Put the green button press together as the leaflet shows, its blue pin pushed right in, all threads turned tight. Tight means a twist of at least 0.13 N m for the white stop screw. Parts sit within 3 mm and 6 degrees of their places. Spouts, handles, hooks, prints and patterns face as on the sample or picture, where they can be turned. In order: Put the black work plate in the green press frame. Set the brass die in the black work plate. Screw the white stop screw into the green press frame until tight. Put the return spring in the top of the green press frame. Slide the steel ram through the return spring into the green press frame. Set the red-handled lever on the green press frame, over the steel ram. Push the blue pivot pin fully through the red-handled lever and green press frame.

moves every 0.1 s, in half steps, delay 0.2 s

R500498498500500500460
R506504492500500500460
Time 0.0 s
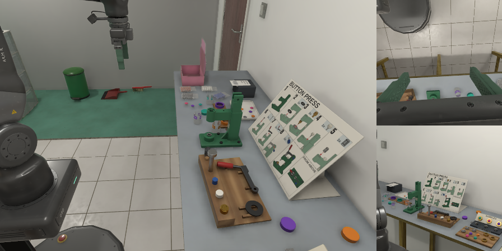C535 R441575460500600500489500599110e390490388

R519514483500500500460
R537524468
R554532454500500500465
R566534443500496500500
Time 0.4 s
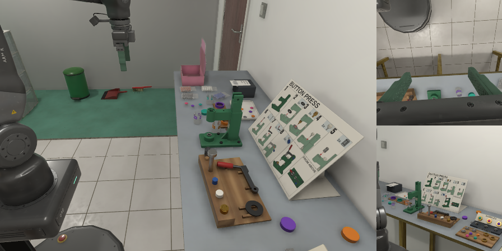C535 R444577458500600500489500599093e391490388

R573536435496490502500
R575534431492480506500
R577532429490472508500
R577528427488468509500
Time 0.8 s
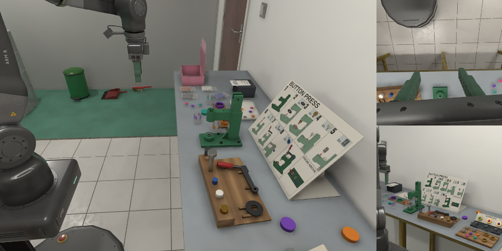C535 R459584446498600498484502599069e396490388

R577528425488466509500
R577528425486466507500
R577526427486466507500
R575526427486466509500
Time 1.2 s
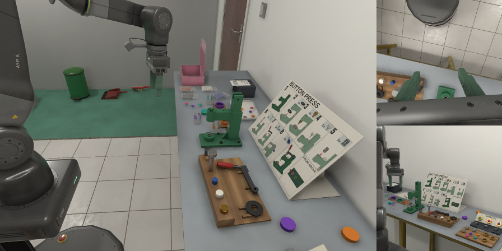C535 R476591430493599488460508591069e407494392

R577526425488466509500
R577528425488466507500
R575530427488466507500
R575530429486466507500
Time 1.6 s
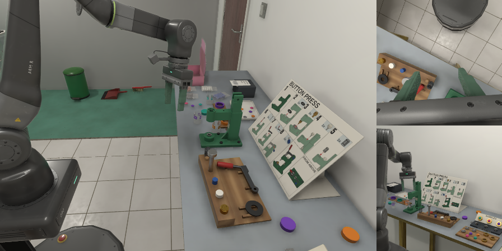C535 R493597415490597477438512577069e421499395

R577532429486466507500
R577536429488466507500
R575538429488466509500
R575540431486466509500
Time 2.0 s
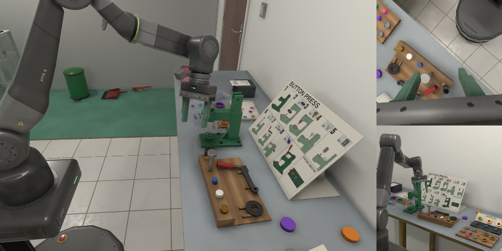C535 R510604399491593465420514558069e435507396

R575544435486466507500
R575548437488466507500
R573552439488466507500
R570558443488466507500
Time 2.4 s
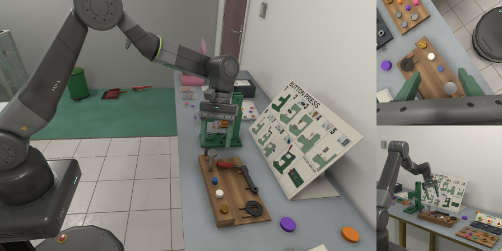C535 R526614385494589454407512535069e449517395

R568564447488466507500
R566568449488466507500
R564572453488466507500
R560574460488466507500
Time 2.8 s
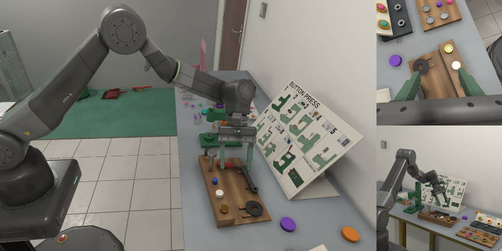C535 R542627372500584446401506510069e462530393

R553576466488468505500
R541566476492478504500
R527550483
R516530493500496498500
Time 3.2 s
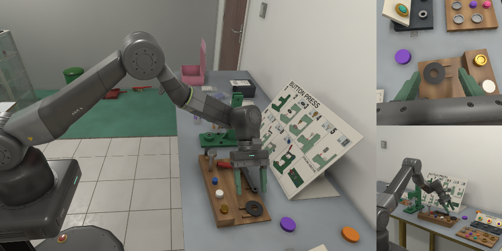C535 R554643364508579439401500486069e472545392

hold
hold
R498498500
hold
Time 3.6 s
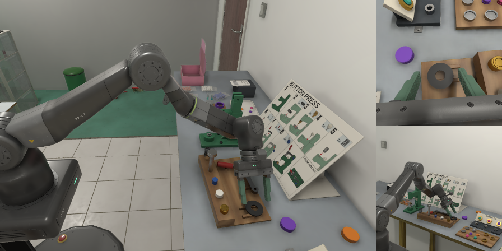C535 R557649362510579439401500483069e476551391

hold
R496498500
hold
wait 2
R498508496
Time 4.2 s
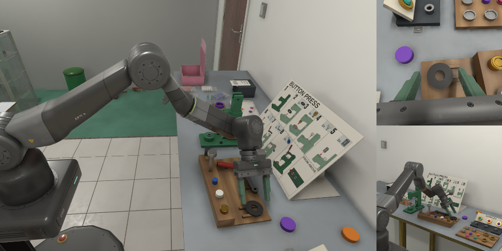C535 R557649362510579439401500483069e476551391

R498518492
R498522490
R500520492
R500518494
R500516494
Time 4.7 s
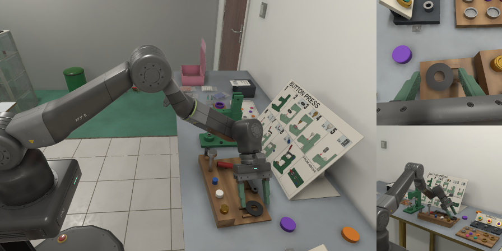C535 R557652361510579439401500483069e477553390

hold
R498502498
R498498498500500500478
hold
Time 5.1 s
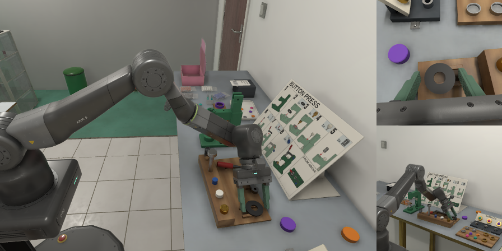C535 R558656360510579439401500483069e478555390

R498498500
hold
hold
hold
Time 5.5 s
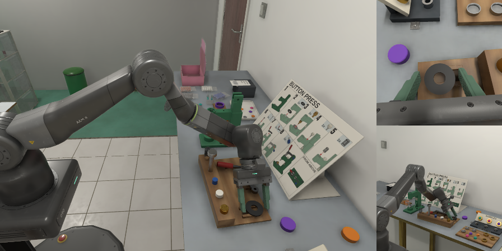C535 R558656360510579439401500483065e478555390

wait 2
R498482500
R496462500
R484444503
R468434509
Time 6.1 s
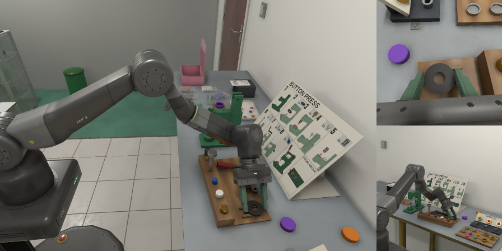C535 R558655360510579439401500483055e478555390

R451426518
R437422527
R430424539
R430430547498498502500
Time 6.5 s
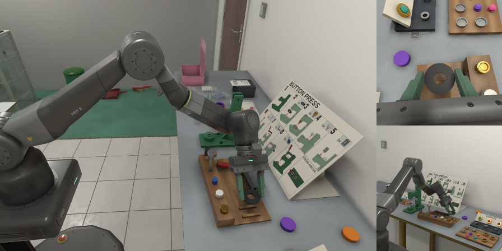C535 R551641362511579440401500483055e471542390

R432438557498486500500
R435442563498476498500
R437446567498470498500
R439454574498470500500
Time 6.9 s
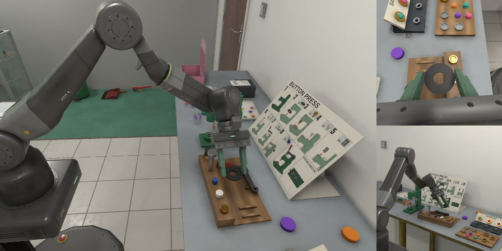C535 R537626372514578439402500479055e457525394

R443462582498468500500
R446468586498468500500
R450474590500468500500
R452482594500468500500
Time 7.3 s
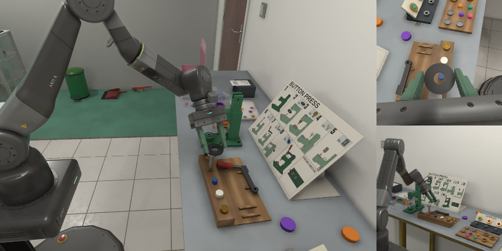C535 R524616388528577443410501457055e441512399

R458492598500468500500
R462500601500466500500
R470512603502466500500
R476524603502466500500
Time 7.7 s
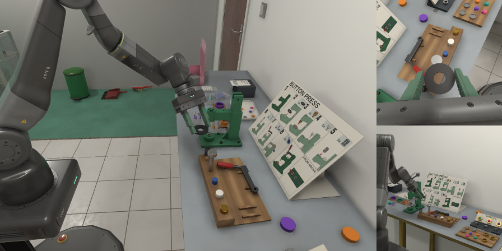C535 R514612409541576450423501436055e430507405

R486538601502466502500
R494548598502466502500
R506560590502466502500
R515570581502466502500
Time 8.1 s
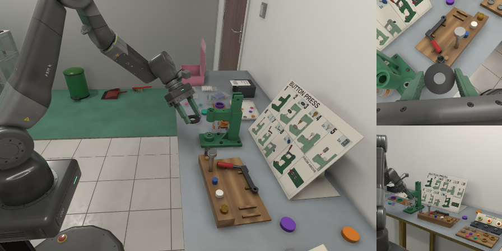C535 R509618432552577463442500419055e426509414

R521574565502468502500
R524572549502472504500
R523560533502480502500
R519544519500488500500
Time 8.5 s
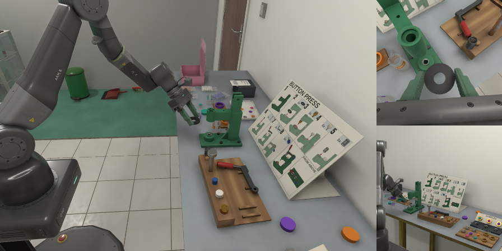C535 R511632450558578477463500407055e431519424

R510522508500494500500
hold
R498498496
hold
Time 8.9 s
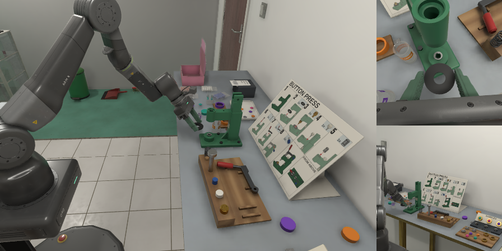C535 R515642455559579483473499404055e436526428

hold
hold
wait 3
R514502493500500496500
R530508489498500492500
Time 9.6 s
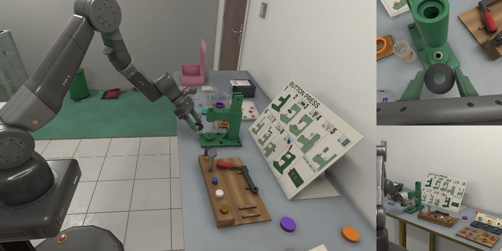C535 R515642455559579483473499404055e436526427

R543518486498500488500
R549522484497500484500
R541522488497498486500
R526516491498498488500
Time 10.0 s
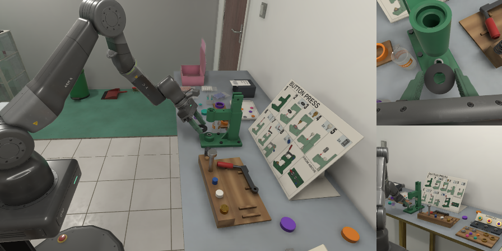C535 R521645454563575482473500404055e441530427

R514508493
R508506494500500498500
R506502496500500502500
R506500496500500506500
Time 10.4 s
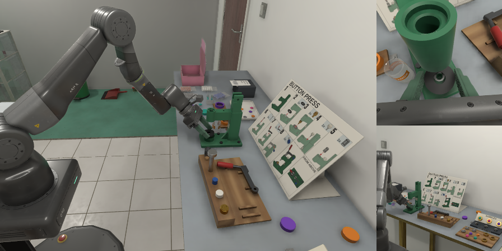C535 R528649452569570482474500403055e446535427

R504500496503502512500
R500504496505502518500
R500504498505500516500
R498502498504500510500
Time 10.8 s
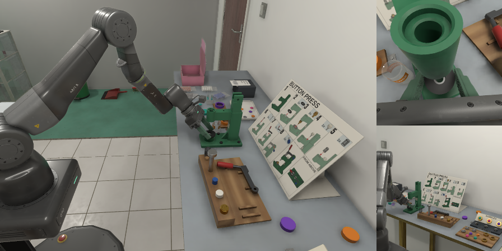C535 R529650451566573482474500404055e447535427

R498500498
hold
hold
R498498498500500500513
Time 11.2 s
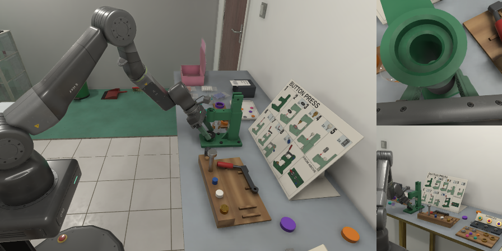C535 R529651451559579484473500404055e447535426

hold
hold
hold
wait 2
R492492502
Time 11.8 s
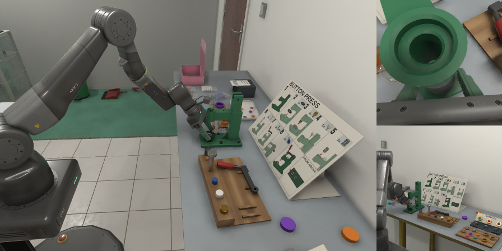C535 R529651451559579484473500404065e447535427

R478480505
R466468507
R458462508
R454460506500500500476
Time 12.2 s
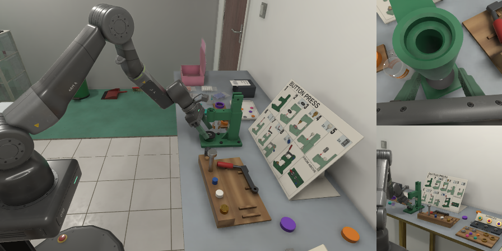C535 R526648452559579484474500404068e445533427

R452462498
R453464474
R452464444
R455464416
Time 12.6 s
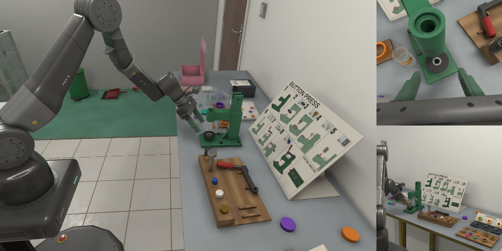C535 R516640453559579484474500404068e437525426

R460466400
R468470393500504498500
R475470389498510496500
R481472387496516496500
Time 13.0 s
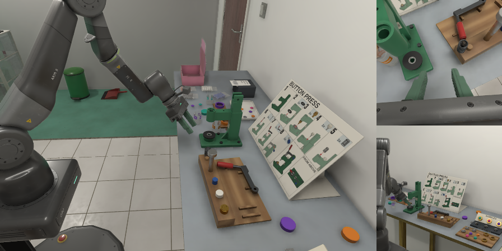C535 R508633435559579484473500404044e432514415

R487472385496518496500
R493476384496516494500
R499478384496516494500
R507484384496518494500
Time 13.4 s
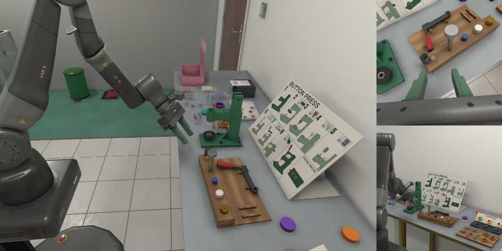C535 R504627410560576476463499407044e430506401

R515490385496518494500
R525498387496516494500
R535506389496516494500
R544518398496518494500
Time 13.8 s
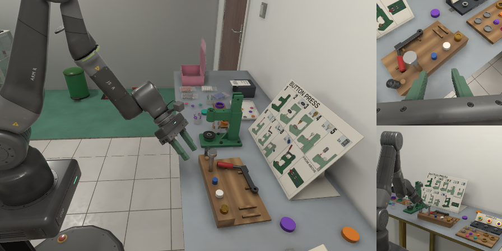C535 R507624385560573466452499412044e431502389

R556532408496518494500
R563542423496516494500
R567550439496514494500
R558548456498512494500
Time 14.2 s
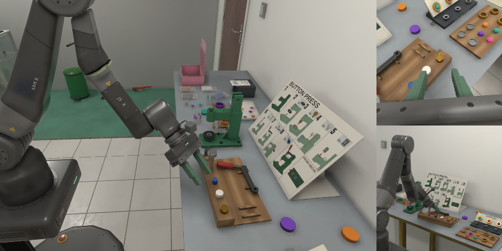C535 R518630364558569457441499419044e442507379

R545540474
R527524487498502498500
R510508496
hold
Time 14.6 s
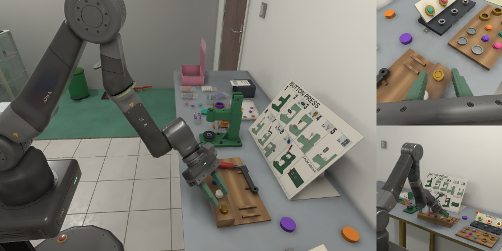C535 R530639356556567452435500424044e456518374

R498498502
hold
hold
hold
R498498502
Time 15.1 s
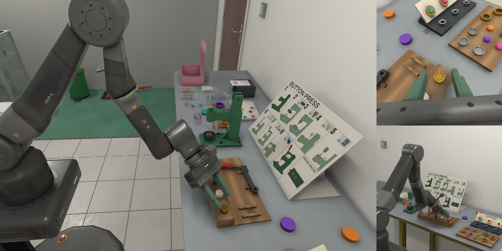C535 R530640356557567452435500424044e457520374

hold
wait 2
R502512496
R506524494
R508526492
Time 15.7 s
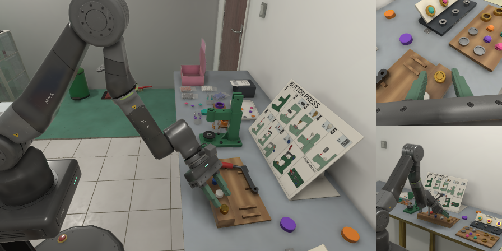C535 R530640356557567452435500424044e457520374

R506522494
R504520494
R504518494
R502510496
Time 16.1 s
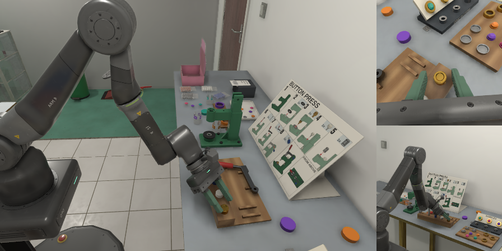C535 R532645355557567452435500424044e461524373

hold
hold
R498498500502500500473
hold
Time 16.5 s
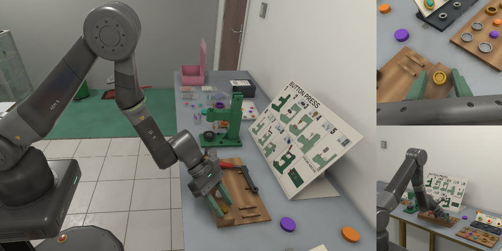C535 R533648354557567452435500424044e463526373

hold
hold
hold
hold
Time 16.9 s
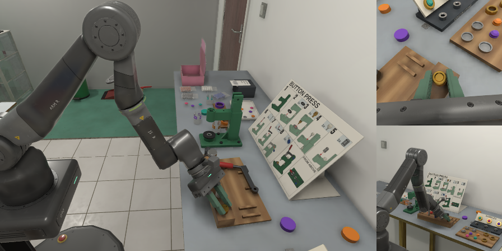C535 R533648354557567452435500424025e463526372

hold
R500498500500500500490
hold
R498498500
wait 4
R498482500
R498464500
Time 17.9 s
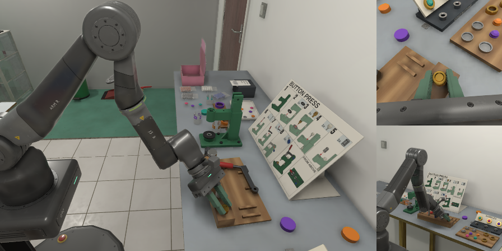C535 R533648354557567452435500424024e463526372

R492452504
R482448509
R463450524498496500500
R446452542498490500500
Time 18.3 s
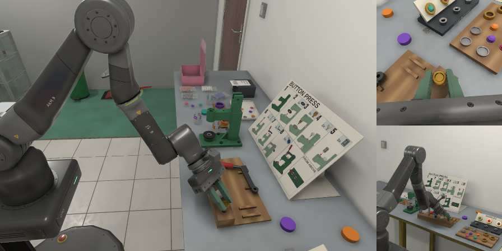C535 R533642354557567452435500424024e459522373

R439456562500486500500
R439460576500484500500
R444464584500482500500
R452468590500482500500
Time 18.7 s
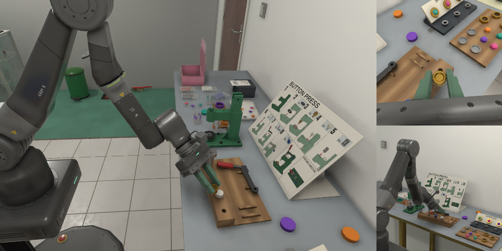C535 R523632363560567456440500420024e448512377

R460472594500484500500
R466474599500484500500
R472478603500482500500
R478482603500482500500
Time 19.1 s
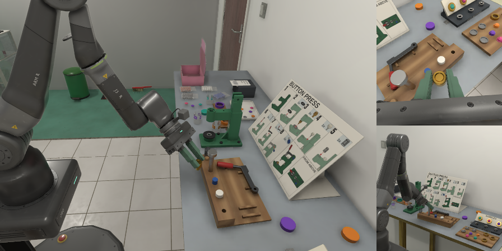C535 R512625382565567463451500413024e437505386

R484486605500484500500
R490490608502484500500
R498498608502482500500
R504504606500482500500
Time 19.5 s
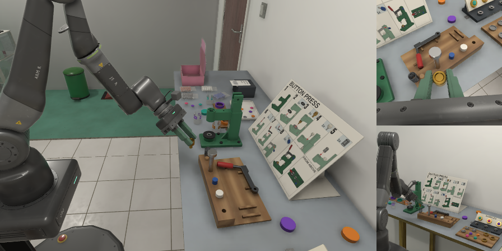C535 R507621405569567472463499407024e429504396

R512512605500482500500
R518520601500482498500
R526532595502482498500
R532544587502482500500
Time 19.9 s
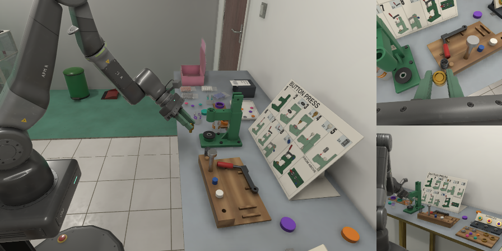C535 R508622428572567481475499403024e428507407

R537554572502484500500
R538558554500488500500
R533550533500492500500
R523536517
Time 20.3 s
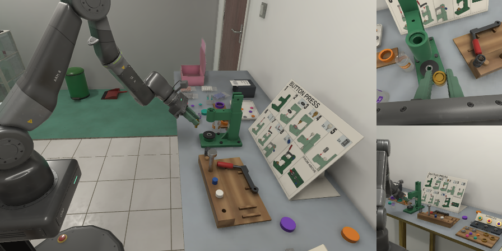C535 R515632448574567490487500401024e435517417

R512518504
hold
hold
hold
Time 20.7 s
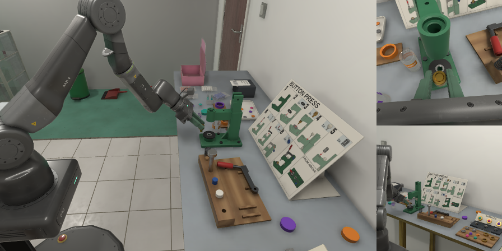C535 R520640453574567493491500400024e441525422

hold
hold
R498498496
hold
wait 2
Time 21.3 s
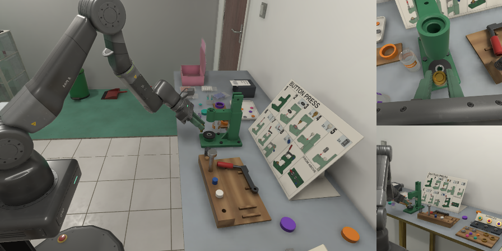C535 R520640453574567493491500400024e441525422

R518498495
R538502494
R542508494
R532510495502500500500
R518514497
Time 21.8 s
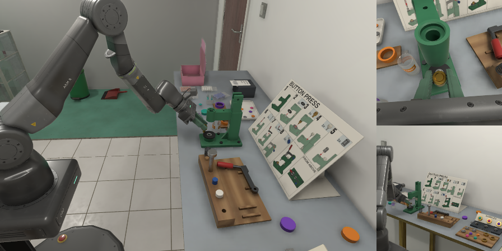C535 R523640452574567493490500400024e444527421

R504520496
R498520498
R498520498
R498512498
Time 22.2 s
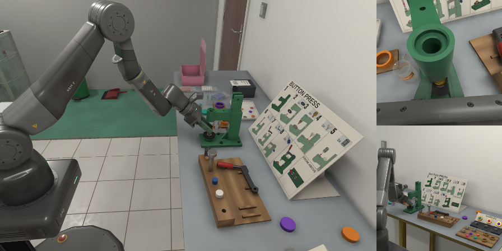C535 R529644452574567493491500400024e447531421

hold
hold
R498498496500500500513
hold
hold
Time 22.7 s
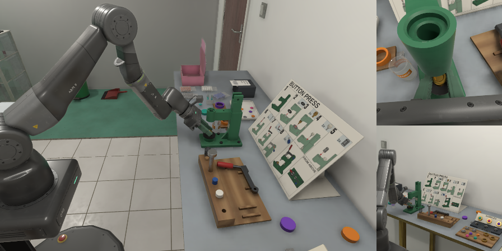C535 R529648452574567493491500400024e449533422

hold
hold
hold
R496496500
R484488501
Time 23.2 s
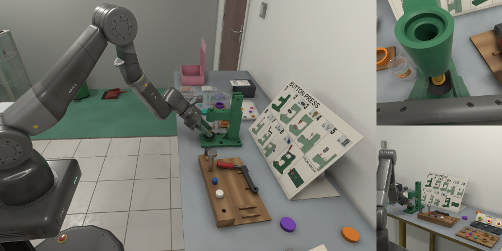C535 R529648451574567493490500400037e449533421

R470480501
R458472502
R452470502500500500503
R448468494
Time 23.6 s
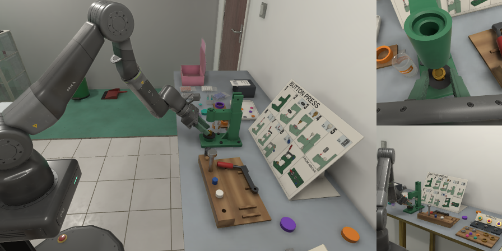C535 R526646452574567493491500400037e447530421

R447468478496504502500
R444466450490512504500
R445464424482520507500
R452466406479524513500
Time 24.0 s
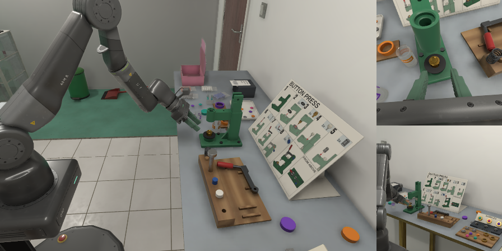C535 R514638449573568490489498401040e439523421

R458468396479526519500
R469470391483524523500
R477474389487522527500
R487478389491520530500
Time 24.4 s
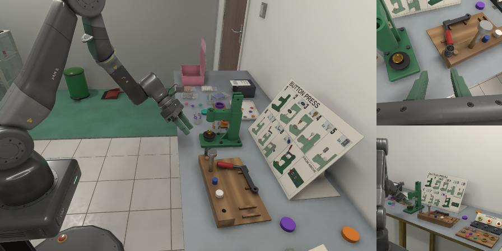C535 R504631429562572469473482405040e431514417

R495482390495516532500
R504488392501514534500
R514492395507512534500
R524500399511508532500
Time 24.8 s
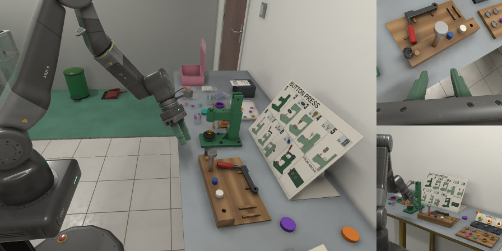C535 R502627406540582458467470410040e429508406

R532506405517504531500
R542516416521500529500
R549522426525496527500
R555530438529494523500
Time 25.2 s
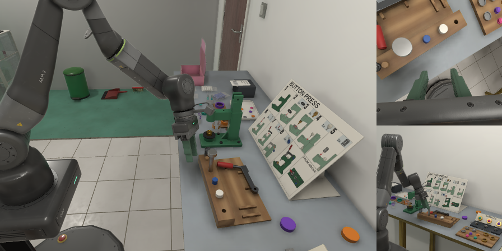C535 R508628385517593466470472409040e436507394

R556534446529492517500
R554536458530490511500
R549536470528490507500
R543530480520494503500
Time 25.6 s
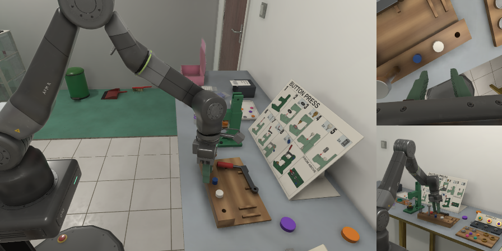C535 R521635372502599487477488403040e449513383

R533524485510496500500
R516512493504498500500
R504504498
hold
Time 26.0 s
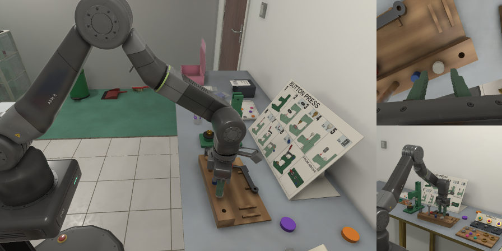C535 R529642368500600500482500402040e459521376

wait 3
R498498502
hold
R498498502
hold
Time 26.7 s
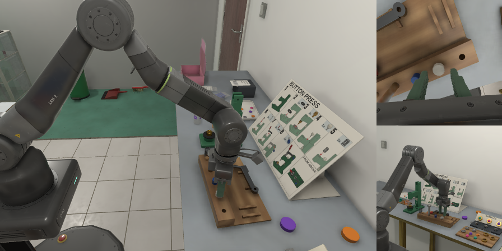C535 R529642368500600500482500402040e459522376

hold
R498510500
R498522500
R498526502
R496522502
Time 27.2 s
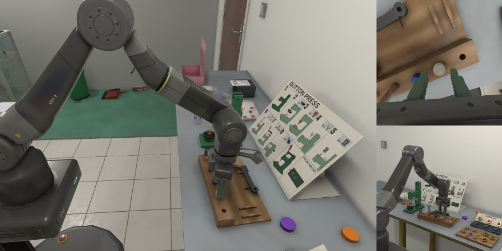C535 R529642368500600500482500402040e460523376

R498520500
R498518500
R498510500
R498502500
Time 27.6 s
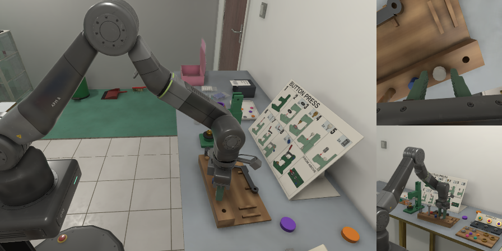C535 R529648369500600500482500402040e462525376

hold
R498498500500500500475
hold
hold
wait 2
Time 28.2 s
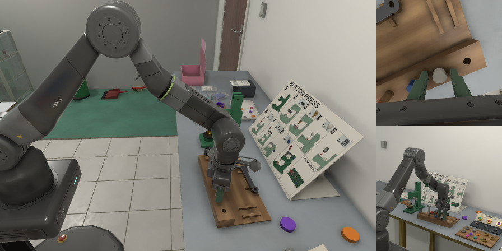C535 R529649369500600500482500402040e463526377

hold
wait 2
R498482500500500500490
R500464500
R504448506
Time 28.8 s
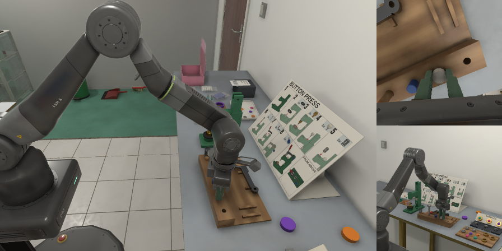C535 R529649369500600500482500402023e463526377

R511440516
R523430535
R530426551500498500500
R531430565500494500500
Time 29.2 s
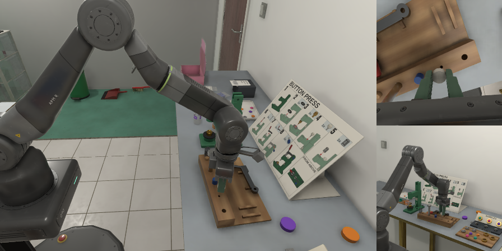C535 R531639370500600500482500402023e459522377

R529436573500488500500
R527442581500484500500
R520446587502482500500
R516454593502480500500
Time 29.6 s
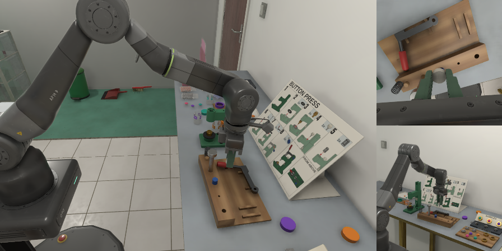C535 R537625384500600500486500401023e456520383

R512460595500480500500
R508468598500480500500
R504474600500480500500
R500480600502480500500
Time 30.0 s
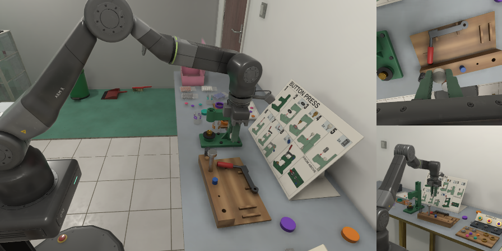C535 R541614403500600500501500400023e456522392

R496486602502480498500
R494492602500480498500
R492498602500482500500
R492502596502488500500
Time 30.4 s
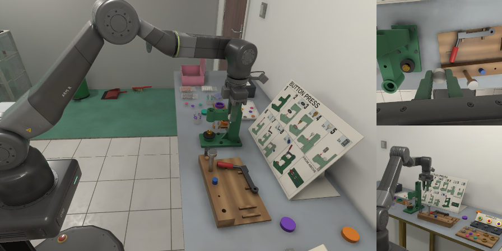C535 R542610426500600500516500401023e455526402

R492506586
R495508566
R496508546500500500500
R497504522
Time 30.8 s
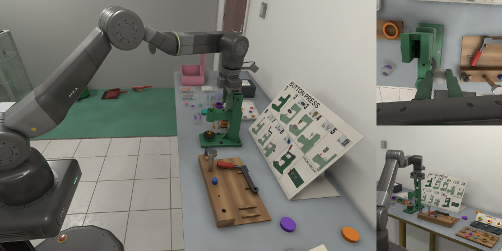C535 R541611447500600500525500403023e456534413

hold
hold
hold
hold
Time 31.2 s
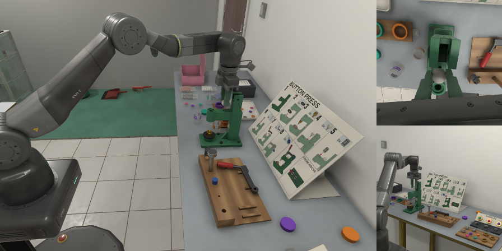C535 R540612453500600500525500403023e456537417

hold
R498498496
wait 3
R498500496
R498504496
R498508498
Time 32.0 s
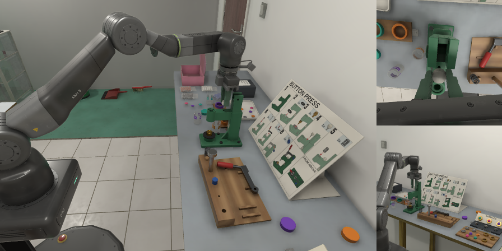C535 R540612453500600500525500403023e456537417

R498510498
R498510498
R498508498
R498508498
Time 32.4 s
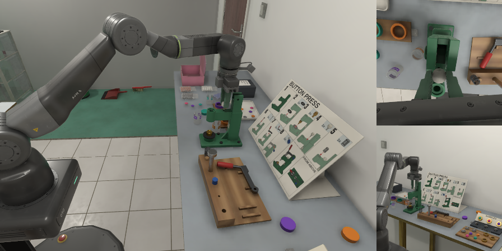C535 R540614453500600500525500403023e456538417

R498510498
R498512496
R498506496
hold
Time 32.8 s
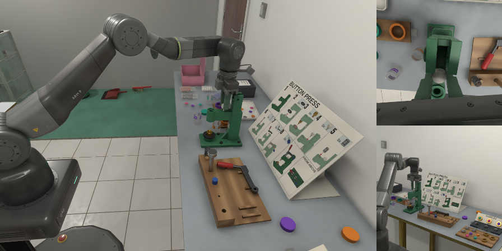C535 R540617453500600500525500403023e457538417

hold
R498498496500544500500
R498498496500590500500
R498498496500608500500
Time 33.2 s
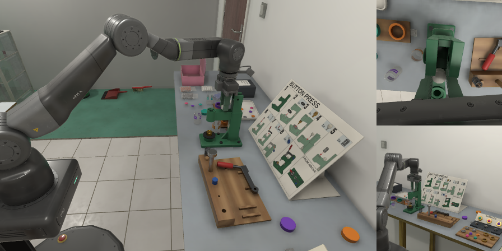C535 R540617453500600500525500403023e457538417

R498498496500610500500
R498498496500610500500
R498498496500610500500
R498498496500612500500
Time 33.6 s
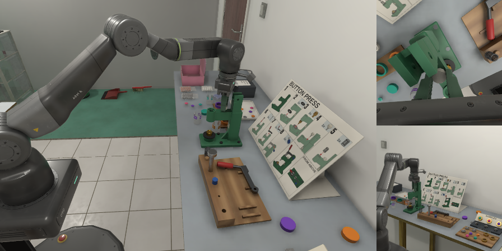C535 R540618453500600500455500411023e457538417

R498498496500612500500
R498498496500610500500
R498498496500610500500
R498498496500610500500
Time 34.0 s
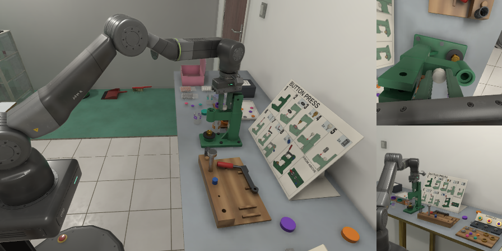C535 R540618453500600500404500472023e457539417

R498498494498610500500
R498498496498610500500
R498498496500612500500
R498498496500612500500
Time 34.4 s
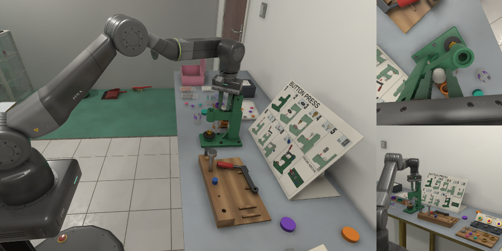C535 R540618453500600500414500550023e457539417

R498498496498610500500
R498498496498608500500
R498498496500608500500
R498498496500610500500
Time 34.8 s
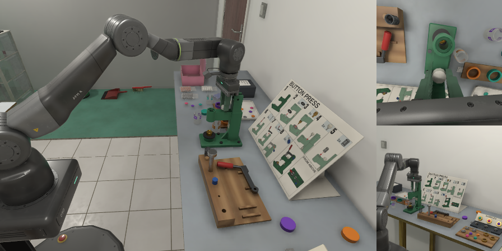C535 R540618453500600500479500598023e457539417

R498498496500610500500
R498498496500608500500
R498498496500608500500
R498498496500610500500
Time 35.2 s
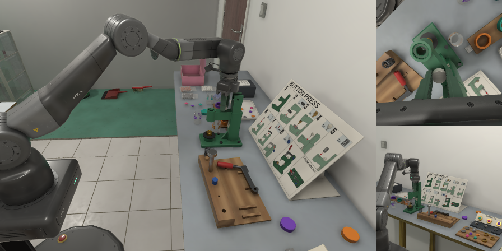C535 R540618453500600500548500588023e457538417

R498498496500610500500
R498498496500610500500
R498498496500608502500
R498498496500608502500
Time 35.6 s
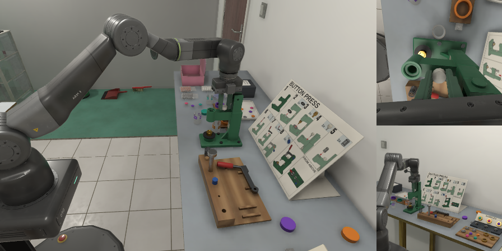C535 R540618453500600500599500516023e457538417

R498498496500602500510
R498498496500564500505
R498498496500524502500
hold
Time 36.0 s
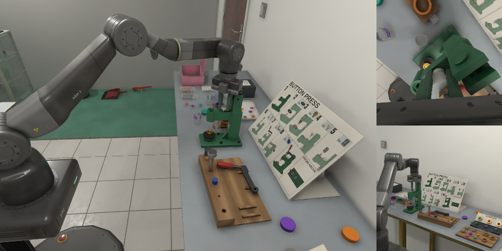C535 R540618453500600500581500441023e457538417

hold
hold
hold
hold
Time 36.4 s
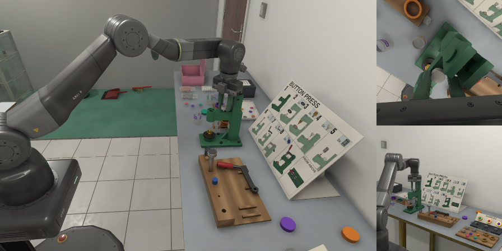C535 R540618453499600500574500432028e457539417

hold
R498498498500454498500
R498498498502408498500
R496498498502390500500
R498498498500388500500
R498498498500388500500
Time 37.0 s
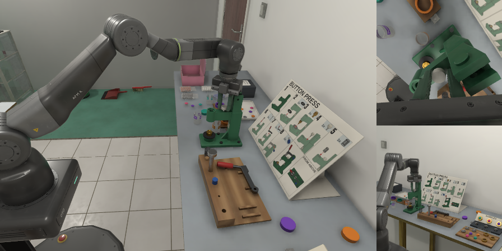C535 R540618453500600500592500460028e457538417

R498498498500388500500
R498498498500388500500
R498498498500388500500
R498498498500388500500
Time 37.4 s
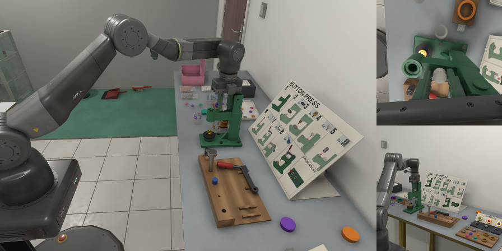C535 R540618453500600500591500542028e457538417

R498498498500388500500
R498498498500390500500
R498496498500390500500
R498496498500388500500
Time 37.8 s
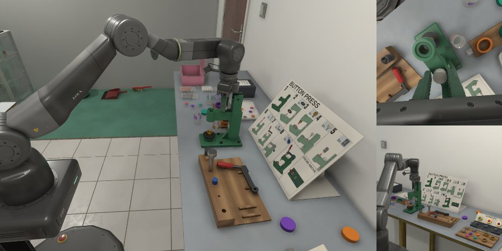C535 R540618453500600500540500592028e457539417

R498498498500388500500
R498498498500388500500
R498498498500388500500
R498498498500388500500
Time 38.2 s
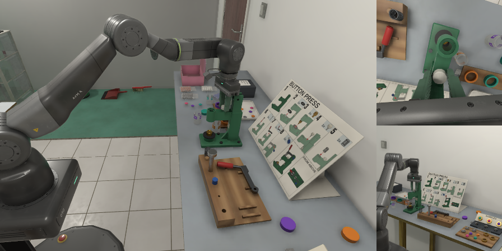C535 R540618453500600500450500586028e457539417

R498498498500388500500
R498498498500388500500
R498498498500390500500
R498498498500390500500
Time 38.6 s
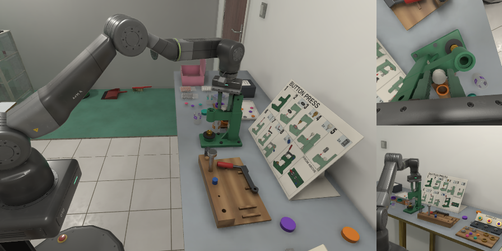C535 R540618453500600500402500521028e457539417

R498498498502388500500
R498498498502388500500
R498498496500388500500
R498498498500388500500
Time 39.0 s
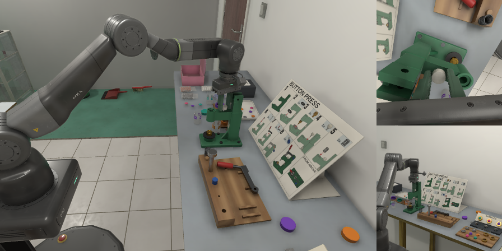C535 R540618453500600500419500442028e457538417

R500498498500396500500
R500498498500434498500
R498498498
hold
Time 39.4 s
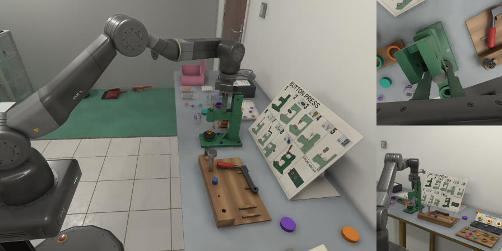C535 R540618453500600500487500401028e457539417

R498496498500500500491
hold
hold
hold
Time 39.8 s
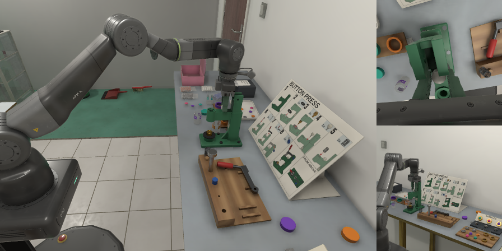C535 R540618453500600500498500400028e457538417

R498498496500502500493
hold
R498498496500500500500
hold
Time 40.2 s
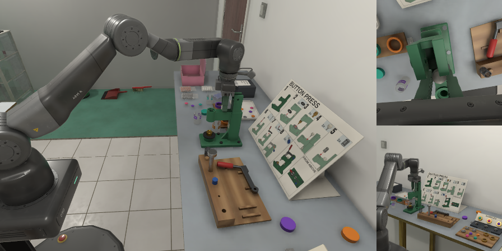C535 R540618453500600500497500400023e457538417

hold
R498498496500546500500
R498498496500592500500
R498498496500610500500
R498498496500612500500
R498498496500614500500
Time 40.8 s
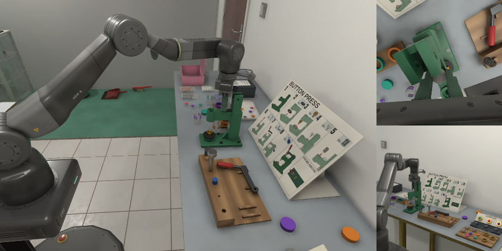C535 R540618453500600500465500406023e457539417

R498498496500614500500
R498498496500614500500
R498498496500612498500
R498498496500612498500
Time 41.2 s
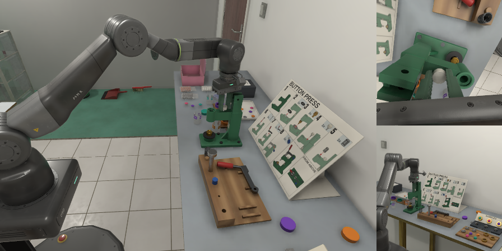C535 R540618453500600500407500463023e457539417

R498498496500614500500
R498498496500614500500
R498498496500612500500
R498498496500612500500
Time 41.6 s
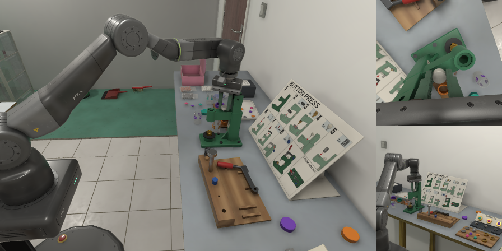C535 R540618453500600500410500544023e457539417

R498498496498614500500
R498498496498614500500
R498498496500612500500
R498498496500612500500
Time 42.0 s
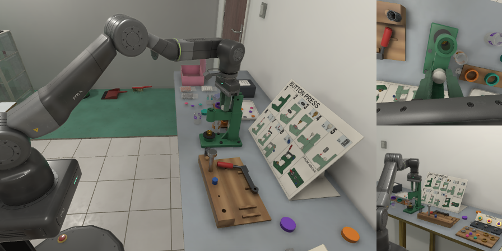C535 R540618453500600500472500596023e457539417

R498498496498612500500
R498498496498612500500
R498498496500612500500
R498498496500612500500
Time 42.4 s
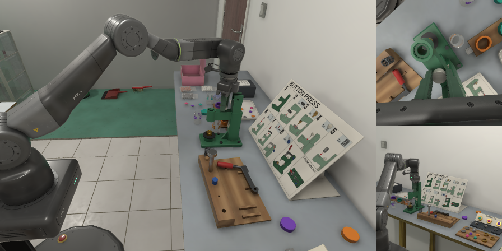C535 R540618453500600500552500585023e457539417

R498498496498612500500
R498498496500612500500
R498498496500612500500
R498498496500612500500
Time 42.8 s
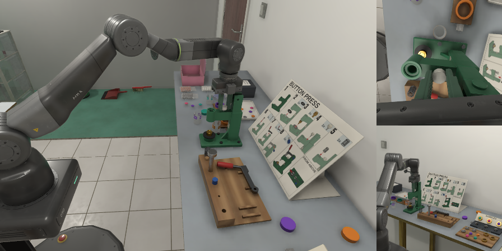C535 R540618453500600500598500518023e457539417

R498498496500604500510
R498498496500566500505
hold
hold
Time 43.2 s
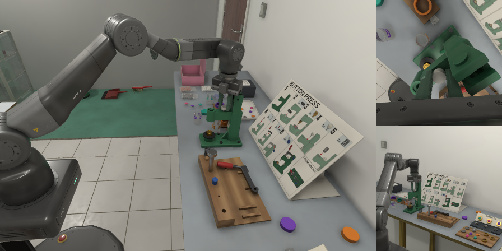C535 R540618453500600500581500441023e457538417

hold
hold
R498498498500500500500
R498498498500492500500
R496498498500454500500
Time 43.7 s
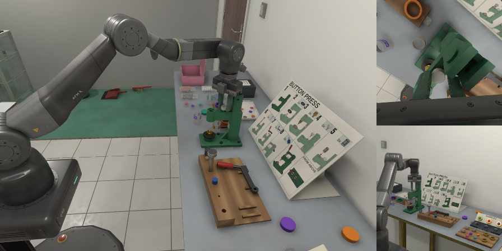C535 R540618453500600500574500433028e457538417

R496498498500412500500
R498498498500392500500
R498498498500390500500
R498498498500390500500
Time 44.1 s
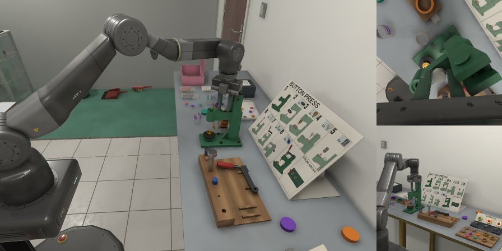C535 R540618453500600500592500461028e457538417

R498498498500388500500
R498498498500388500500
R498498498500388500500
R498498498500388500500
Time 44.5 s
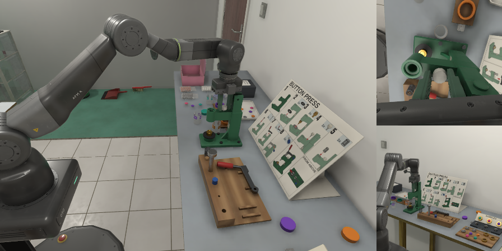C535 R540618453500600500591500542028e457538417

R498498498500388500500
R498498498500388500500
R498496498500388500500
R498496498500390500500
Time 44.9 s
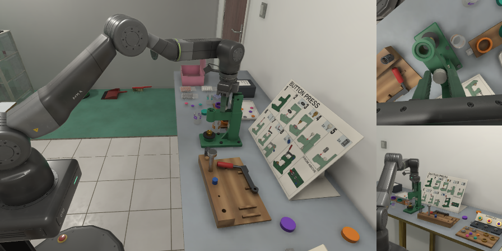C535 R540618453500600500530500595028e457539417

R498498498500390500500
R498498498500388500500
R498498496500388500500
R498498496500388500500
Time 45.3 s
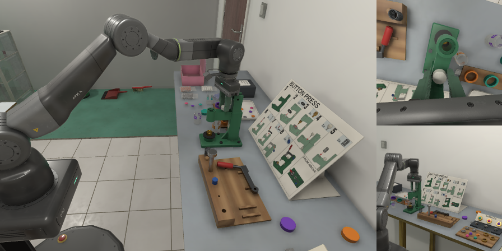C535 R540618453500600500450500587028e457538417

R498498498500388500500
R498498498500388500500
R498498498500388500500
R498498498500388500500
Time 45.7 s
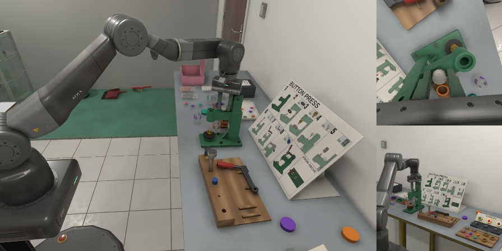C535 R540618453500600500402500521028e457538417

R498498498500390500500
R498498498500390500500
R500498498502396500500
R500498498502434500500
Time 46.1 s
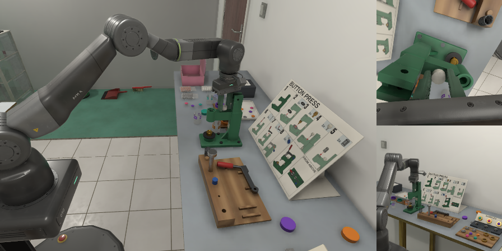C535 R540618453500600500419500442028e457539417

R498498498500476500500
hold
R498498498500500498491
hold
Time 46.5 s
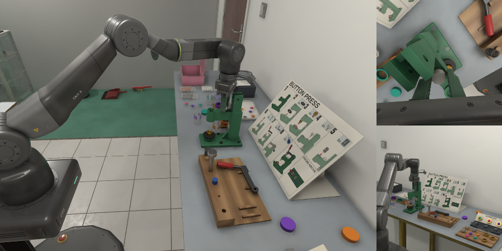C535 R540618453500600500457500410028e457539417

hold
hold
hold
R496496496500500502493
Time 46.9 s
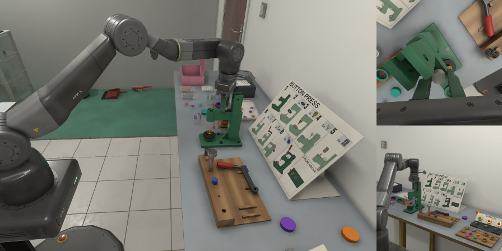C535 R540618453500600500457500410028e457538417

hold
hold
R496498496500548500500
R496498496500594500500
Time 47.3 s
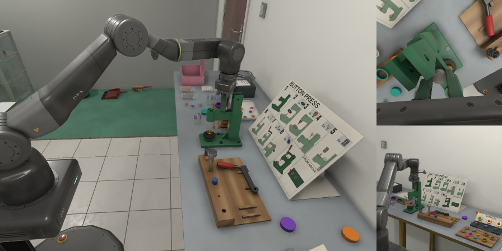C535 R540618453500600500457500410023e457538417

R496498496500610500500
R496498496500612500500
R498498496500614500500
R498498496500614500500
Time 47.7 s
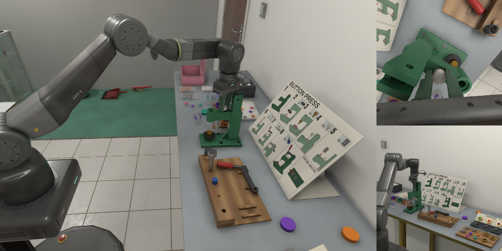C535 R540618453500600500423500436023e457538417

R498498498500612500500
R498498498500612500500
R498498498500612500500
R498498496500612500500
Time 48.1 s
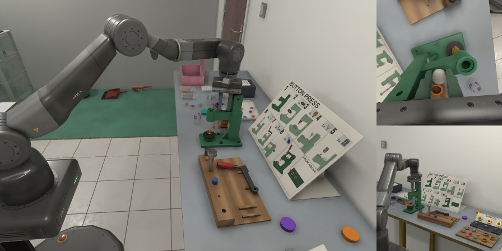C535 R540618453500600500403500525023e457538417

R498498496500612500500
R498498496500612500500
R498498496500612500500
R498498496500610500500
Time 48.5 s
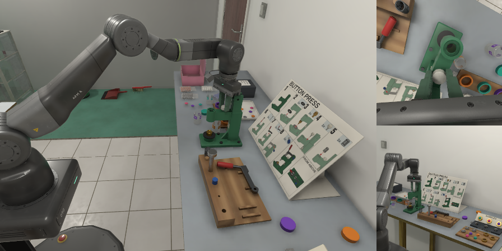C535 R540618453500600500454500589023e457539417

R498498496500610500500
R498498496500612500500
R498498496500612500500
R498498496500612500500
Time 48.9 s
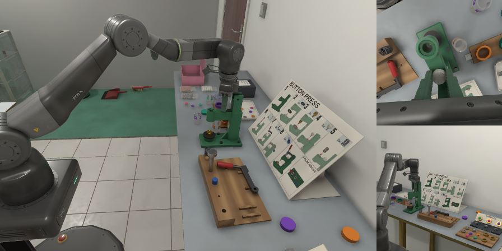C535 R540618453500600500534500594023e457539417

R498498496500612500500
R498498494500612500500
R498498494500612500500
R498498494500612500500
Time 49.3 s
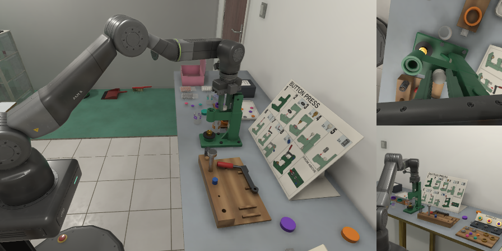C535 R540618453500600500592500538023e457539417

R498498494500612500500
R498498494500604500510
R498496494500566500505
R496496496498524500500
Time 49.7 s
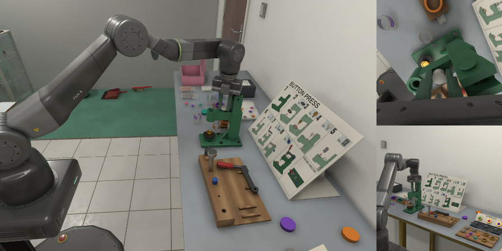C535 R540618453500600501590501457023e457539417

R498498498
R498500500
hold
hold
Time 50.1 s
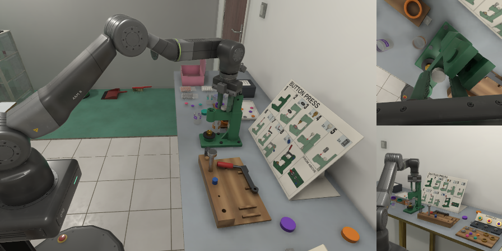C535 R540618453500600500574500432029e457539417

hold
R498498498502454500500
R498498498502408500500
R498498498500390500500
R496498498500388500500
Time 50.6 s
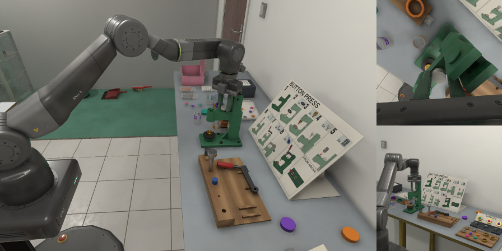C535 R540618453500600500582500443028e457539417

R496498498500388500500
R498496498500388500500
R498496498500388500500
R498498498502388500500
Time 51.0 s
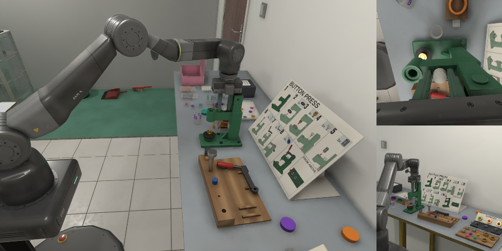C535 R540618453500600500598500522028e457539417

R498498498502390500500
R498498498500390500500
R498498498500388500500
R498498498500388500500
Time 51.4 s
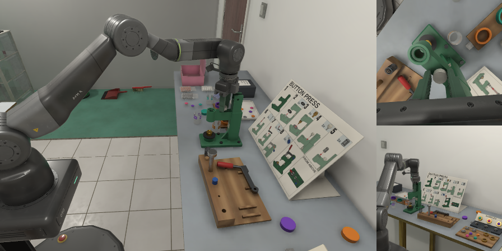C535 R540618453500600500549500587028e457538417

R498498496500388500500
R498498498500388500500
R498498498500388500500
R498498498500388500500
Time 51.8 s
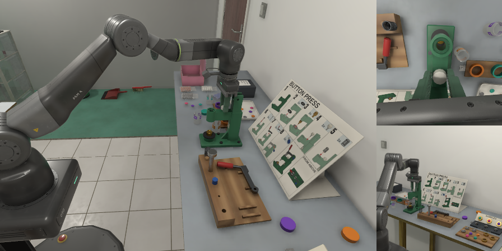C535 R540618453500600500469500595028e457539417

R498498498500390500500
R498498498500390500500
R498498498500388500500
R498498498502388500500
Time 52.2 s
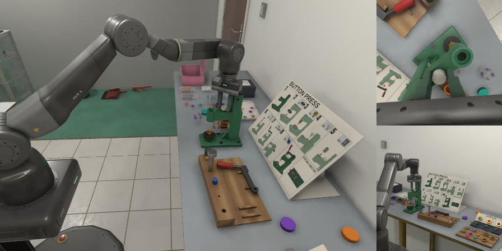C535 R540618453500600500413500550028e457539417

R498498498502388500500
R498496496500388500500
R500496498500388498500
R500498498500396498500
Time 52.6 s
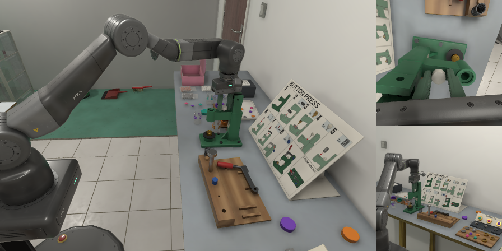C535 R540618453500600500405500469028e457539417

R498498498500436500500
R498498498500476500500
R498498498
R498498498500500500491
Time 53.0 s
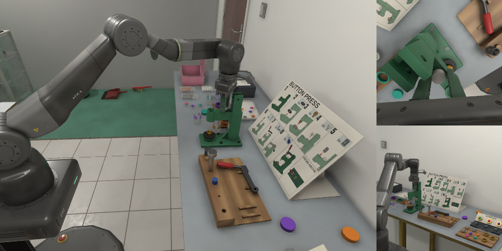C535 R540618453500600500455500411028e457539417

hold
R498498498
hold
R496498496500502500493
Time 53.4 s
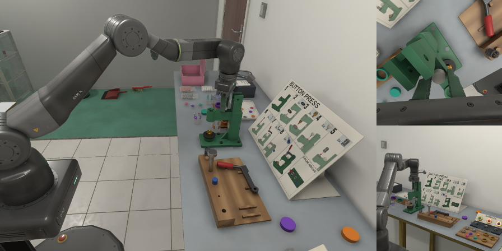C535 R540618453500600500457500410028e457539417

hold
R496498496500500500500
hold
hold
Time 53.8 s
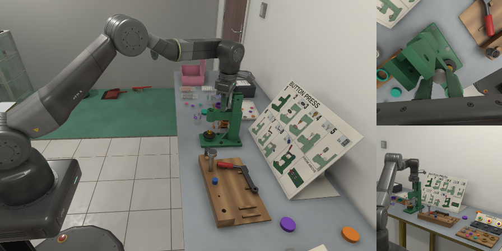C535 R540618453500600500457500410023e457539417

R498498496500546500500
R498498496500592500500
R498498496500610500500
R498498496500612500500
R498498496500612500500
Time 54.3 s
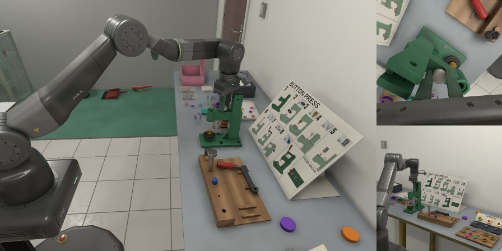C535 R540618453500600500423500436023e457539417

R498498496500612500500
R498498496500612500500
R498498496500612500500
R498498496500612500500
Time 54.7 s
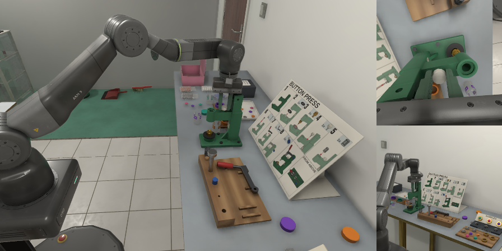C535 R540618453500600500401500514023e457539417

R498498496500612500500
R498498496500612500500
R498498496500612500500
R498498496500612500500
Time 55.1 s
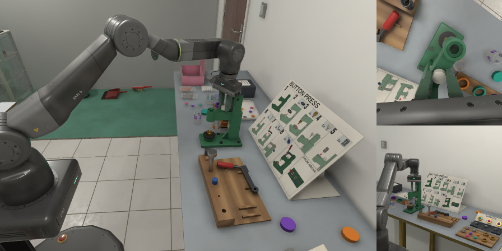C535 R540618453500600500444500583023e457539417

R498498496498612500500
R498498496498612500500
R498498496500612500500
R498498496500612500500
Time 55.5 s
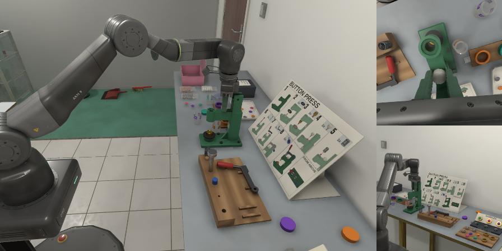C535 R540618453500600500514500599023e457539417

R498498496498612500500
R498498496498610500500
R498498496500610500500
R498498494500612500500
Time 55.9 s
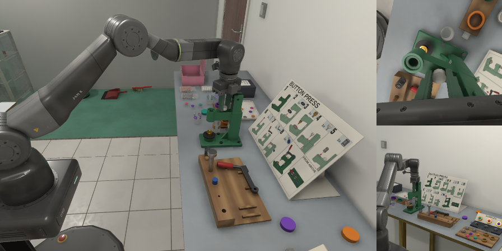C535 R540618453500600500588500547023e457539417

R498498494500612500500
R498498494500612500500
R498498496500604500510
R498498496500566502505
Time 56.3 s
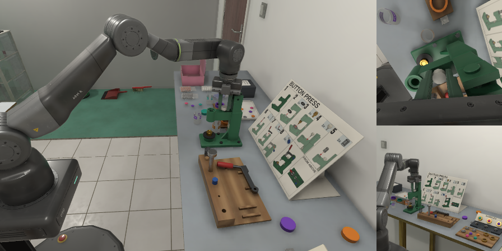C535 R540618453500600501594500467023e457538417

R498498496500524502500
hold
hold
hold
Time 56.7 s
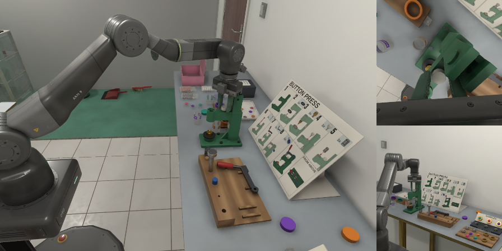C535 R540618453500600500574500432028e457539417

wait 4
R496498498
hold
hold
hold
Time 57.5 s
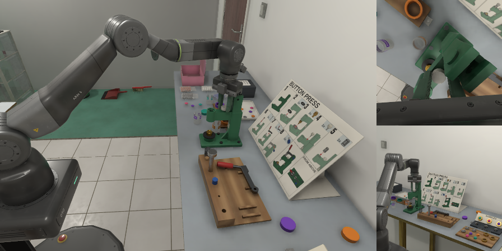C535 R540619453499600500574501433028e457539417

R498496498500454498500
R498496498500408498500
R496498498500390500500
R498498498500390500500
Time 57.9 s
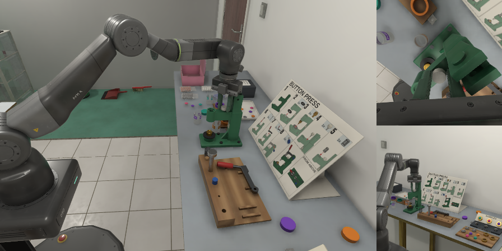C535 R540619453500600500582500443028e457538417

R498498498500390500500
R498498498500388500500
R498498498500388500500
R498498498500390500500
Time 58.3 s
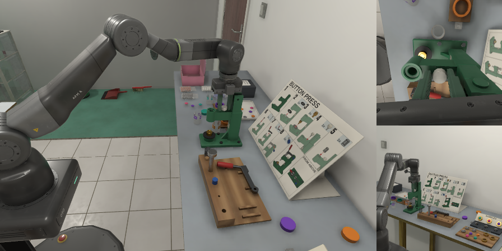C535 R540618453500600500595500531028e457538417

R498498498500390500500
R498498498500388500500
R498498498500388500500
R498498498500388500500
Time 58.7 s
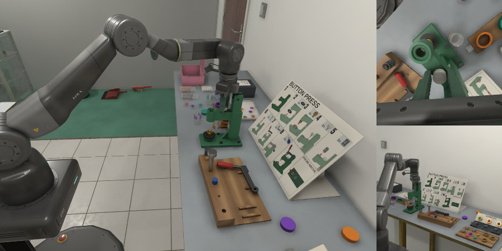C535 R540619453500600500541500591028e457539417

R498498498500388500500
R498498498500390500500
R498498498500390500500
R498498498500388500500
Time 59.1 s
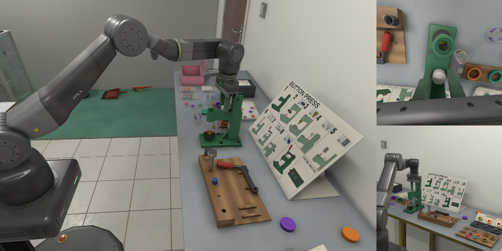C535 R540619453500600500460500591028e457539417

R498496498500388500500
R498496498500390500500
R498498498500390500500
R498498498500388500500
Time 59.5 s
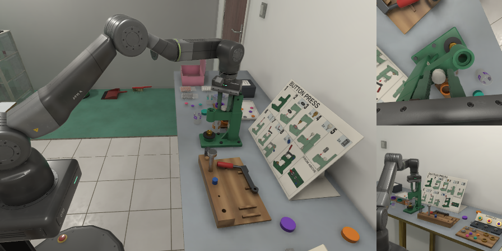C535 R540618453500600500409500542028e457539417

R498498498500388500500
R498498498500388500500
R498498498502390500500
R500498498502398500500
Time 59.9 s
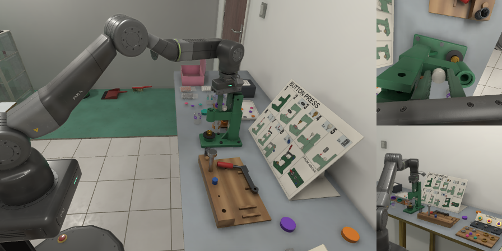C535 R540618453500600500413500452028e457539417

R500498496500434498500
hold
R496496498500496500500
R498498498500500500491
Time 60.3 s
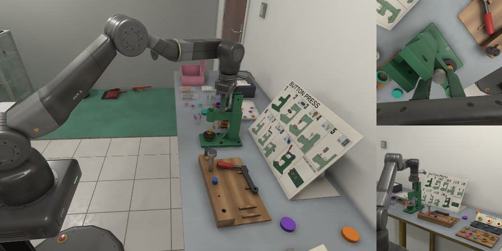C535 R540619453500600500455500411028e457539417

R498498498
hold
hold
R498496498500500500493
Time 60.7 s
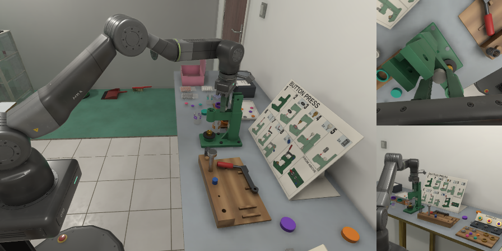C535 R540619453500600500456500410024e457539417

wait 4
R498496496
hold
hold
R498496496500544500500
R498496496500588500500
R498496496500604500500
R498496496500604500500
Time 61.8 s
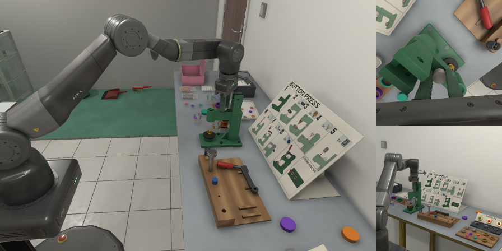C535 R540619453500600500437500422023e457539417

R498496496500604500500
R498496496500606500500
R498496496500606500500
R498496496500604500500
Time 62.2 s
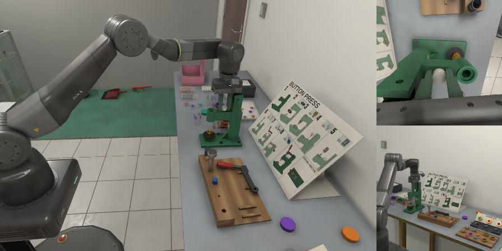C535 R540619453500600500401500489023e457539417

R498496496500604500500
R498496496500606500500
R498496496500606500500
R498496496500604500500
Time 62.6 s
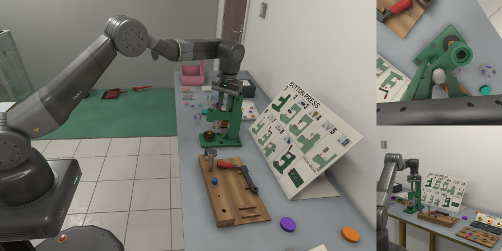C535 R540619453500600500421500562023e457539417

R498496496500604500500
R498496496500606500500
R498496496500606500500
R498496496500604500500
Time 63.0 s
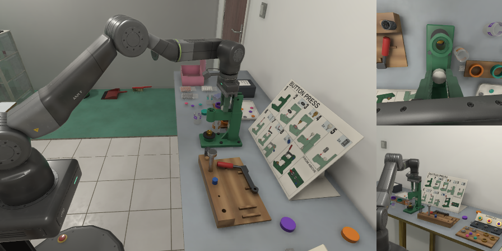C535 R540619453500600500488500599023e457539417

R498496496500604500500
R498496496498606500500
R498496496498606500500
R498496496500604500500
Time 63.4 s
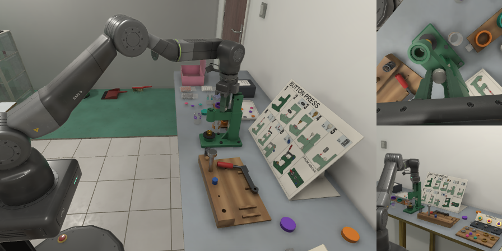C535 R540619453500600500561500579023e457539417

R498496496500604500500
R498496496500606500500
R498496496500606500500
R498496498500598500500
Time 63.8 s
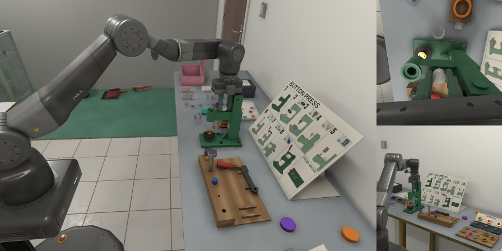C535 R540619453500600500599500513023e457539417

R498496500500564500500
hold
hold
R498496498500502500504
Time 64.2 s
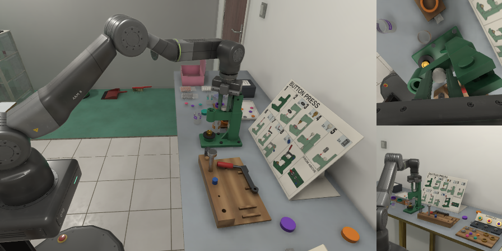C535 R540619453500600500591500459023e457539417

hold
hold
R498496498500502500510
R498496498500502500505
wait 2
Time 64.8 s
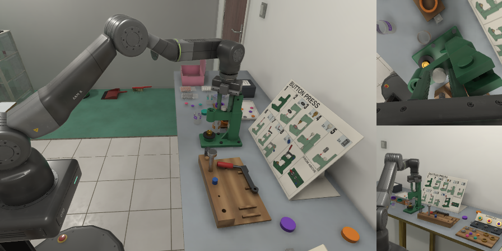C535 R540618453500600500591500458033e457539417

hold
hold
hold
hold
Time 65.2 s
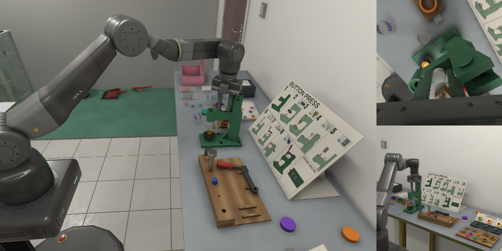C535 R540618453500600500591500458028e457539417

hold
hold
R498500498
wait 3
R498482498
R496464498500500500510
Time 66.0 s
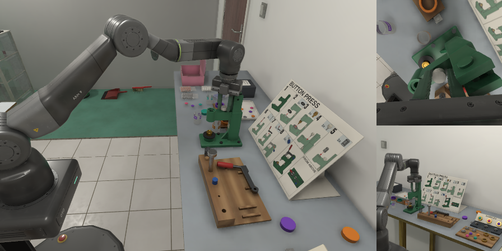C535 R540619453500600500591500458028e457539417

R492454496500498498500
R486456489500494500500
R473472477500488500500
R460494460500480500500
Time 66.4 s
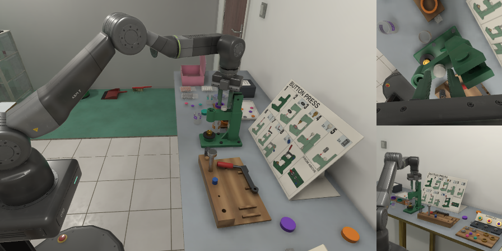C535 R540613453500600500591500458035e456536416

R450516440500474500500
R451532424500468500500
R457542418500466500500
R465550416500466500500
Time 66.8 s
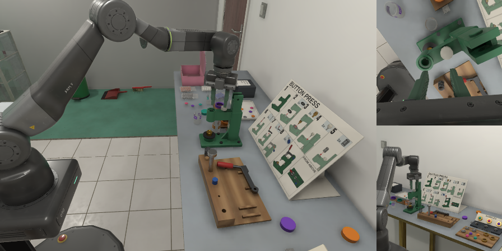C535 R532611445500600500596500471038e450526411

R474556415500466500500
R479558417500466500500
R485560431500468500500
R488558449500472500500
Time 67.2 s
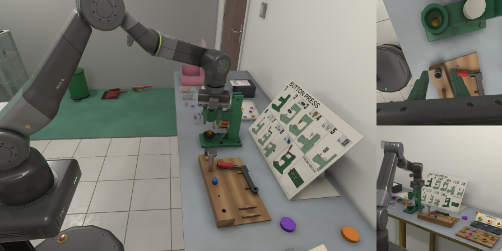C535 R525622427500600500600500496038e447519403

R493550476500484500500
R498536498500494500500
R498520506
hold
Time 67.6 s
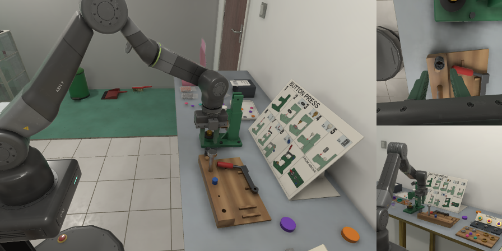C535 R523635416500600500599500516038e450520400

hold
hold
hold
hold
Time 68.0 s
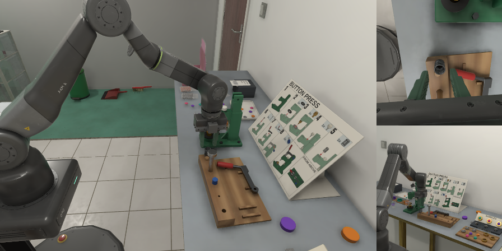C535 R523637417500600500599500516038e451521400

R500498498
R500498500
hold
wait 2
R498512498
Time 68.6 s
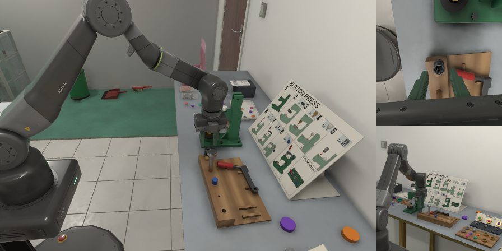C535 R523637417500600500599500516038e451522401

R498526498
R498530498
R498526500
R498524500
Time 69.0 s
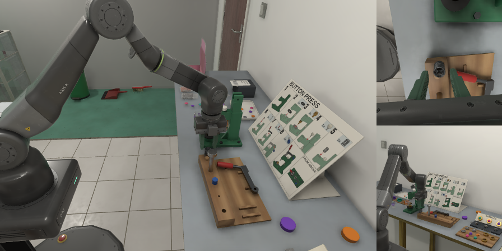C535 R523641417500600500599500516038e453523401

R500520500500498500500
R500512498
hold
hold
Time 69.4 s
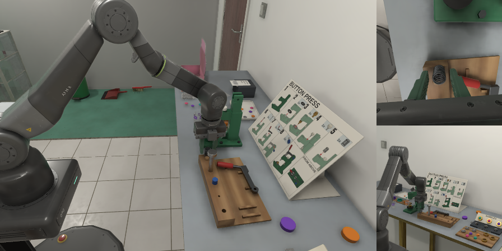C535 R523646417500600500599500517038e455526402

R498498498500500500476
R498498500
hold
hold
R498498498
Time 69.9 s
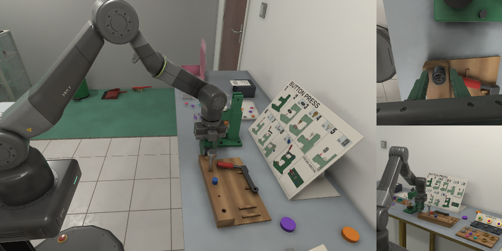C535 R523647417500600500599500517038e455526402

hold
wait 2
R498482498
R498462500
R502444504500496500500
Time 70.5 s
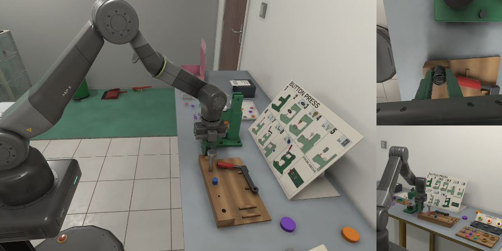C535 R523646417500600500599500517023e455526402

R506432510500488500500
R509420522500478500500
R512412537500468500500
R514414549500464500500
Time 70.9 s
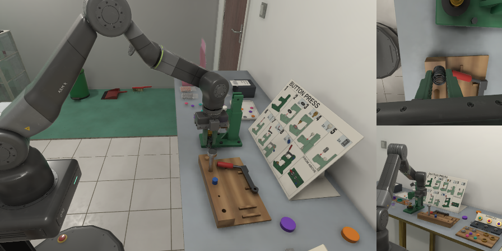C535 R524634419500600500597500523023e451522401

R514418559500464500500
R509428568500466500500
R505440576500466500500
R501462582500466500500
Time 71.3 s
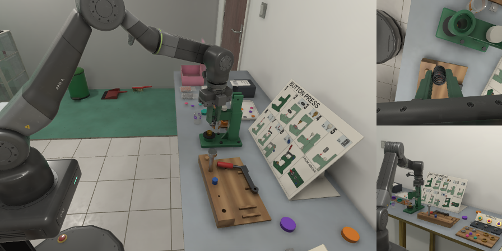C535 R527616431500600500588500548023e447519403

R499482580502470500500
R497502562502478500500
R498512540500486500500
R497510520500492500500
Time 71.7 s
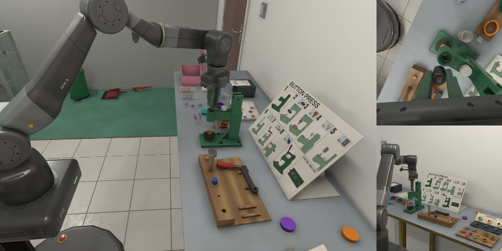C535 R527609448500600500574500567023e446522411

hold
hold
hold
hold
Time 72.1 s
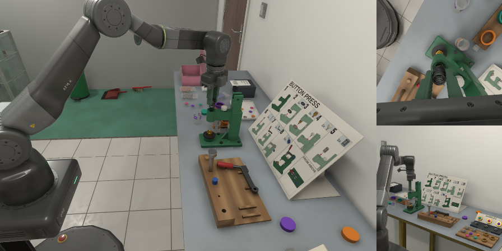C535 R527611452500600500571501571023e447525414

hold
R498498496
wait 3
R498508498
R498518498
R498522498
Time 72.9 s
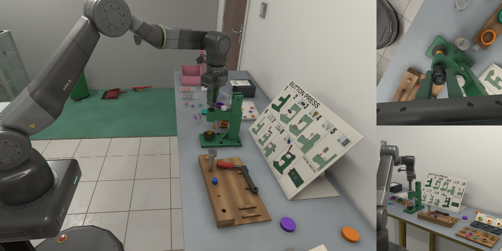C535 R527611452500600500571501571023e447525414

R498518498
R498510498
hold
hold
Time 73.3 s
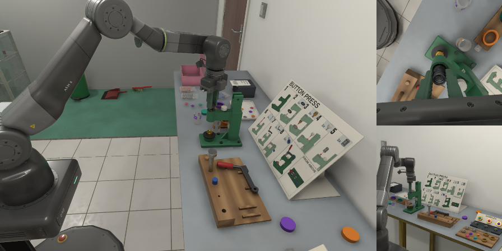C535 R527615452499600500571501571023e448526415

R498498498500500498511
hold
hold
hold
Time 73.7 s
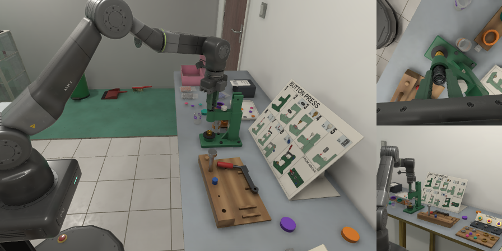C535 R527616452500600500571500571023e448526415

hold
hold
R498488498
R498472498
R500456494500498500514
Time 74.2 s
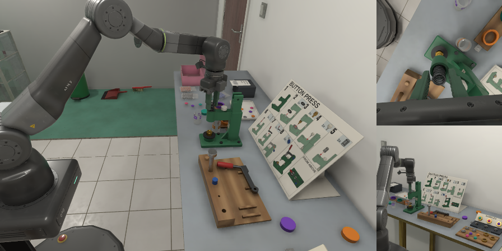C535 R527616452500600499571500571034e448526415

R505448486500494500500
R511454466500486500500
R519468439500476500500
R516486413500468502500
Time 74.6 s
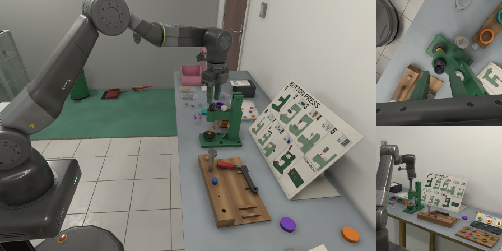C535 R528607450500600500568500573034e447524413

R506496398500464500500
R494506394500462500500
R486516393500462500500
R482530395500460500500
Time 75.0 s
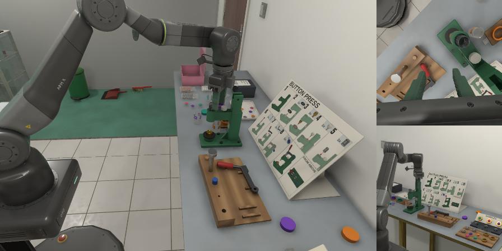C535 R531604431500600500549500587048e447519405

R480542401500460500500
R478550411500462500500
R479556421500464500500
R483554435500470500500
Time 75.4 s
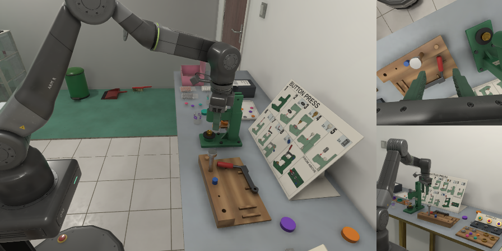C535 R528612410500600500521500598048e445514394

R488544451500480500500
R491528472498488500500
R497512488
R498502498
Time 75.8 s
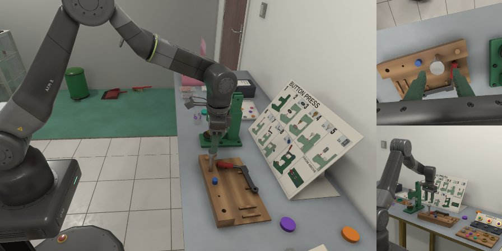C535 R525622398500600501503499600048e447513389

hold
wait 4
R498498502
hold
hold
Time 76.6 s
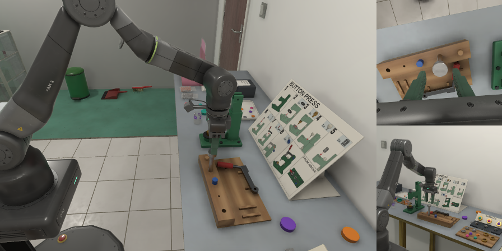C535 R525624396500600500501500600048e448514388

hold
R498510498
R498522500
R498526500
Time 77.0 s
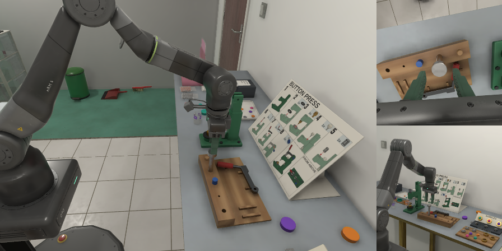C535 R524624397500600500501500600048e448514389

R498522500
R498520500
R498518500
R498510500
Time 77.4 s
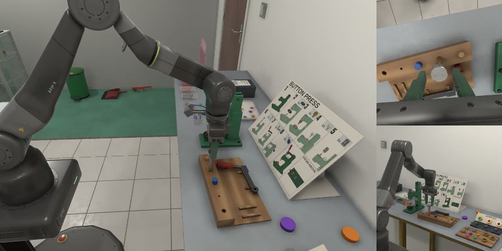C535 R524629397500600500501500600048e450516389

hold
hold
R498498498502500498475
hold
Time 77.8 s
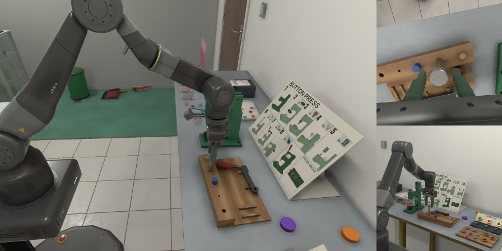C535 R524632397500600500501500600048e451517390

R498498498500500500500
hold
hold
hold
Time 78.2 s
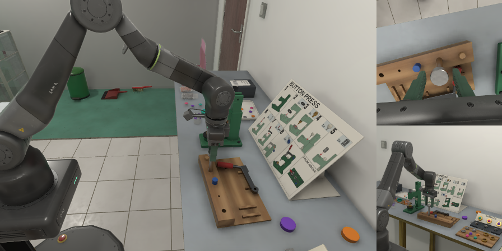C535 R524631397500600500501500600039e451517389

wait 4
R500480500
R500460500
R498444500
R498438502
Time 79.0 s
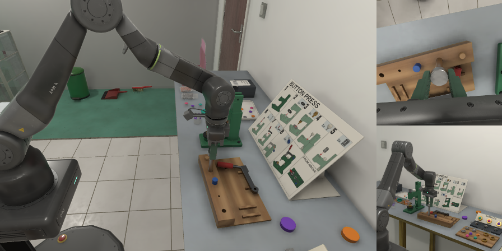C535 R525630397500600500501500600031e450516389

R499436520500496500500
R498436540500490500500
R499434562500478500500
R499430576500468500500
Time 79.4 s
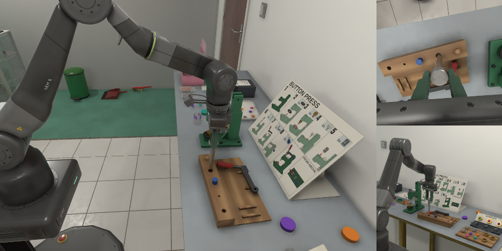C535 R525618399500600500500500600031e445512389

R497426584500462500500
R495424584500462500500
R495424582500462500500
R497424580502462500500
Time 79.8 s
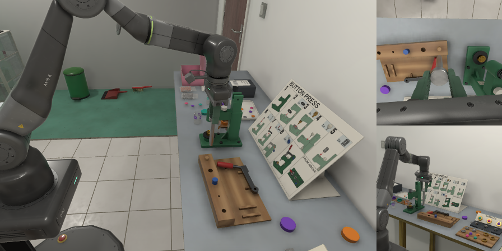C535 R525603414500600500478500598031e441510394

R497426582502460500500
R499430584500462500500
R505442582500464500500
R511460579502468500500
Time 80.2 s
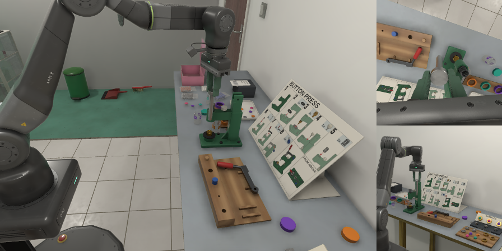C535 R524587432500600500451500587031e438511401

R513486563502476500500
R514506541500486498500
R509508518500492498500
hold
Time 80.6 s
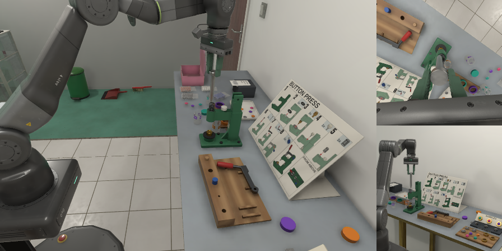C535 R526579449499600500432500573031e442518410

hold
hold
hold
hold
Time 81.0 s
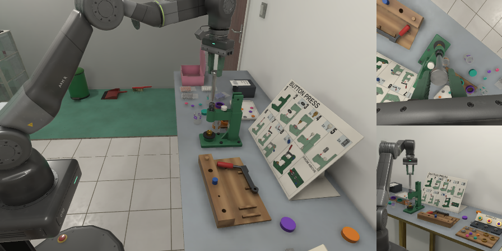C535 R527580452500600500429500571031e443520412

hold
R498496496
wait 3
R496510498
R496524498
R498532498
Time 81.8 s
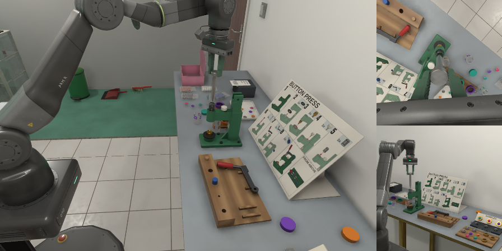C535 R527580452500600500429500571031e444520412

R498538498
R498552498
R498564498
R498568496
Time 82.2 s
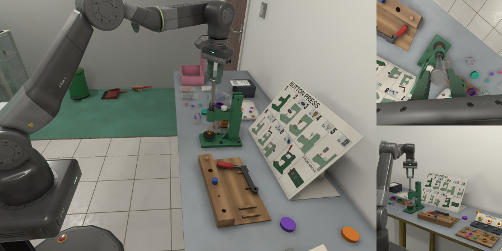C535 R527589452500600500429500571031e444521412

R498566496
R498556498
R498544498
R498532498
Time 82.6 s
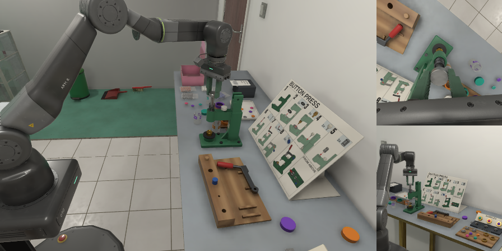C535 R527604452500600500429500571031e445523413

R498522498
R498510498
hold
hold
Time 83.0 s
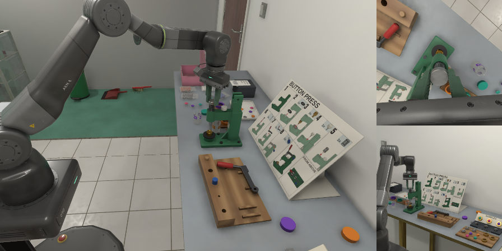C535 R527611452500600500429500571031e447525414

R498498496500500500513
hold
hold
R498498498
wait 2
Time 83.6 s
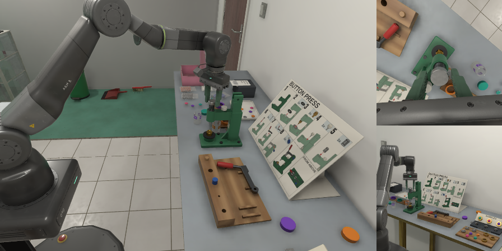C535 R527611452500600500429500571044e447525414

R498488498
R498470498
R494456492500498500487
R489448484498494500500
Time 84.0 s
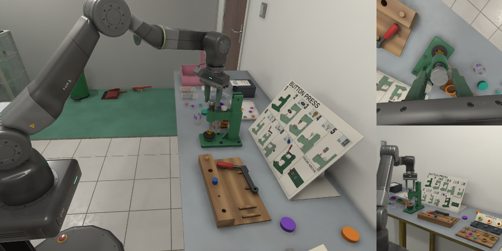C535 R527611452500600500429500571044e447525414

R485458465494486502500
R486480441492480504500
R497508420490474504500
R512528406488470503500
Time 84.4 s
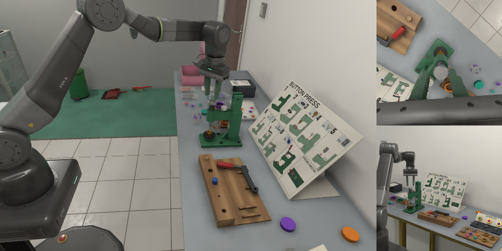C535 R526602448500600498426501567031e444521411

R524544403486466505500
R534554407486464505500
R542560414486466503500
R545562418486466503500
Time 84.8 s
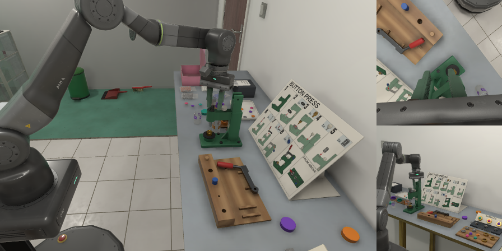C535 R528607430498599489413504549031e447520406

R549564424486464503500
R551566428484464503500
R553570432484466503500
R555572438486466503500
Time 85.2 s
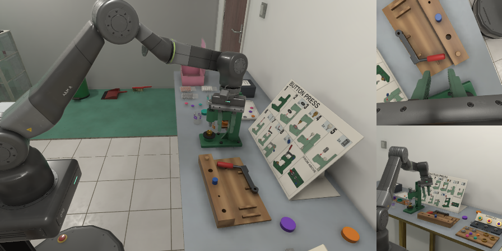C535 R538621412499598478403504524031e456528403

R554572444486466503500
R552572452488468503500
R545564466490474502500
R533550477494484500500
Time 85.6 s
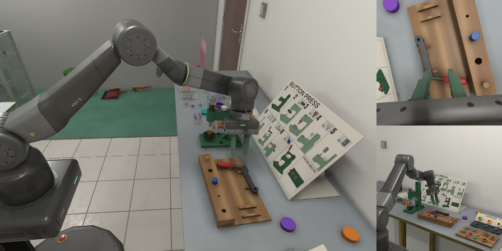C535 R550636399503595468400502498031e467541401

R519530487496492500500
R506512494
hold
hold
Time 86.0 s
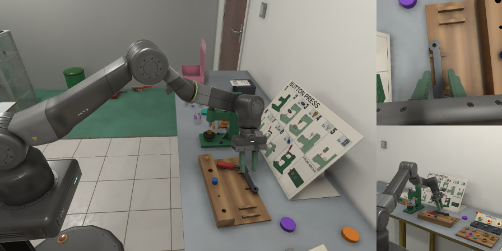C535 R558648393506593463401500484031e473552401

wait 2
R500496500
hold
R498498500
hold
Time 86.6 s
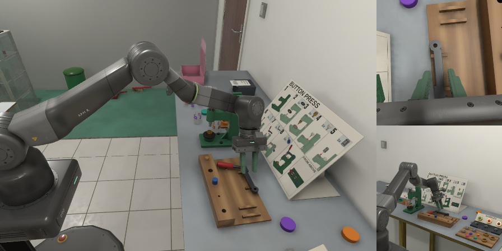C535 R558648393506593463401500484031e473553401

R498498500
hold
R498506498
R498520496
R498528494
R498528494
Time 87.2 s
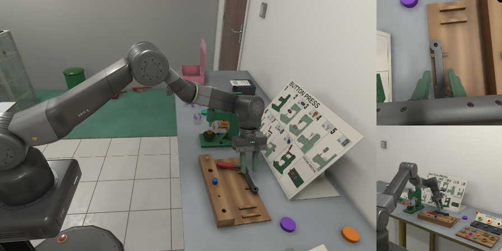C535 R558649394506593463401500484031e474553401

R498526494
R498524494
R500516496
hold
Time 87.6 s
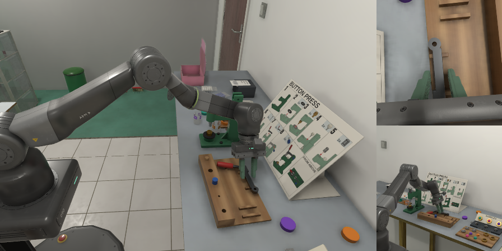C535 R558655393506593463401500484031e475557401

R498500498
R498498498500500500478
hold
hold
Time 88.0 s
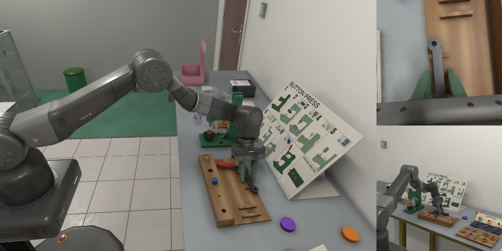C535 R559657392506593463401500484031e476558401

hold
hold
hold
hold
hold
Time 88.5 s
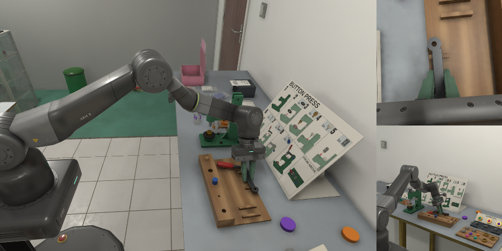C535 R559657392506593463401500484016e476558401

R498480500
R498458500
R496432506
R493416514
R491414518498498502500
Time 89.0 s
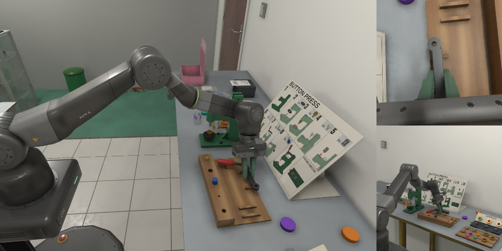C535 R559652392506593463401500484016e475556401

R491422518496492504500
R491438516492484506500
R492448512486478507500
R493450514482472509500
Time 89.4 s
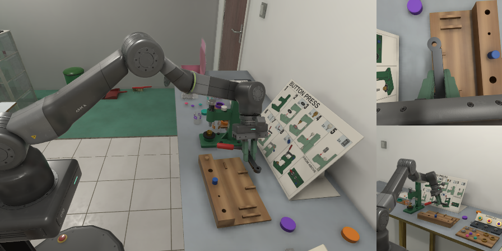C535 R557635396506592461402498480016e470547402

R493448514480470511500
R491446514477470513500
R491446516477470513500
R491446518477470513500
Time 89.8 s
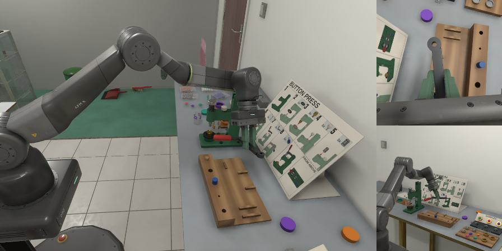C535 R556624399509586450409486461016e467544405

R491446520477470513500
R491446522477472513500
R491446522477474515500
R491446524475474515500
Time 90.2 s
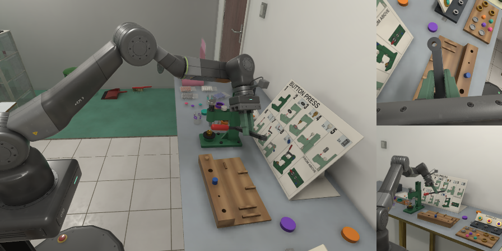C535 R555613404513578438422470445016e464542410

R489448526475474515500
R489446528475474515500
R489446528473474515500
R487448529473476515500
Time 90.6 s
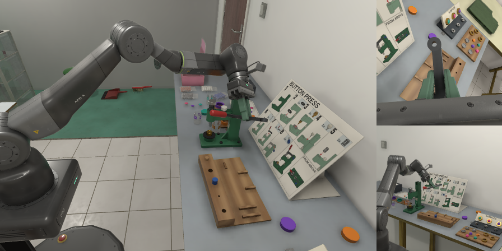C535 R553602409518567428438451438016e461542415

R487448533473476515500
R486450537471478515500
R484452539471478515500
R484456543469480515500
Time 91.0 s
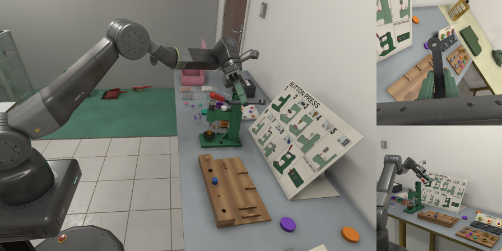C535 R550590417525554420457433440016e457542420

R482460547469480515500
R480470553469482517500
R478474555467484515500
R478490557467484515500
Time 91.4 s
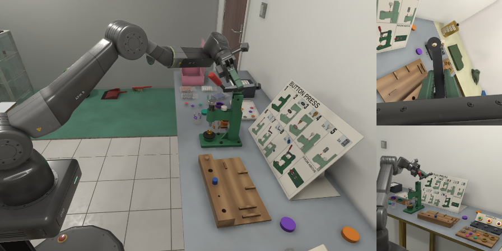C535 R547582427533539414474416452016e454544426

R478506559467486515500
R480522555465488515500
R482536549465488513500
R484544539467490513500
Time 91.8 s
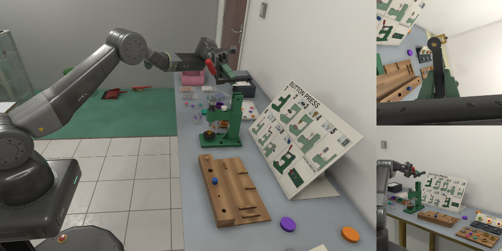C535 R543581441539521410488405472016e452551434

R487546529470492511500
R489544522478496509500
R491536514486498505500
R496518506
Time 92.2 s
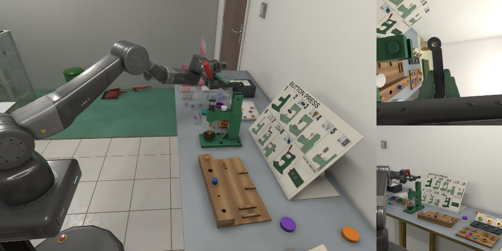C535 R540591449544503410499400496016e452562440

R498504500498500500500
hold
hold
hold
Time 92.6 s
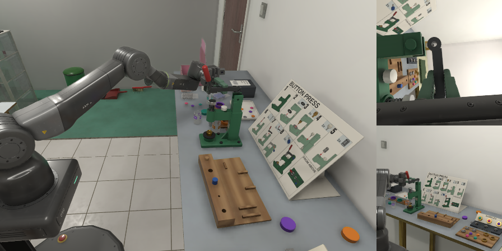C535 R539595451545500410500400500016e452568442

R496498496
R496498494
hold
hold
hold
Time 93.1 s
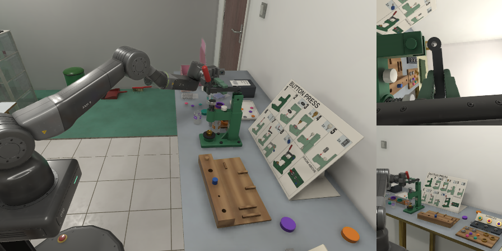C535 R539595451545500410500400500016e452567442

R498500496
R498502496
R498506496
R496508496
R496506498
R498500502
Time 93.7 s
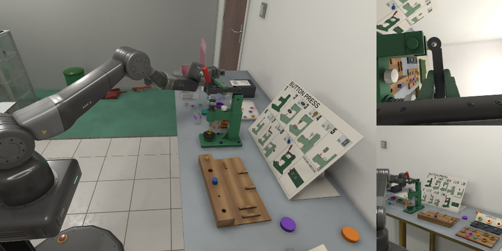C535 R539596450545500410500400500016e452568442

R498502502500498500500
R498504498
R498506496
R498510496
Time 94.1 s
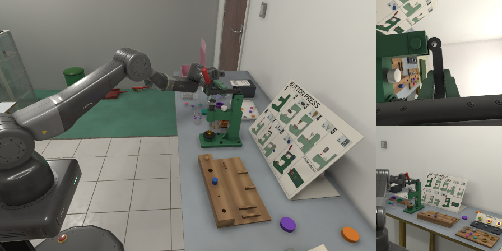C535 R539597451545499411499400500016e452569442

R500516498
R500518498
R498512498
R496504496
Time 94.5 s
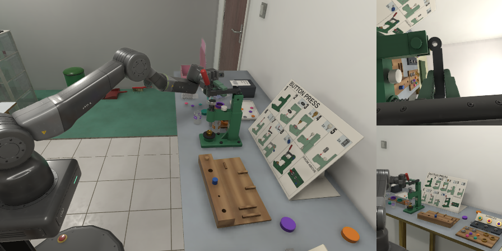C535 R539599451545499411498400500016e452569442

R496506496
R498508498
R498508498
R498508496
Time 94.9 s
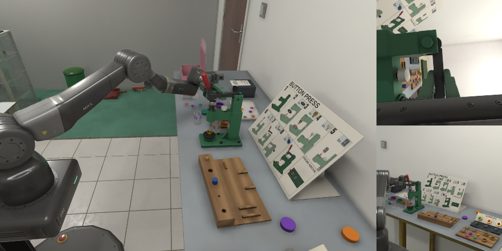C535 R539602451545500411500400500016e452570443

R498506496
hold
hold
R498498498500500500512
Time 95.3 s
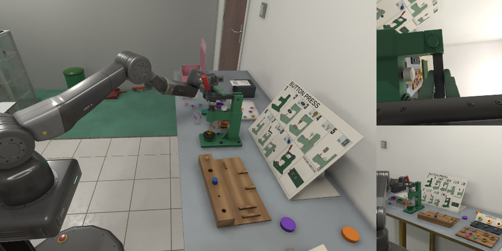C535 R539604451545500411500400500016e453572443

hold
hold
hold
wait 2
R496498500
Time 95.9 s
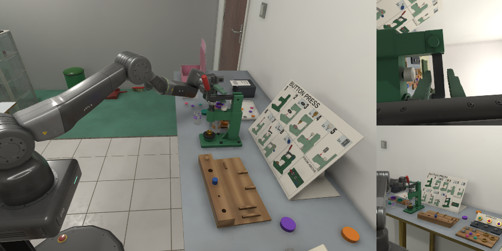C535 R539604451545499411500400501028e453572443

R490498512
R483498527502500500506
R478496537
R478488537
R487466527500502500500
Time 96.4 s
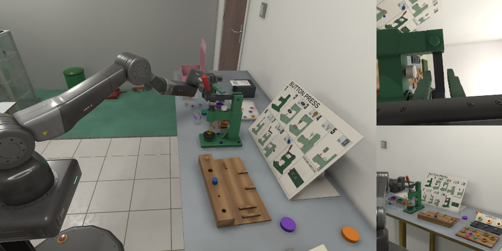C535 R538604454545500411500400500028e452574444

R495442514504502500500
R500426490516506501500
R505416470528508503500
R508418452534510503500
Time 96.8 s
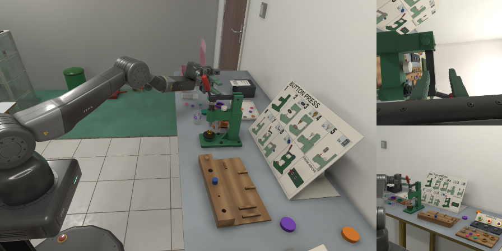C535 R535599460545501411500400499034e450577447

R509428438536512505500
R507442424536512505500
R505454416536510505500
R504470408536510505500
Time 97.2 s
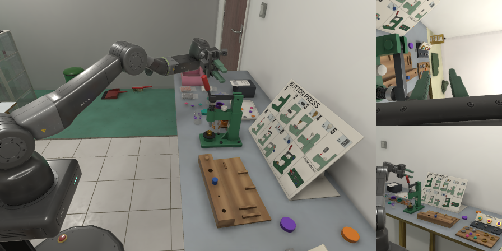C535 R537581451537523410502403476034e450561441

R502486404536512503500
R500502402534512503500
R498514404536512505500
R494528408536510505500
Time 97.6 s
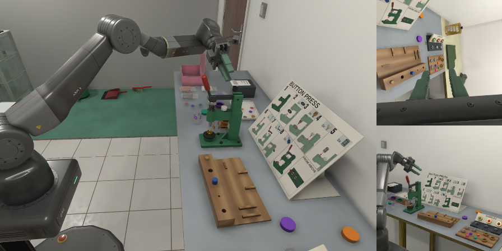C535 R539575432529548417503413451034e449538427

R492540412536510505500
R489552417536512505500
R489560421536512505500
R487568429536512505500
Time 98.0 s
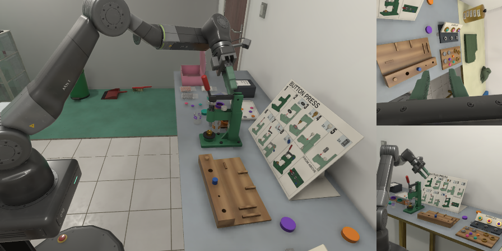C535 R538581413520569430501429430034e446523412

R485572435536510503500
R482580443536510503500
R482582449536512505500
R482586455534512505500
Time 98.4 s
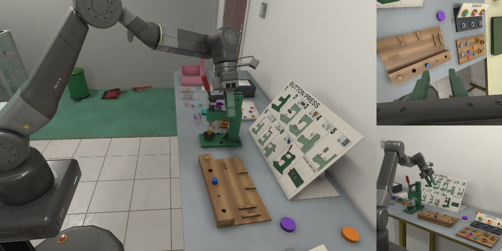C535 R536596397512586450496450414034e446516400

R482588461534510505500
R479590469536510505500
R479592473536512503500
R479590477532510503500
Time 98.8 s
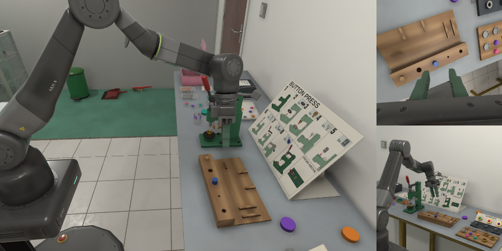C535 R532615387505596473490473404034e449515391

R481582483528508503500
R487564487518506503500
R488546492508502502500
R492524496502500500500
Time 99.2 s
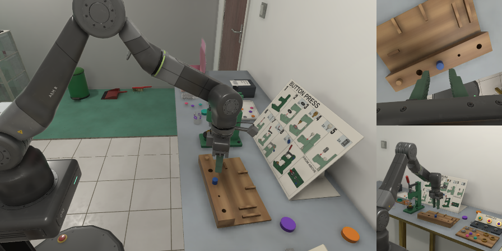C535 R528635383501600496483496401034e455519384

hold
hold
hold
hold
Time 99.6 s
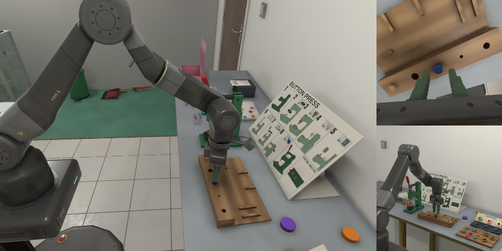C535 R527641381500600500482500402034e457521383

hold
R500498502
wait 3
R498512502
R498524502
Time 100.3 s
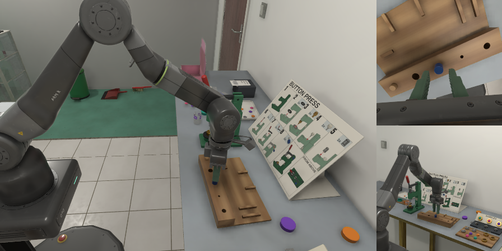C535 R527641382500600500482500402034e457521383

R498528502
R498524500
R498522500
R498518500
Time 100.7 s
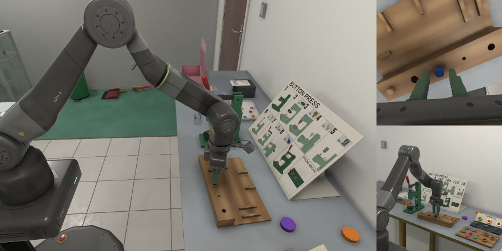C535 R527645382500600500482500402034e459523384

R498510500
hold
hold
R498498500500500500476
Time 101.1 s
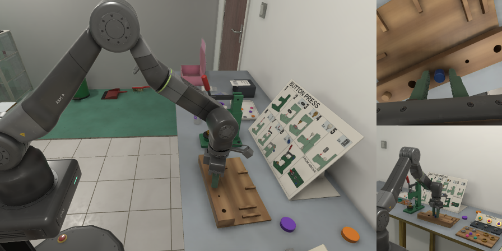C535 R527649382500600500482500402034e461526384

hold
hold
hold
hold
hold
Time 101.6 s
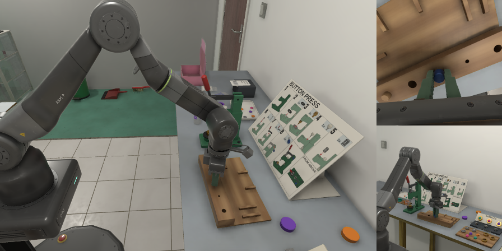C535 R527649382500600500482500402018e461526384

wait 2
R498482500
R498464500
R498450500
R498446500502500500500
R502454506508502502500
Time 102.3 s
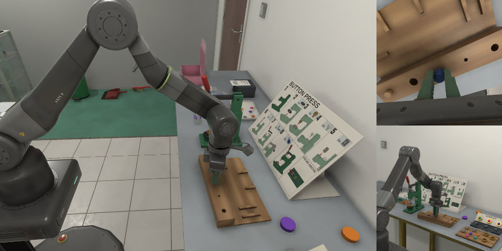C535 R527647382500600500482500402017e459524384

R503464512514504505500
R507472522522504507500
R511474534530506509500
R514476543534508509500
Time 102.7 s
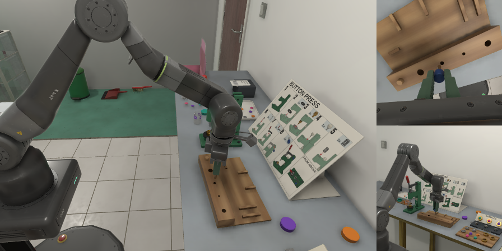C535 R527636384498600505480505402017e456520382

R518478545534508509500
R518478545536508511500
R520478547536508511500
R520478545536508509500
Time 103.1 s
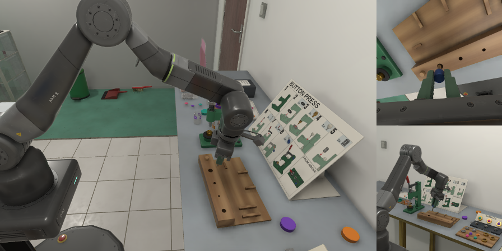C535 R531631392493596528474525407017e458522379

R520478545536508509500
R520478545536508509500
R522478545536508511500
R522476545536508511500
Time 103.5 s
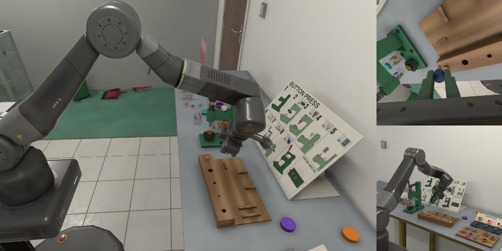C535 R535627401488586549467543416017e463527376

R520474545536508509500
R520474543536508509500
R522472541536508509500
R522472541536508509500
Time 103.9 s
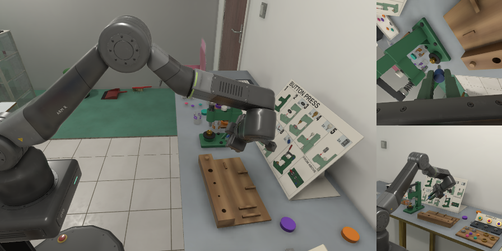C535 R541622412485567573458562434017e469534374

R520472541536508511500
R520470541536508511500
R520470541536508509500
R520470541536508509500
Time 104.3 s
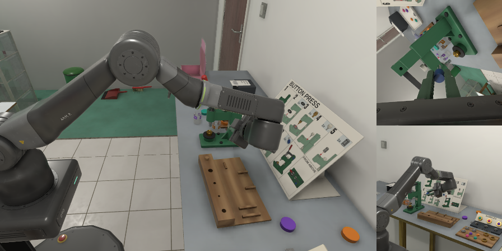C535 R546616421485544588449573455017e473541372

R520470539534508509500
R519470535532508509500
R515472533530508509500
R511478530524506507500
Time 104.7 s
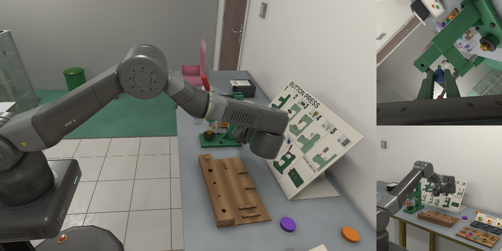C535 R551610430488519597441578478017e477548372

R507482526516504505500
R501490514508502502500
hold
R498498500
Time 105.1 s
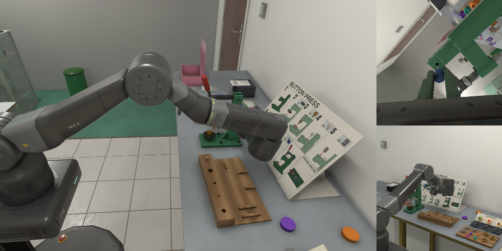C535 R554605437492501600436577494017e479552373

hold
R498498502
R498498508
R495498516
R495498518
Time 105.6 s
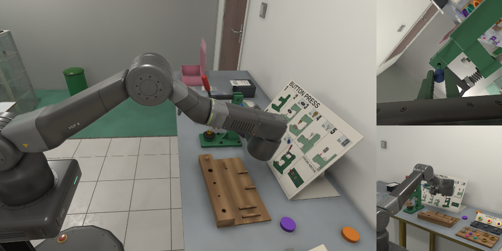C535 R554605437492500600436576495017e479552373

R497498516
R497498514
R497498514
R497498518
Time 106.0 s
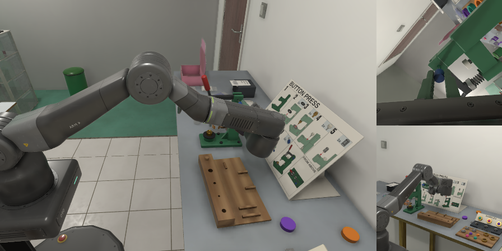C535 R553605441492500600436577495017e479552375

R497498522
hold
hold
hold
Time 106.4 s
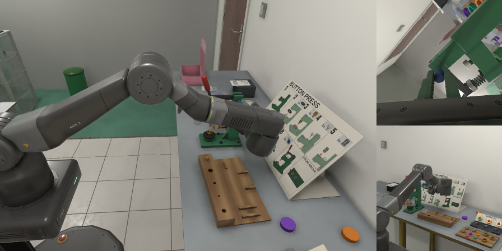C535 R553605442492500600436576495017e479553376

R495498524
R495498532
R494498538
R495498536
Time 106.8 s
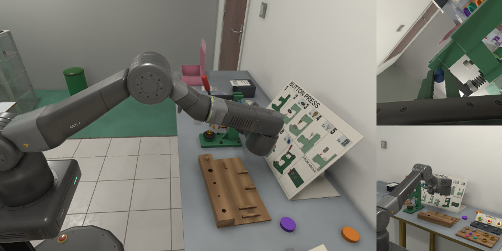C535 R553605443492500600436576495017e479553376

R495498534
R495498534
R495498532
R497498528
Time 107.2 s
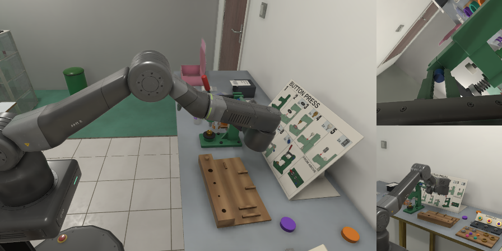C535 R553605448492500600436576495017e479553379

hold
R497498526
hold
hold
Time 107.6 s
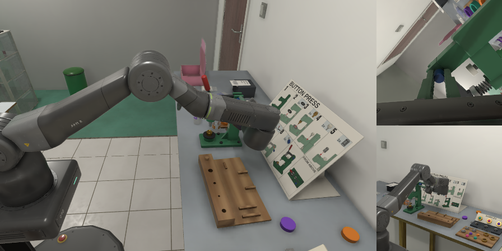C535 R553605449492500600436576495017e479553380

R498498512
R498498502500500500514
R498498502
hold
hold
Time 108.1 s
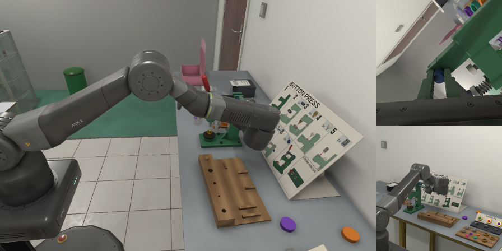C535 R553605449492500600436576495017e479553380

hold
hold
R498498496
R499498482
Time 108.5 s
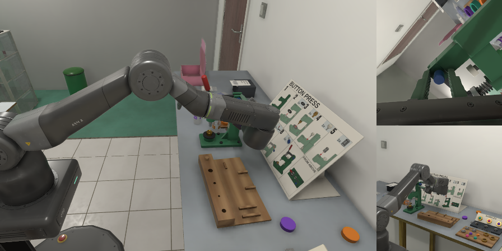C535 R553605450492500600436576495031e479553380

R499496464500500498528
R502488448
R503478436
R503472434
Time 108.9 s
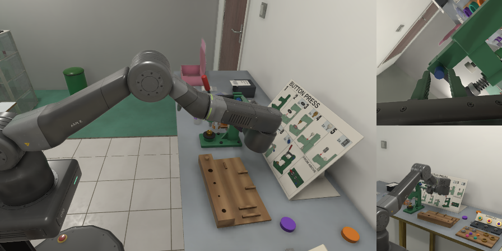C535 R553605444492500600436577495031e479552378

R502470440
R502474454
R499482468
R499492484
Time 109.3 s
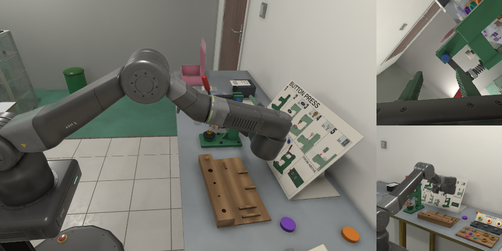C535 R554599431492500600436577495059e478549370

hold
R498498500
hold
hold
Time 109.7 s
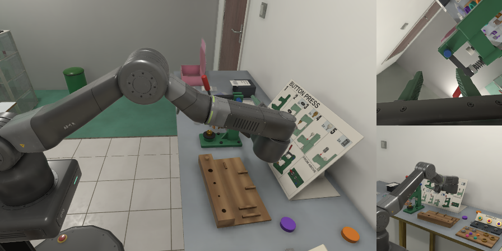C535 R555598428492500600436577495059e478548368

hold
hold
hold
hold
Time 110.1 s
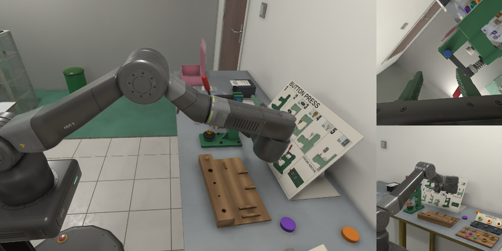C535 R554598428492500600436577495059e478548368

hold
hold
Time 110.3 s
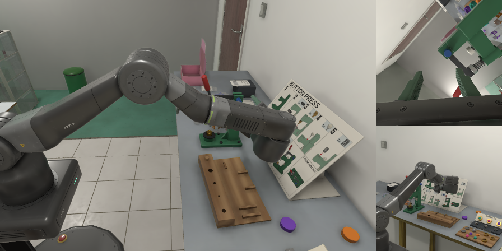C535 R554598428492500600436577495059e478548368

hold
hold
hold
hold
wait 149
done
